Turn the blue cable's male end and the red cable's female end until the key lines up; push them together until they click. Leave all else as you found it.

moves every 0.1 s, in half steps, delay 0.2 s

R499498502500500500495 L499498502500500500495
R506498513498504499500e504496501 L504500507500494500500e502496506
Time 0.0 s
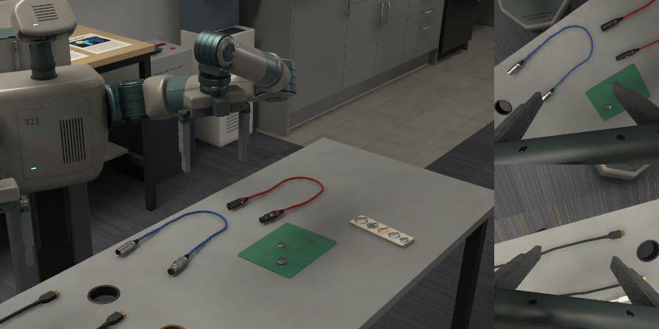C525 R383694538500600500589500546128e310662564 L485674618500600500589500546128e520644685

R518500528498508499495e502484501 L513502515502486501495e504488520
R535502550495516497500e503470503 L527506528505474503500e507476540
R551502569493522496495e508454506 L538512539507462504495e510470555
R561502582491526496500e515442508 L546516545508454506500e511466568
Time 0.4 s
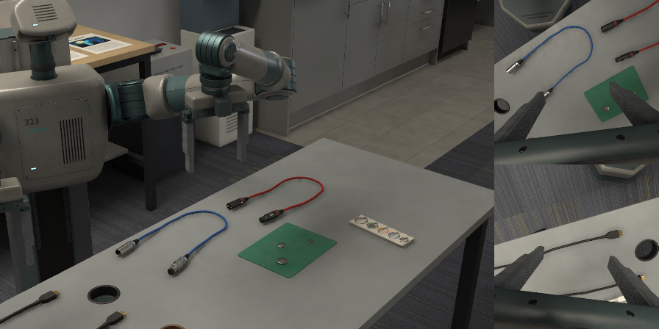C525 R384695540500600499590500543118e310662564 L486675619500600501587500549118e520644687

R567504589490526495495e522432512 L549518548509450508495e510468572
R568504591490528495500e534438511 L549520548507450509500e508470573
R566506592490528495494e546454510 L549522548507450509495e508478571
R566506592491528496500 L549524548507450509500e512496563
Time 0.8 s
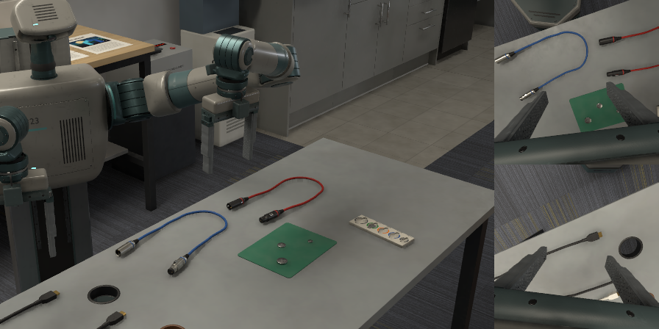C525 R394695552502600493595501530108e311653565 L493677625496600505573500569108e522638697

R566506592489528497495 L549526546507450510494e515512558
R565506590489528497500 L549528546505450511500
R565506590489528499495 L548528545505450511495
R563506588489528499500 L546528545505450509500
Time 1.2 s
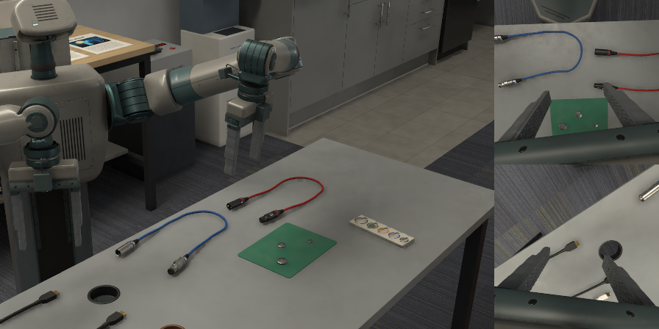C525 R405696566502599487599500515097e319646567 L501682633489599507551500586097e524637708

R560506587489528499495 L543530542505450509495
R559508583489528499500 L543532542503450510500
R557510582489528499495 L541532540501450510495
R554512578489528499500e595476533 L540534538501450512500
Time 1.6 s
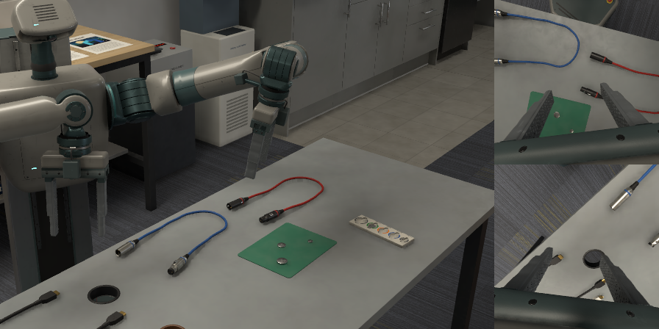C525 R416698580499598480600501499087e333642569 L509686640481598505525500597086e527642717

R551512575490528501495e592456545 L539534535501450512495
R547512572490528501500e588446552 L536534531499450511500
R546512568490528501495 L534534530499450511495
R543512565488528501500 L533534528499450511500
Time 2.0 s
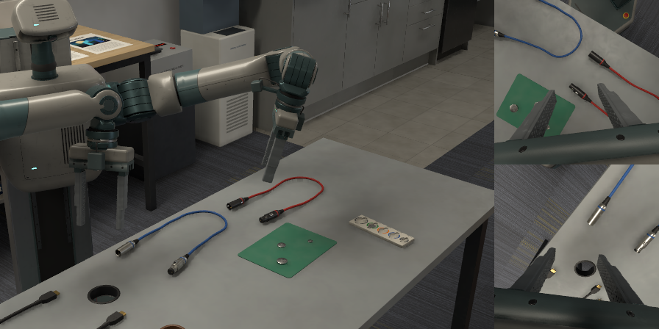C525 R426700593495596474598501481077e352635576 L517693646473596498494500600076e529649729

R540514561488528501495 L530536525497450511495
R536516554488528503500 L529536521496450509500
R531518551490528503494 L524536520496450509495
R527518544490528503500 L521534517495450510500
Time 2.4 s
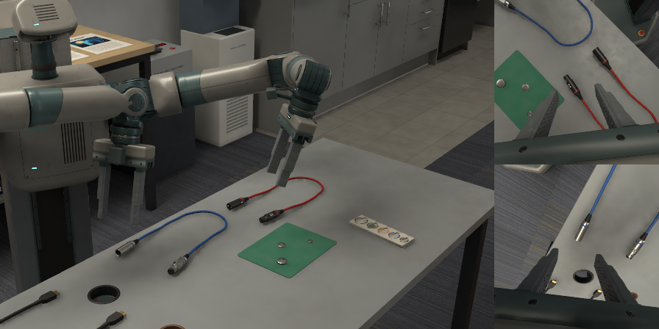C525 R433702603489594469594500466067e366631584 L522699650469595489467500594066e530656739

R522520541490528503495e568494549 L518534513495450510495
R518520532490526503500e557490546 L515530508494454508500
R513516525493522504500 L510524505493462506500
R506512515494514502500 L505516503495474505500
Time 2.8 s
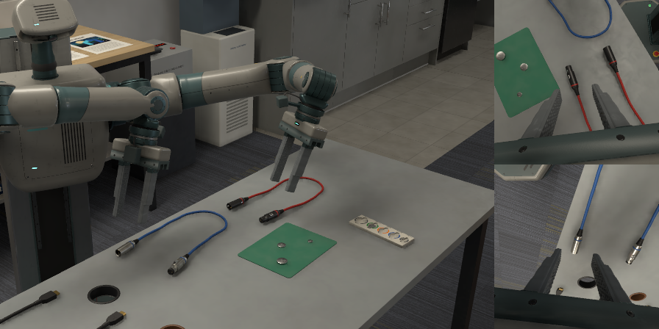C525 R437706610482592466588500452056e376630592 L526705652469592478442500582056e529661748

R502506508
hold
L498498501500498500500
R496498501500500500500
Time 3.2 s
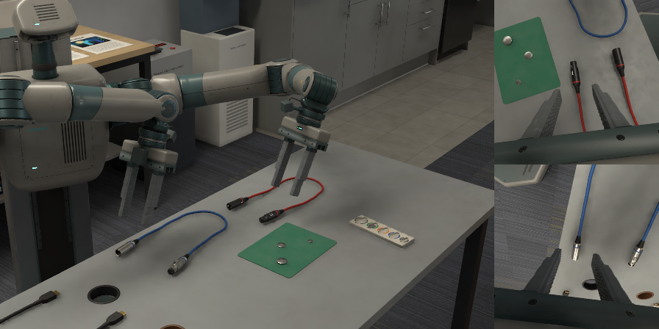C525 R439707612478591465585500447056e380629595 L527707652469591473434500575056e528664751

hold
R496500499500500500478 L496500499499500498477
R491512490 L485514492
R484528480 L474528482499498498500
R480540474 L471542477
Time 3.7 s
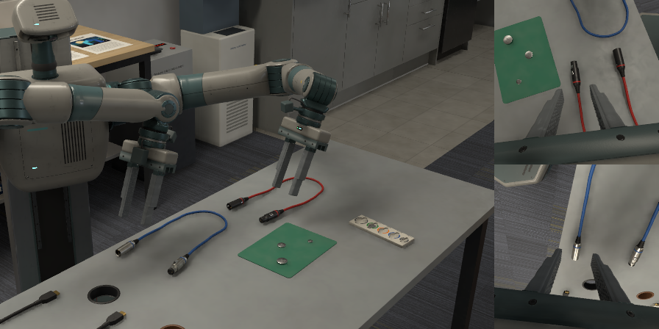C525 R439708612478591465585500447039e380629595 L527707652470591473433500574035e528664752

R480548473501502502500 L470548475e502496487
R481552476 L473554479e503500489
R483552478 L476552482
R485546484 L482544487
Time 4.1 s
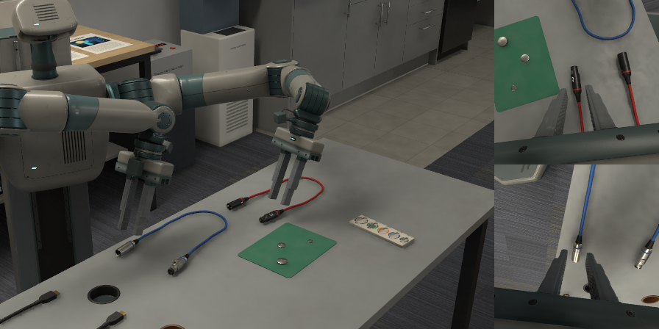C525 R436714608478591466584500446034e378632592 L523714649470591473433500574033e529664750

R488532487 L485532492
R492518494 L491518496
hold
hold
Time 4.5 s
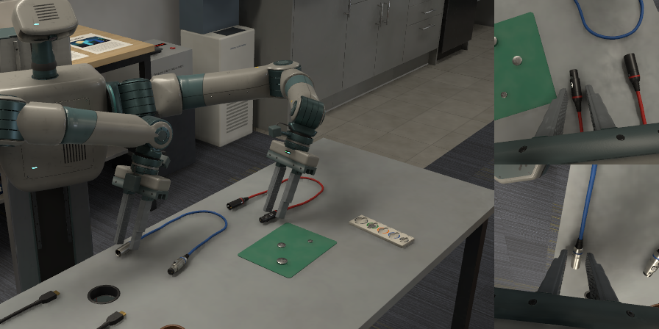C525 R434721605477591466584501446034e377637589 L520722646470591472433500574033e529665749

R498500501499500498466 L496498501500500500466
hold
hold
hold
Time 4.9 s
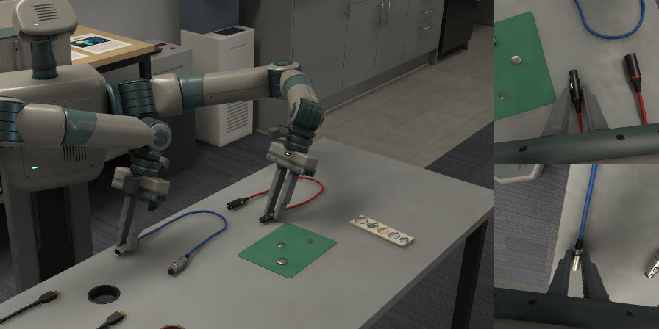C525 R434722605478591466584500446018e377638588 L520722646470591472433501574017e529665749

hold
hold
hold
hold
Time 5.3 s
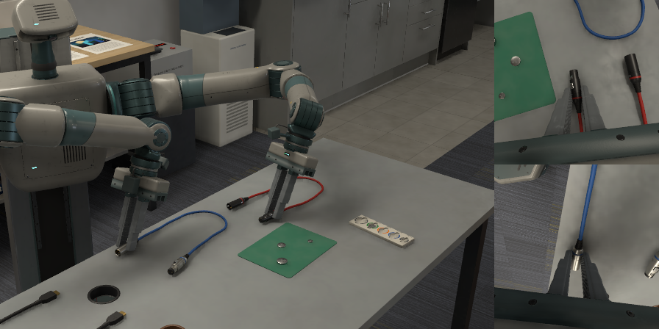C525 R434722605478591466584500446018e377637588 L520722646470591472433500574017e529665749

R496498501 L496494501
hold
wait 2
R496492501 L496492501
R496470501 L496468501
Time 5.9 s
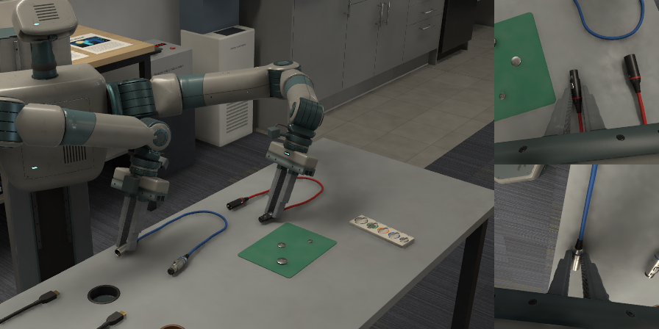C525 R434722605478591466584500446018e377637588 L520722646470591472433500574017e529665749

R497440503500498500500 L496438501
R507408509499490496500 L495406497499504498500
R518390513496480493500 L496388495499510496500
R526394518491472482500 L496394493496514495500
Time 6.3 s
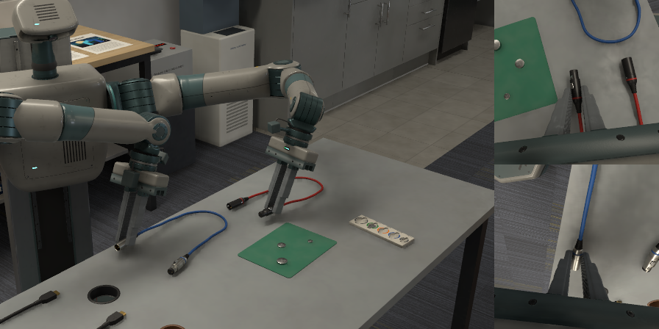C525 R434715605479591465585500447018e375633589 L520715646470591472433501574017e529664749

R530410518486470473500 L495410491492514494500
R530428518484470467500 L497426490490514493500e499474488
R530436518485470463500 L495436489490514493500
R533442520487468462500 L497442488489516491500
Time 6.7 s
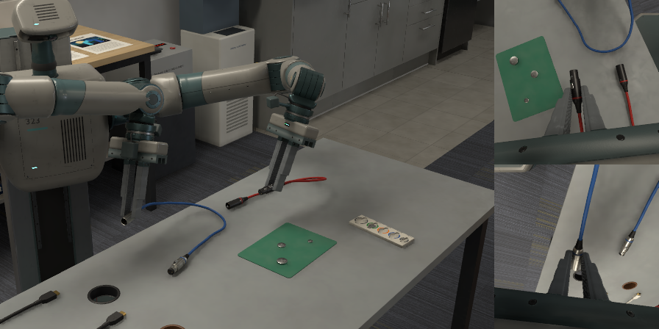C525 R439700607496590457591486461018e371624591 L520700645471591471438505579017e529659746

R533446520491466461500e453474488 L497448488490516493500
R533452522491466463500 L497450488490516493500
R533456522493464462500 L497454488490516493500
R535460521495464462500 L495458489490516493500
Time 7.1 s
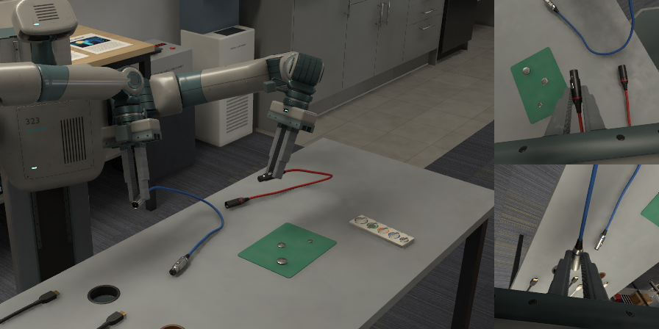C525 R444691610522585453591465479018e364619590 L519691643472591468446512583017e529656745

R535460519497464461500 L494460487490516493500
R535462521500464463500 L494464487490516495500
R535466521502462464500 L494466487490516495500
R537468521502462464500 L496468487490518495500
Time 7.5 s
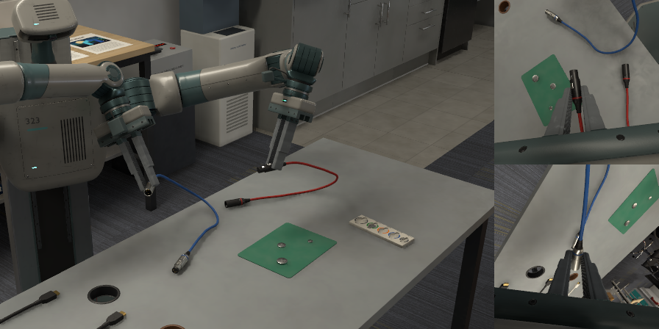C525 R450686613545578457586449496018e358619587 L519686641473590466453518586017e529655743

R537470519504462463500 L496470487490518495500
R537474519506462463500 L494472487488518495500
R537474519509462464500 L494474487488518495500
R537476519511462466500 L494476487488518495500
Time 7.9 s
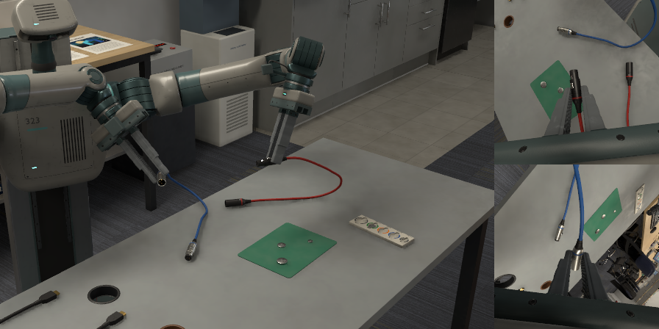C525 R456681616567568469574433511018e350625580 L519681639472589464462524589017e529653742

R537476519511462466500 L494478487488518495500
R537478519513462465500 L494480485491518496500
R536480517515462466500e462596463 L494482485489516497500
R536482517518462468500e466592468 L494482485489516497500
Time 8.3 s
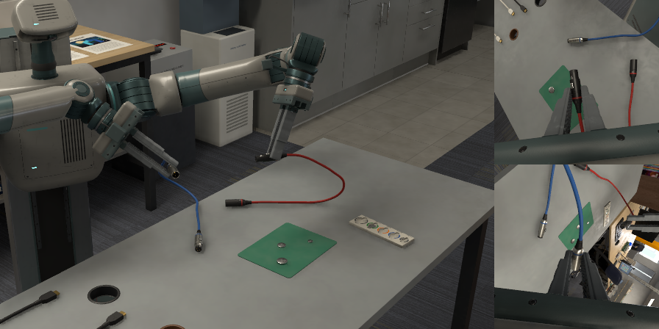C525 R462678619582555488557420521018e343638573 L518678637470587461472531591017e529653741

R536484517518460468500e472588475 L494482487489516497500
R536484517520460469500 L494484487489518497500
R536486517520462469500 L492486488489518497500
R537486514523462471500 L492488486489518497500
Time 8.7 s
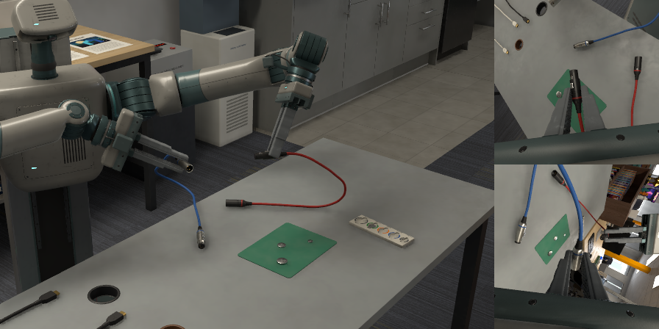C525 R469675622591540511537410523018e338651567 L518675634468585459481537591017e529652739

R536488517523462473500 L494488487489518497500
R534488515524466476500 L494488487489516499500
R532488510525472478500e529388529 L495490489489514499500
R531486506523476479500e546380539 L493492491489512499500e500496494
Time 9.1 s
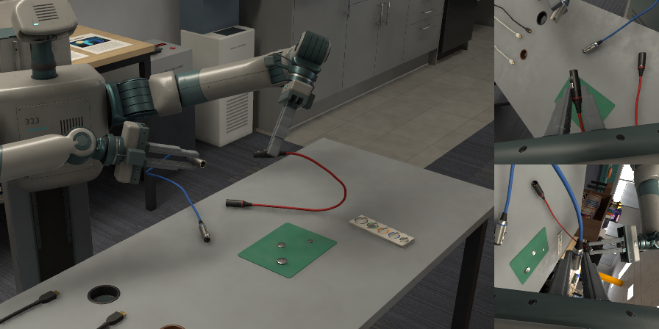C525 R476674625590522537517403517018e337658566 L517674631464583457491543590017e529652738

R528488504526474480500e563408540 L493492491489514499500
R530488510527468480500e576458532 L493492490489514499500
R530492512530466481500e584504524 L492492488487516499500
R531494514532464481500e588538518 L492494486487516499500
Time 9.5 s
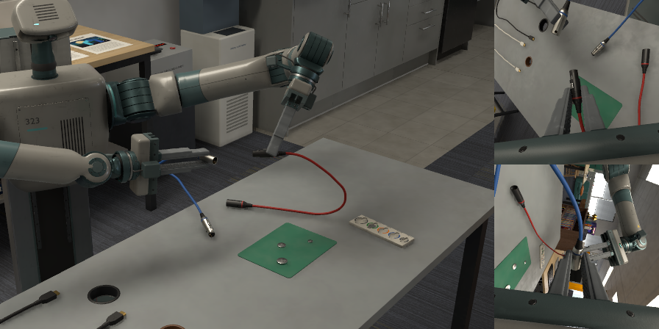C525 R481673625586508550505400506018e342644570 L517673630461581455497548588017e529652737

R531496514534466482500 L492494488487516499500
R531494514537466483500 L492494488487514499500
R531496514539468485500 L493494490487514499500
R530496512542470486500 L493496490485514500500
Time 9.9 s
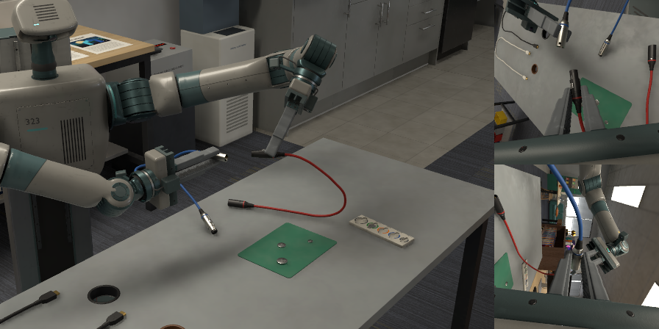C525 R487672627573487567495401486018e359649574 L516672628457577453506554584017e530653736

R528496511542472486500 L493496490486514502500
R526496509542476488500 L493496491486512502500
R519496507537480490500 L494496493488510501500
R514496506529486494500 L493496496490506501500
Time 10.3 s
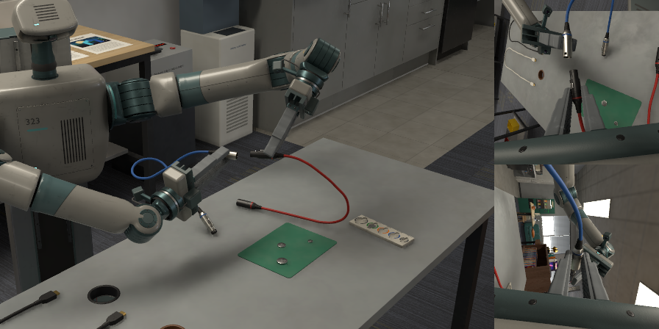C525 R493671628560466572492407464018e372663578 L515672626453573451511560579017e530654736

L493496498
hold
R499498502504500499500
L498498501500502500500
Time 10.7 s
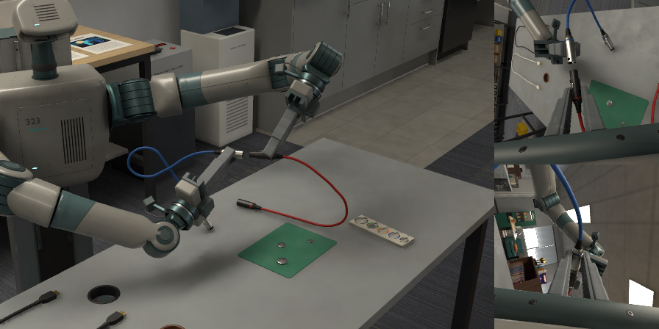C525 R495671629555456571492413452018e377671581 L515672625451571449513564576017e530655737

L498498501
hold
hold
hold
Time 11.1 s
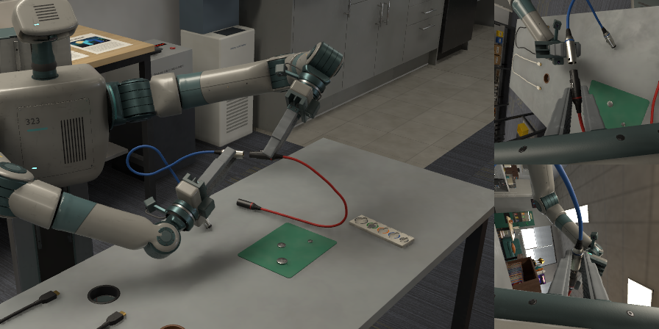C525 R495671629555455571491413451018e378672581 L515672625451571449513564576017e530655736

R496496501
L494496502
R496496501
hold
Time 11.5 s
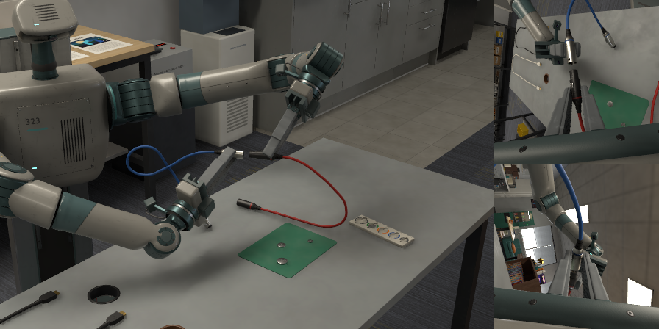C525 R495671629555455571491413451018e378672581 L515672625450571450514564576017e530655736

hold
R501496502502498499500
R506496500503496497500
R511496501
R513496501503496497500
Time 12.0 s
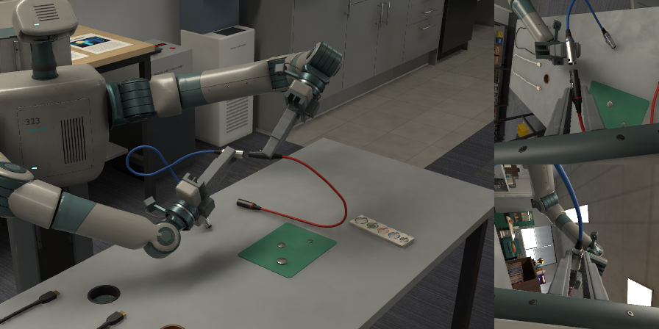C525 R495671629554455571491413451018e378672581 L514672625450571450514564576017e530655736

R513496501503498497500
R508496500
R508496500502500499500
R508496500
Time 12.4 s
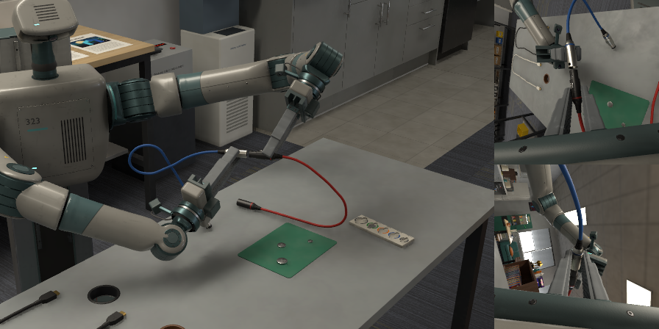C525 R497671629552453571491414450018e381674584 L514672625450571450514564576017e530655736

R508496500
R510498499
hold
hold
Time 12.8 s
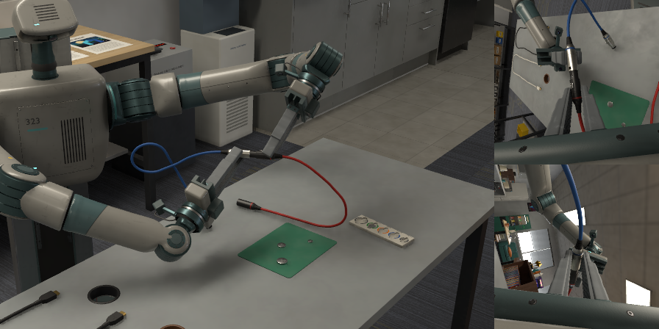C525 R499671629552452571491415449018e384675585 L514672625450571449514564576017e530655736

hold
hold
R502496501
R508496500
R514496498
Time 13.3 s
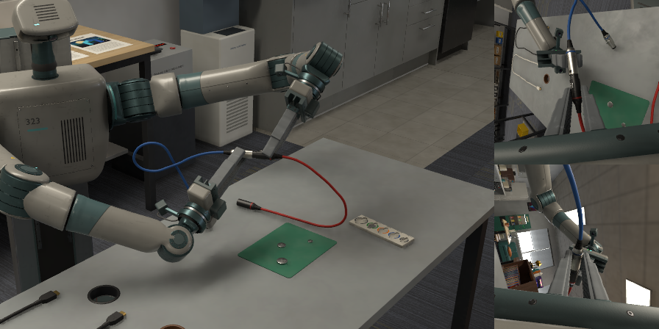C525 R500671628552452571491415449018e384675586 L514672625450571450514564576017e530655736

R516496498 L496498501
R520496498
R522496496
R522496498
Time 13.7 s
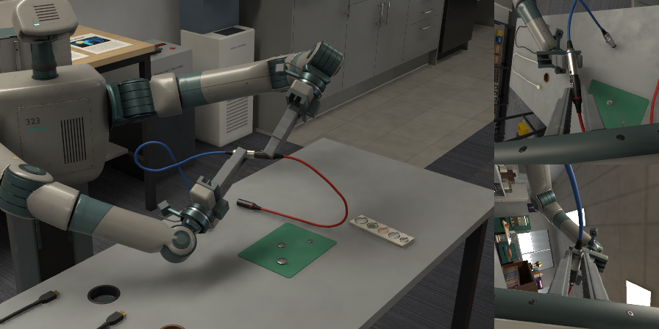C525 R501671628551452571491415449018e386676587 L515672625451571449513564576017e530655736

R522496498
R516496498
hold
R504496499
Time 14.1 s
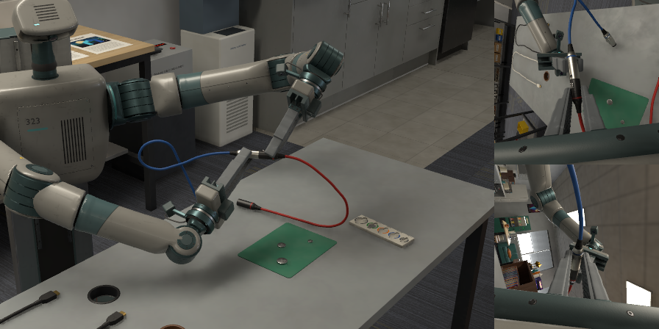C525 R504671628550452572491414449018e390677590 L516672625452571448513564576017e530655737

R494496502
R488496503
R482496503
R482496503
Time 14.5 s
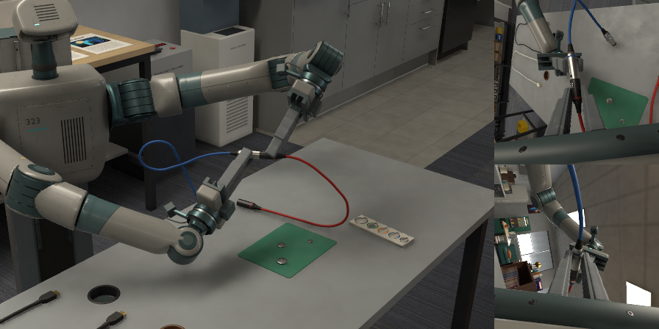C525 R504671628551452572491415449018e388677589 L516672625452571449513564576017e530655737

R482496503
hold
hold
R490496503
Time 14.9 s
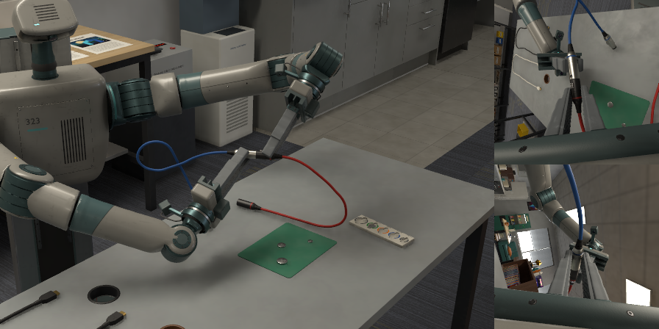C525 R502671628552452571491415449018e386676587 L514672625450571450513564576017e530655736

hold
hold
R496496501499498498534
R500496500
hold
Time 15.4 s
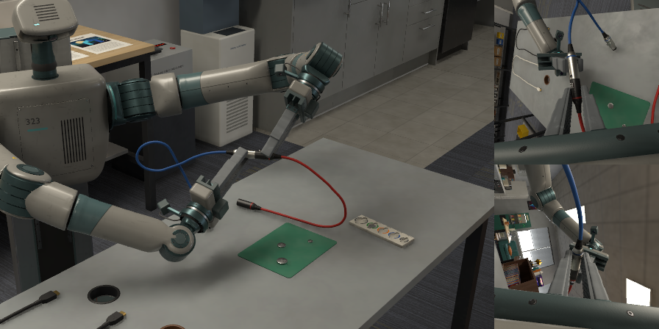C525 R502671628553452570491415449018e385675586 L514672625450570450514564576017e530655736

R500500500
R491504492
R482510480
R471508465
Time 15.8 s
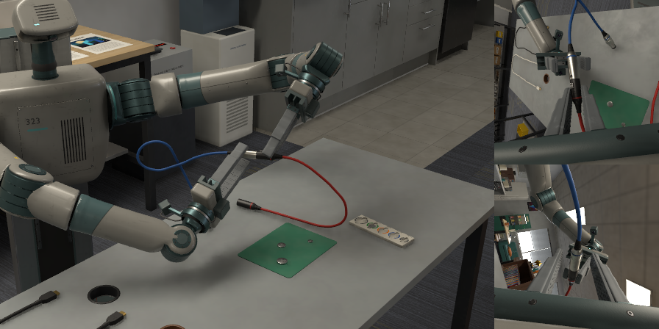C525 R502671628552452571491414449052e386676587 L515672625451571450514564576017e530655736

R461500451 L496498501
R448484434 L494502502508496500500
R436468421 L494508502516494498500
R432452413e446464465 L487518499524486497500
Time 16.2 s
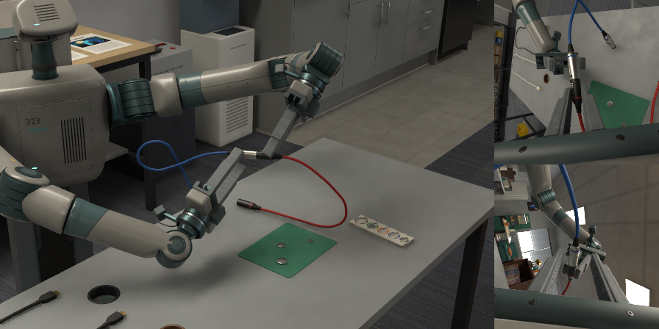C525 R499672624552452571491415449052e383676585 L514672625451571449514564576017e530655736

R429442410e447458467 L482528497530478496500e498480478
R432436413 L477538498530470498500e498484486
R432430415 L477542498529466500500e499484488
R435428417 L475546499528464502500
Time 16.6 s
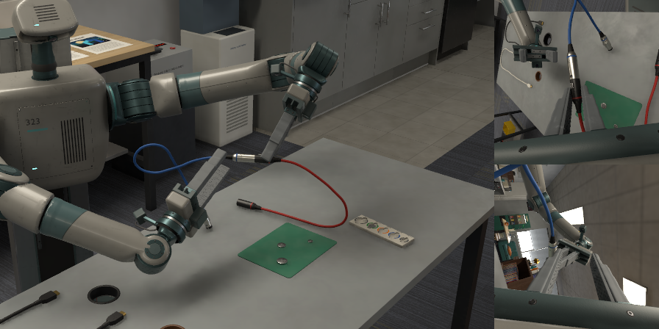C525 R489667610552452571491415449052e374671579 L513675625455577455509555583017e530654734

R435426417 L472548496526462503500
R435424417 L470552496526462503500
R436424421 L468554497524462504500
R445432432 L468558497524462506500
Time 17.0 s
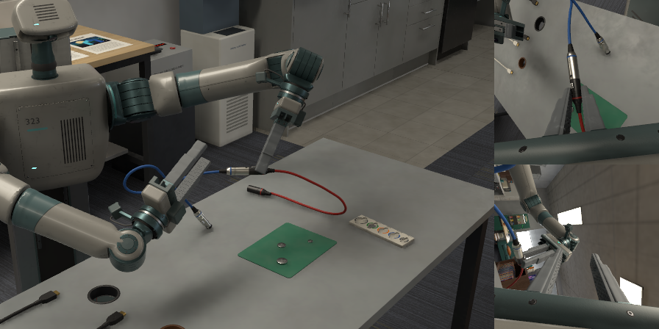C525 R478654595552452571491414449052e364663574 L509683624464584460490539591017e530651732

R456446448 L468562497525462507500
R473466470 L467570495526462509500
L469578494524464512500e501500475
L470590496527466513500
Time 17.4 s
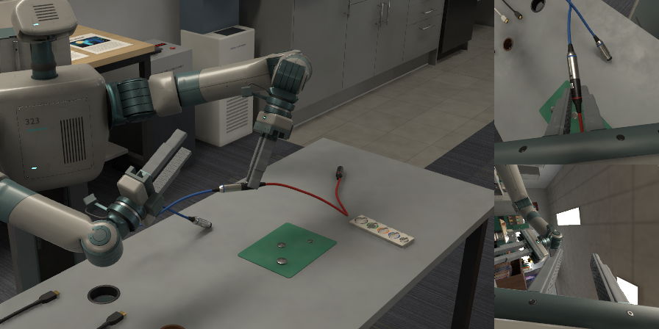C525 R470645585552452571491414449052e359659572 L505692623469588464472527592017e530651731

R496496499 L472598498527470515500
L479594500525478516500
L485578500520486513500
L492550500513492509500
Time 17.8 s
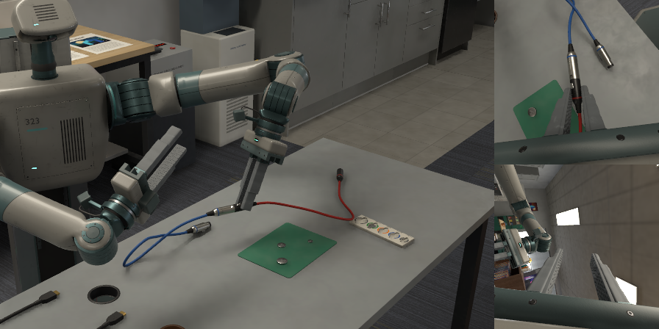C525 R469643583552452571491414449052e358658572 L500708622469591473451509587017e530653725

hold
hold
hold
L496498501
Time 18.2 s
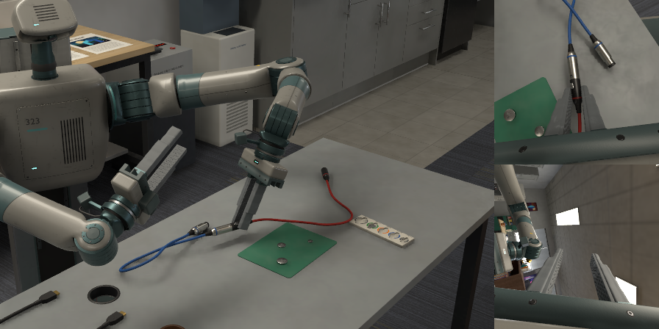C525 R469643583552452571491415449052e358658572 L499717622465591478447500585017e530655722

hold
hold
hold
hold
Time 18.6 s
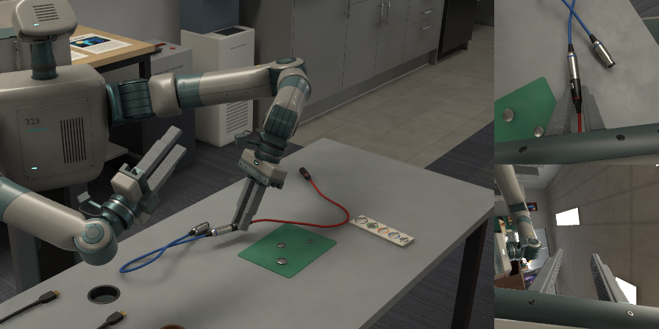C525 R469643583552452571491415449052e358658572 L499717622465591478447500585017e530655722

hold
hold
hold
hold
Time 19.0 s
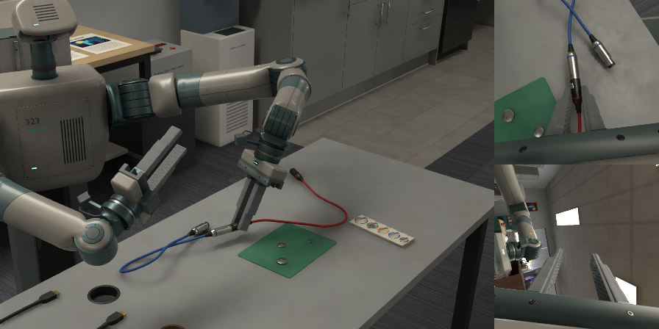C525 R469643583552452571491415449052e358658572 L499717622465591478447500585017e530655722

hold
hold
hold
hold
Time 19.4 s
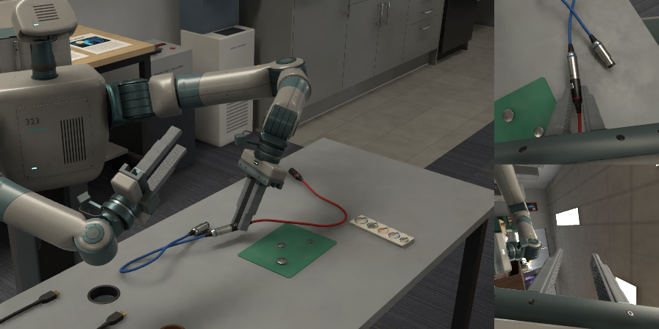C525 R469643583552452571491415449052e358658572 L499717622465591478447500585017e530655722

hold
hold
hold
hold
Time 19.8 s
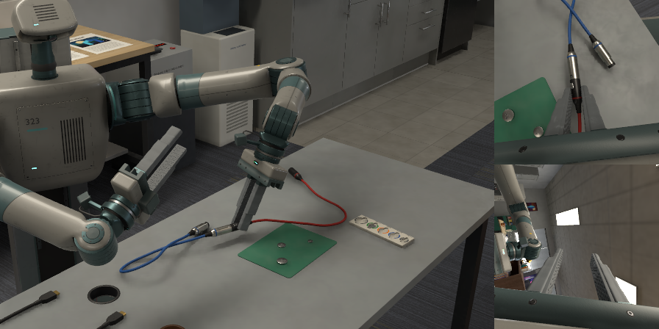C525 R469643583552452571491415449052e358658572 L499717622465591478447500585017e530655722

hold
hold
hold
hold
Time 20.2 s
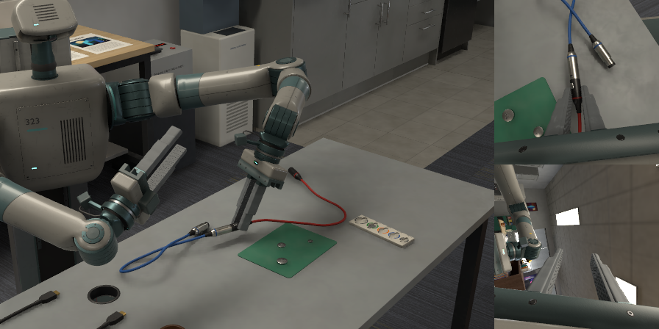C525 R469643583552452571491415449052e358658572 L499717622465591478447500585017e530655722

hold
hold
hold
hold
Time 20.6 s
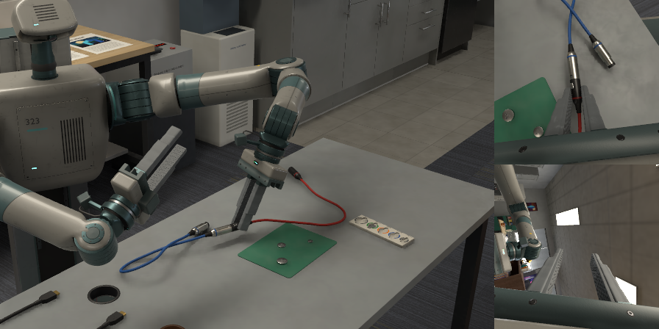C525 R469643583552452571491415449052e358658572 L499717622465591478447500585017e530655722

hold
hold
hold
hold
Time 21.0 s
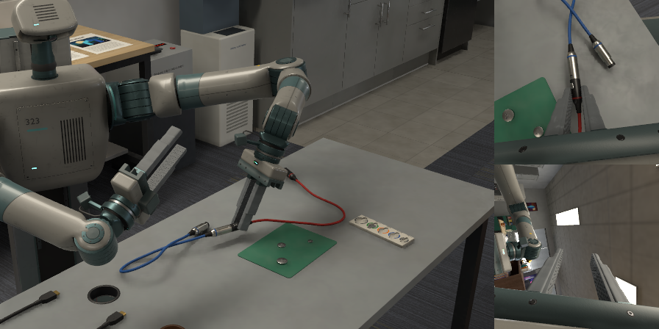C525 R469643583552452571491415449052e358658572 L499717622465591478447500585017e530655722

hold
hold
hold
hold
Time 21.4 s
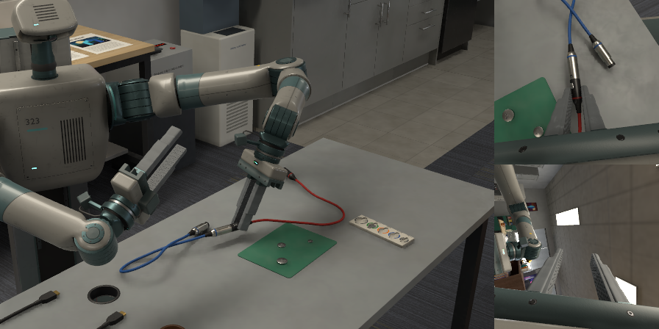C525 R469643583552452571491415449052e358658572 L499717622465591478447500585017e530655722

hold
hold
hold
hold
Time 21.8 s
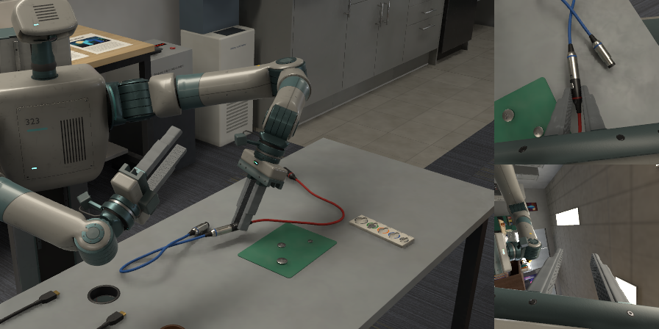C525 R469643583552452571491415449052e358658572 L499717622465591478447500585017e530655722

hold
hold
hold
hold
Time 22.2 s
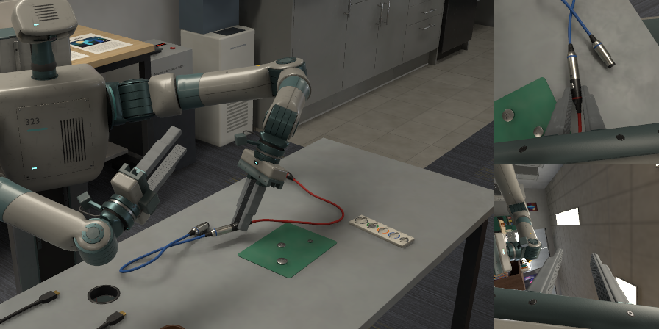C525 R469643583552452571491415449052e358658572 L499717622465591478447500585017e530655722

hold
hold
hold
hold
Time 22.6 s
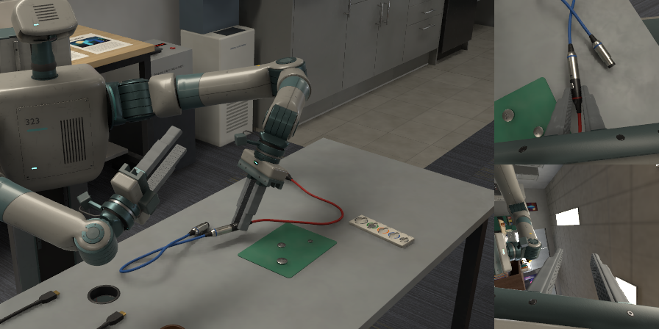C525 R469643583552452571491415449052e358658572 L499717622465591478447500585017e530655722

hold
L498512501
L498526501
L498532501
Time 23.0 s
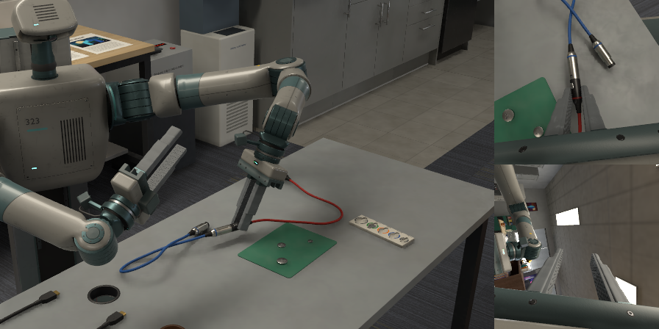C525 R469643583552452571491415449052e358658572 L499717622465591478447500585017e530655722

L498526501
L496514501
L496506501
hold
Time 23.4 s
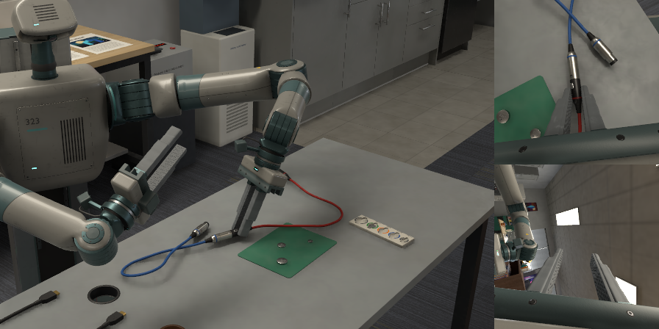C525 R469643583552452571491415449052e358658572 L499722622465591478447500585017e531657722

hold
hold
hold
hold
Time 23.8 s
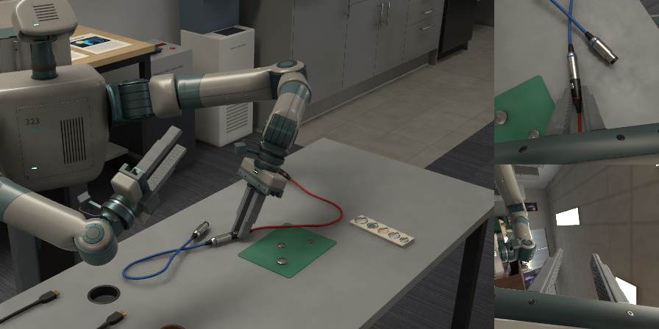C525 R469643583552452571491415449052e358658572 L499722622465591478447500585017e531657722

hold
L498496501500500500521
hold
hold
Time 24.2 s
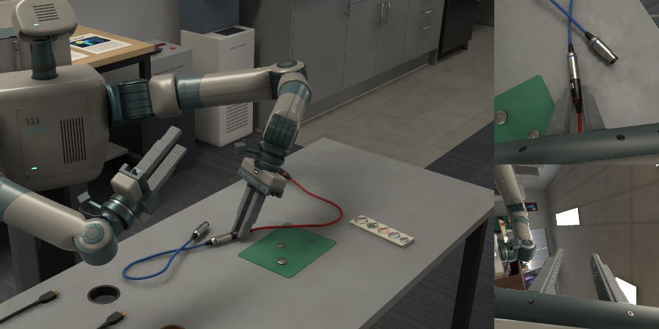C525 R469643583552452571491415449052e358658572 L499722622465591478447500585017e531657722

hold
L496498501500500500508
L499494502
L501482504500500500507
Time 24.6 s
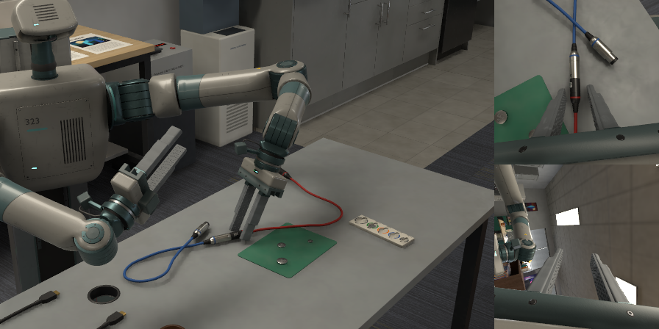C525 R469643583552452571491415449052e358658572 L499722622465591478447500585038e531657722

L509458508
L516428514499500498508e496476507
L524396520e494466514
L529376521499500498503e491458513
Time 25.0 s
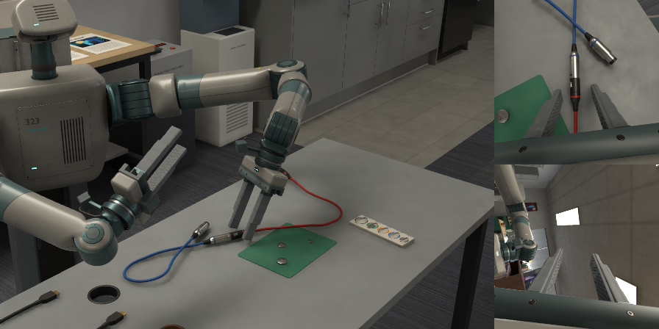C525 R469643583552452571491415449052e358658572 L500719623465591478447500585061e531656723

L529372521500500500500e491460507
L524390518e492466502
L514426513
hold
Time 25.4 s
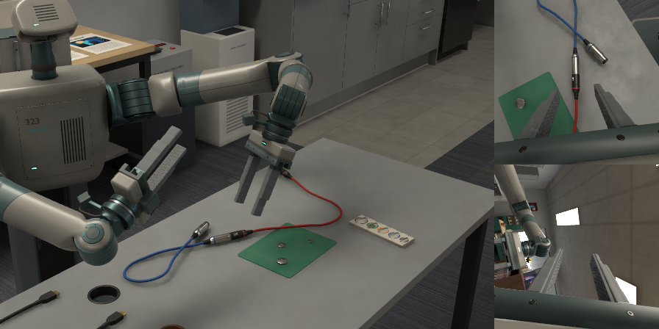C525 R469643583552452571491415449052e358658572 L505701626466591478447501585064e529649726

hold
hold
hold
hold
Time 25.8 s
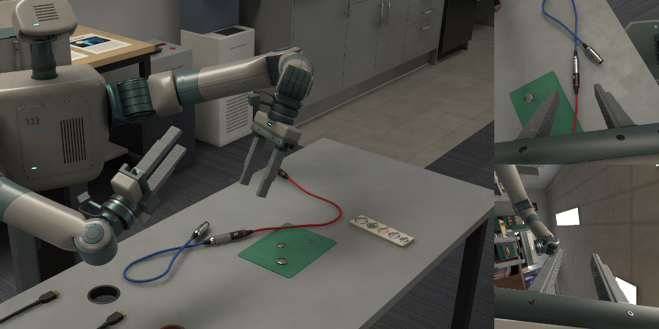C525 R469643583552452571491415449052e358658572 L506694627465591478447500585064e529648726

hold
hold
hold
hold
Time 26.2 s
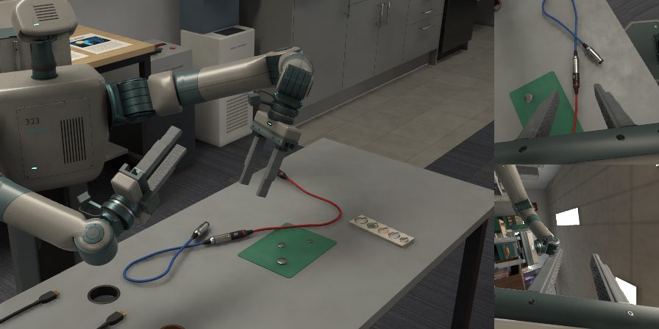C525 R469643583552452571491415449052e358658572 L506694627465591478447500585064e529648726

hold
hold
hold
hold
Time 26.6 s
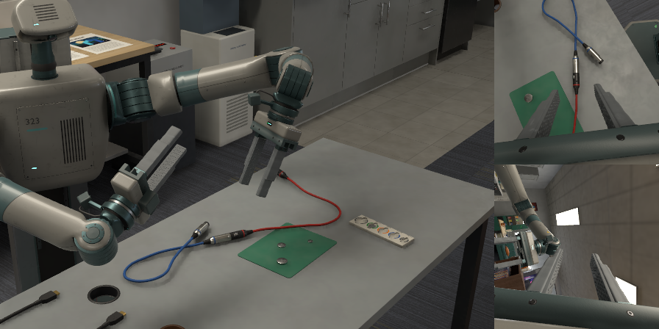C525 R469643583552452571491415449052e358658572 L506694627465591478447500585064e529648726

hold
hold
hold
hold
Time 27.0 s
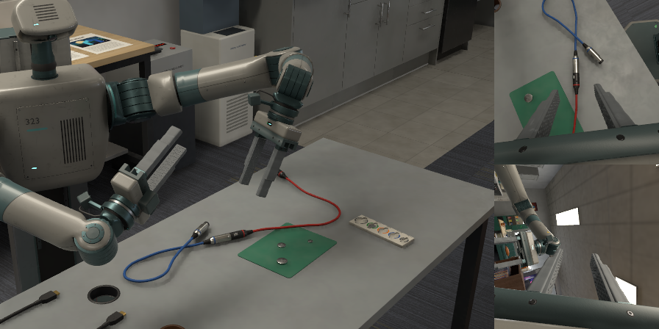C525 R469643583552452571491415449052e358658572 L506694627465591478447500585064e529648726

hold
hold
hold
hold
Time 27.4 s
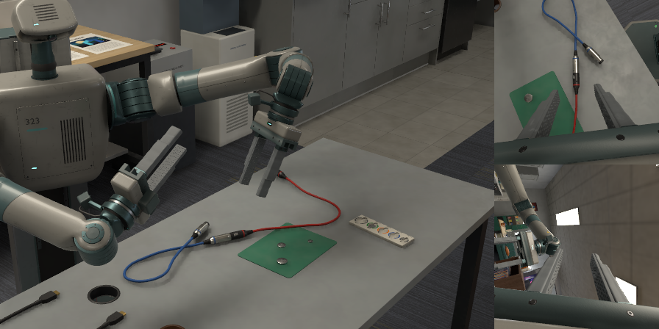C525 R469643583552452571491415449052e358658572 L506694627465591478447500585064e529648726

hold
hold
hold
hold
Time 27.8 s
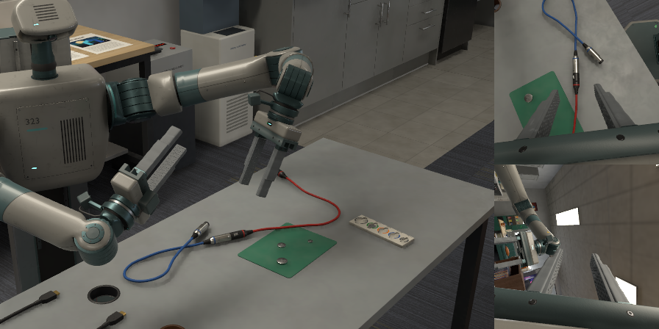C525 R469643583552452571491415449052e358658572 L506694627465591478447500585064e529648726

hold
hold
hold
hold
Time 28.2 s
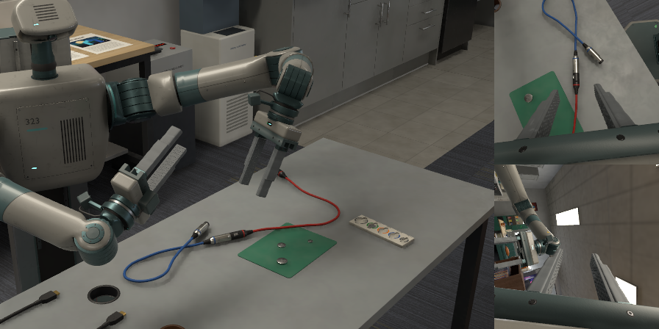C525 R469643583552452571491415449052e358658572 L506694627465591478447500585064e529648726

hold
hold
hold
hold
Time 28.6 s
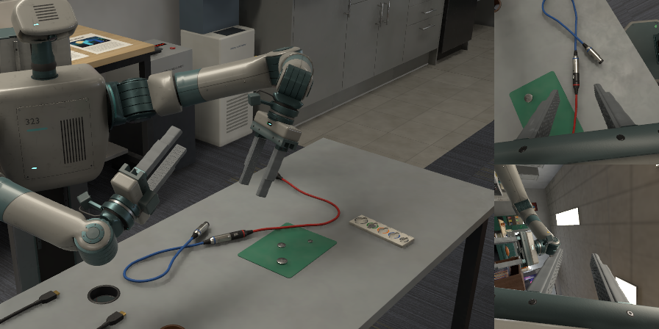C525 R469643583552452571491415449052e358658572 L506694627465591478447500585064e529648726

hold
hold
hold
hold
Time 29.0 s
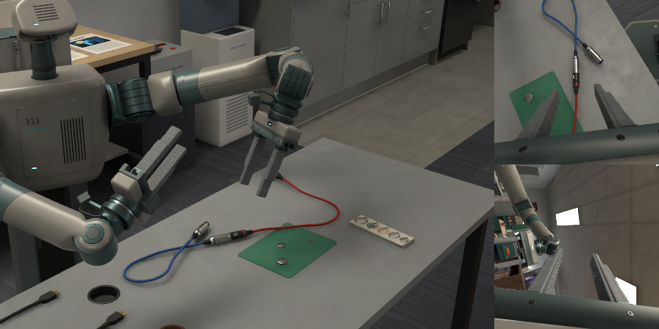C525 R469643583552452571491415449052e358658572 L506694627465591478447500585064e529648726

hold
hold
hold
hold
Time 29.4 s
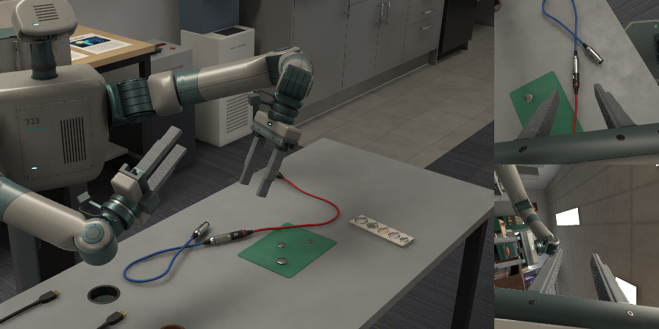C525 R469643583552452571491415449052e358658572 L506694627465591478447500585064e529648726

hold
hold
hold
hold
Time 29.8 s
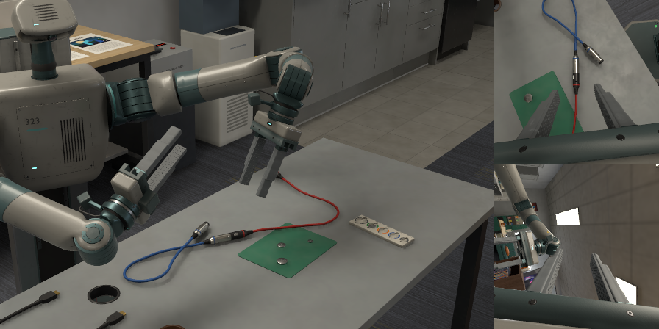C525 R469643583552452571491415449052e358658572 L506694627465591478447500585064e529648726

hold
hold
hold
hold
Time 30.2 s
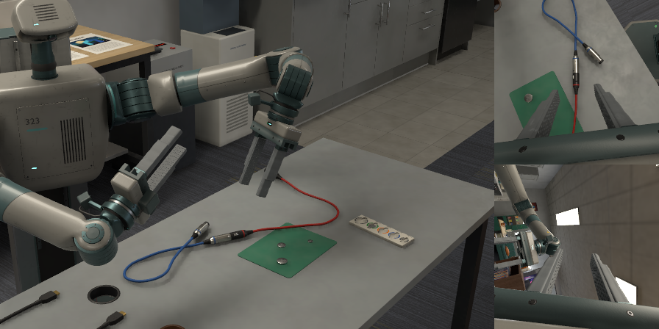C525 R469643583552452571491415449052e358658572 L506694627465591478447500585064e529648726

hold
hold
hold
hold
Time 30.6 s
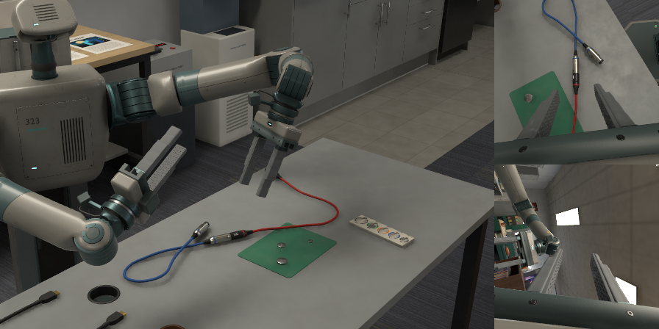C525 R469643583552452571491415449052e358658572 L506694627465591478447500585064e529648726

hold
hold
hold
hold
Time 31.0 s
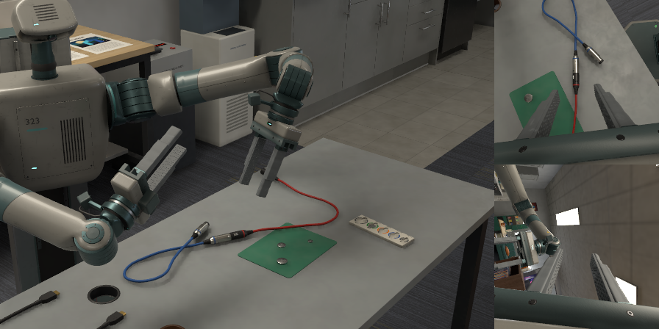C525 R469643583552452571491415449052e358658572 L506694627465591478447500585064e529648726

hold
hold
hold
hold
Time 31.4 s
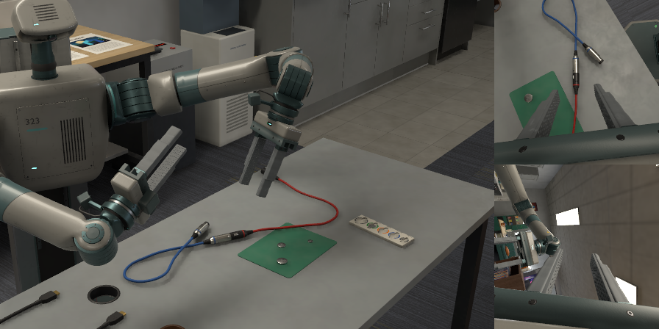C525 R469643583552452571491415449052e358658572 L506694627465591478447500585064e529648726

hold
hold
hold
hold
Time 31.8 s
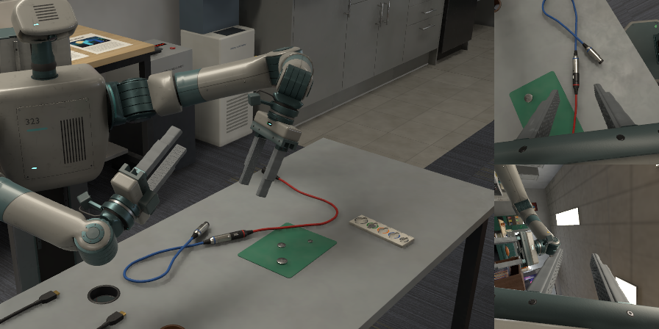C525 R469643583552452571491415449052e358658572 L506694627465591478447500585064e529648726

hold
hold
hold
hold
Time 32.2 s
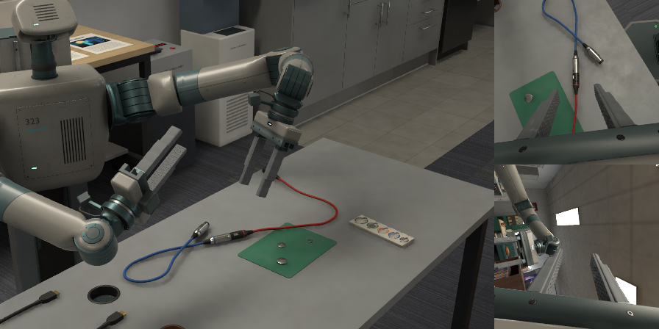C525 R469643583552452571491415449052e358658572 L506694627465591478447500585064e529648726

hold
hold
hold
hold
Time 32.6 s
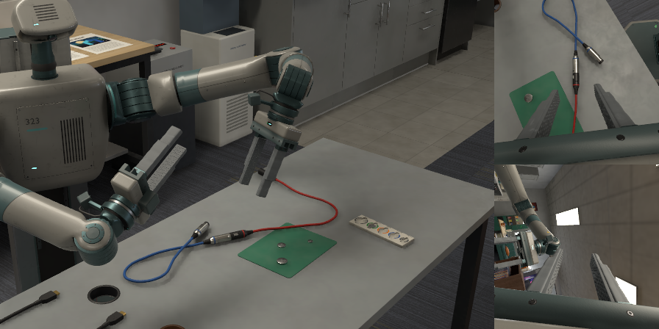C525 R469643583552452571491415449052e358658572 L506694627465591478447500585064e529648726

hold
hold
hold
hold
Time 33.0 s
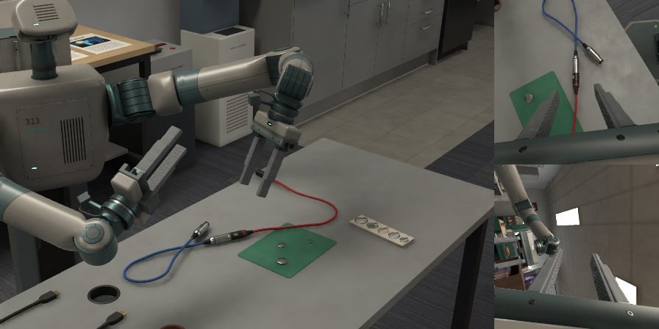C525 R469643583552452571491415449052e358658572 L506694627465591478447500585064e529648726

hold
hold
hold
hold
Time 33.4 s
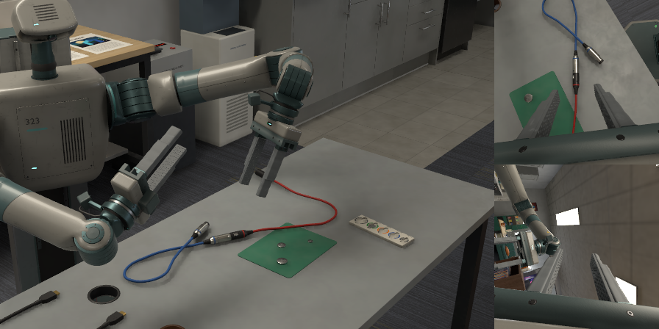C525 R469643583552452571491415449052e358658572 L506694627465591478447500585064e529648726

hold
hold
hold
hold
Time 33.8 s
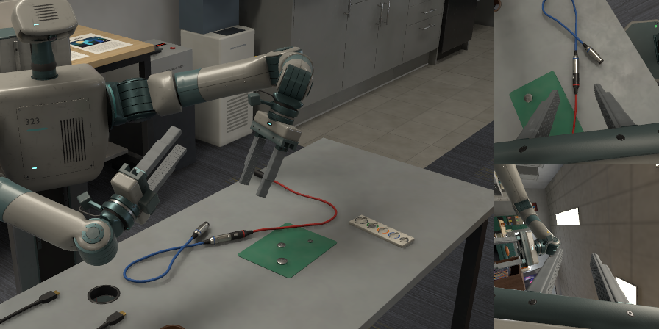C525 R469643583552452571491415449052e358658572 L506694627465591478447500585064e529648726

hold
hold
hold
hold
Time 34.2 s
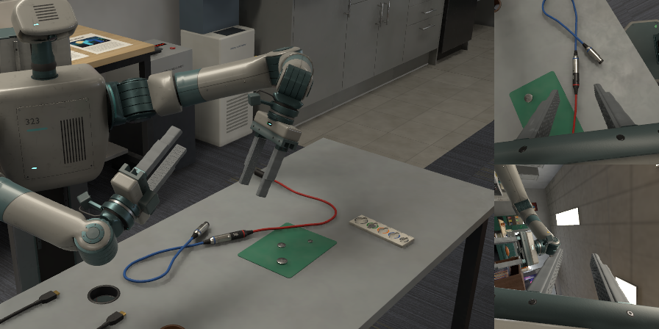C525 R469643583552452571491415449052e358658572 L506694627465591478447500585064e529648726

hold
hold
hold
hold
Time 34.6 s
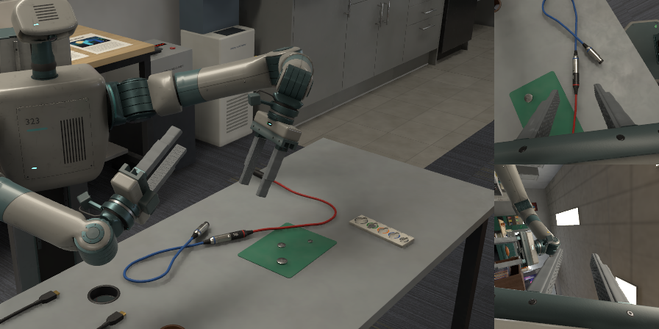C525 R469643583552452571491415449052e358658572 L506694627465591478447500585064e529648726

hold
hold
hold
hold
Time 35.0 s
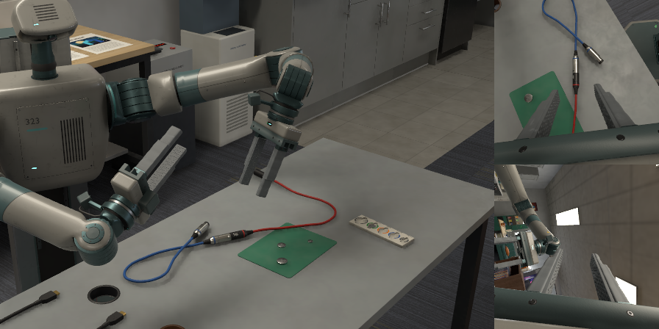C525 R469643583552452571491415449052e358658572 L506694627465591478447500585064e529648726

hold
hold
hold
hold
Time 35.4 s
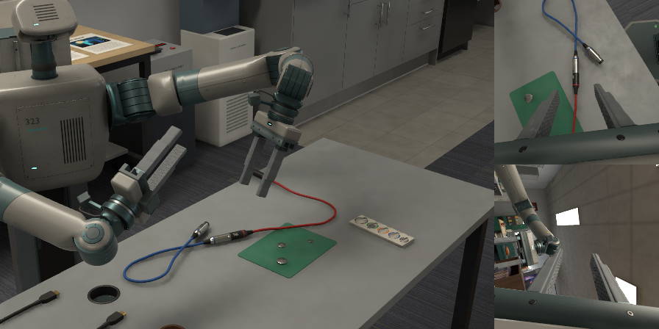C525 R469643583552452571491415449052e358658572 L506694627465591478447500585064e529648726

hold
hold
hold
hold
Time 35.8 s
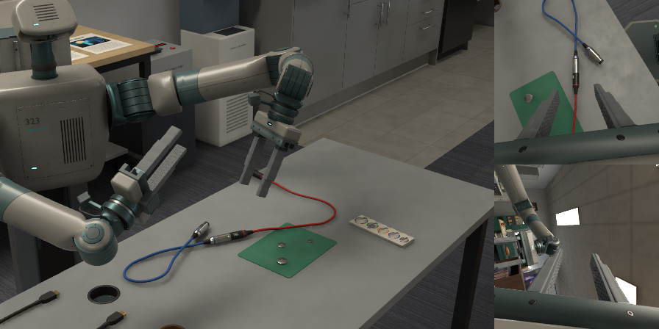C525 R469643583552452571491415449052e358658572 L506694627465591478447500585064e529648726

hold
hold
hold
hold
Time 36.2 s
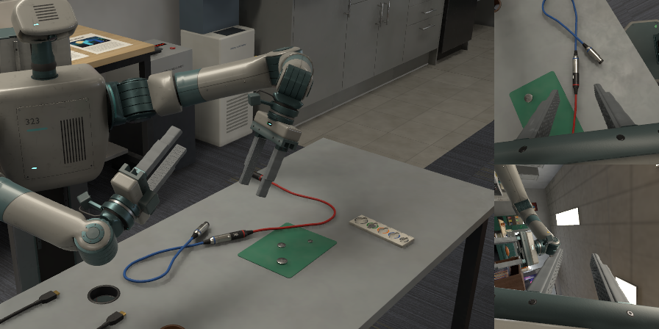C525 R469643583552452571491415449052e358658572 L506694627465591478447500585064e529648726

hold
hold
hold
hold
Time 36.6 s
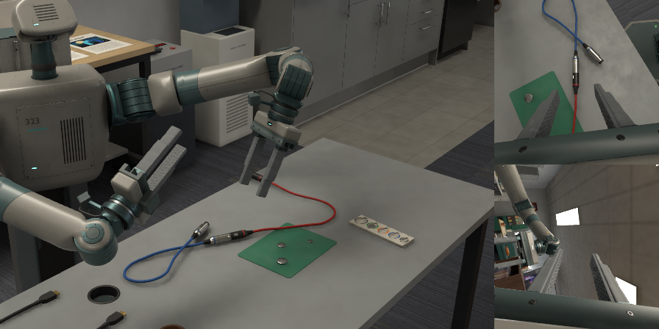C525 R469643583552452571491415449052e358658572 L506694627465591478447500585064e529648726

hold
hold
hold
hold
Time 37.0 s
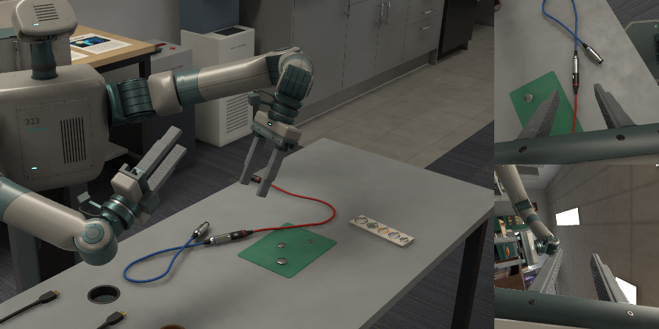C525 R469643583552452571491415449052e358658572 L506694627465591478447500585064e529648726

hold
hold
hold
hold
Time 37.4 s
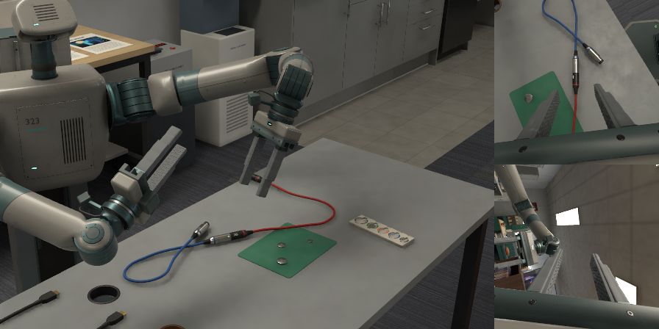C525 R469643583552452571491415449052e358658572 L506694627465591478447500585064e529648726

hold
hold
hold
hold
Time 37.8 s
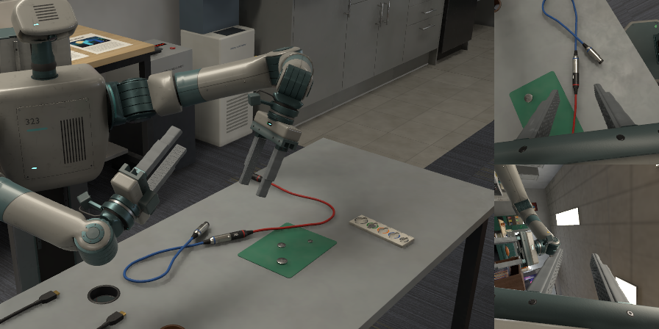C525 R469643583552452571491415449052e358658572 L506694627465591478447500585064e529648726

hold
hold
hold
hold
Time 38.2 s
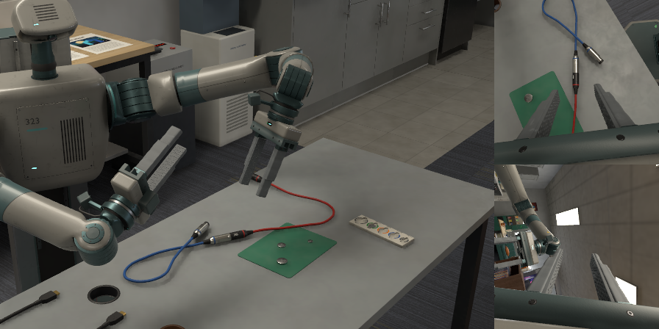C525 R469643583552452571491415449052e358658572 L506694627465591478447500585064e529648726

hold
hold
hold
hold
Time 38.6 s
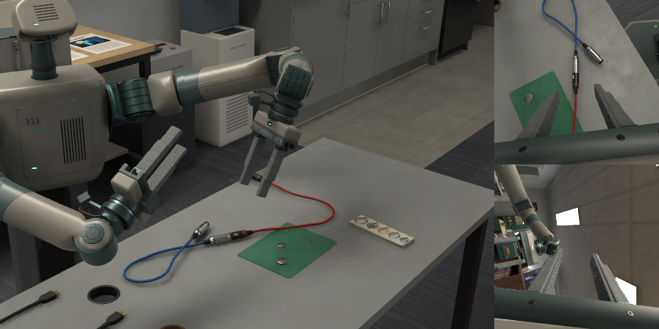C525 R469643583552452571491415449052e358658572 L506694627465591478447500585064e529648726

hold
hold
hold
hold
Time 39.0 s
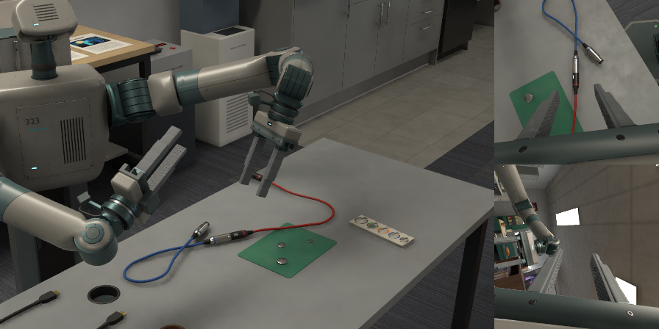C525 R469643583552452571491415449052e358658572 L506694627465591478447500585064e529648726

hold
hold
hold
hold
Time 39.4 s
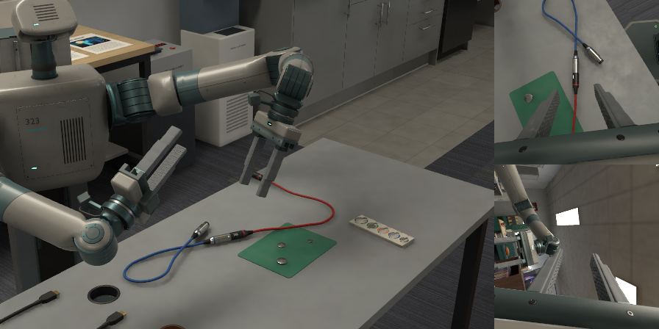C525 R469643583552452571491415449052e358658572 L506694627465591478447500585064e529648726

hold
hold
hold
hold
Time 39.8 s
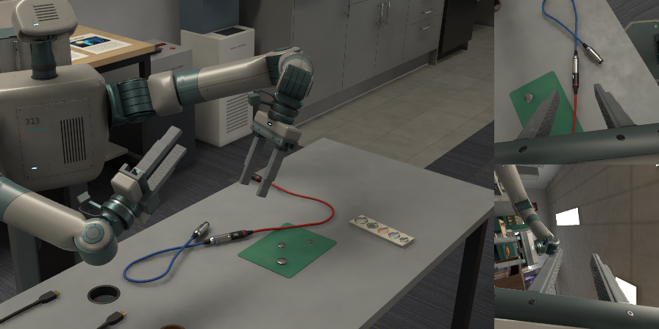C525 R469643583552452571491415449052e358658572 L506694627465591478447500585064e529648726

hold
hold
hold
hold
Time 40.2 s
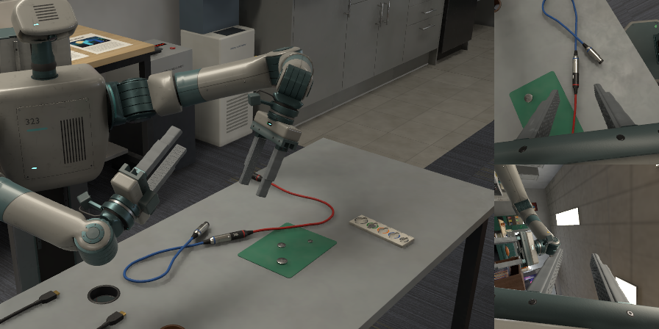C525 R469643583552452571491415449052e358658572 L506694627465591478447500585064e529648726

hold
hold
hold
hold
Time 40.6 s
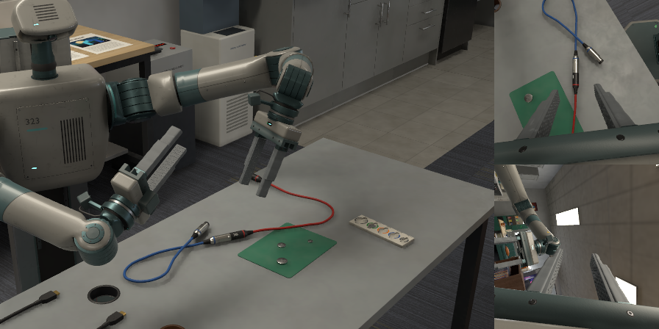C525 R469643583552452571491415449052e358658572 L506694627465591478447500585064e529648726

hold
hold
hold
hold
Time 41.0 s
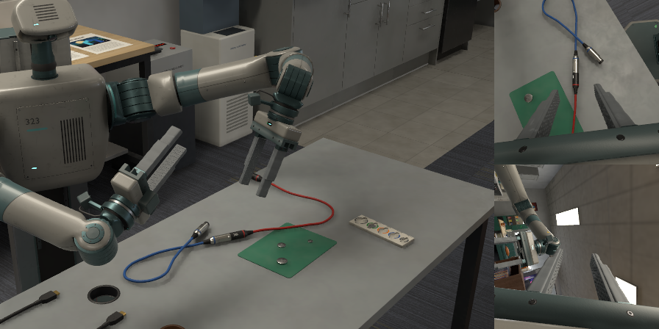C525 R469643583552452571491415449052e358658572 L506694627465591478447500585064e529648726

hold
hold
hold
hold
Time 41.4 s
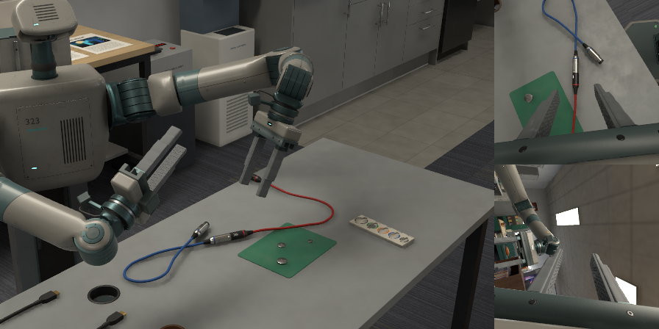C525 R469643583552452571491415449052e358658572 L506694627465591478447500585064e529648726

hold
hold
hold
hold
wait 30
done
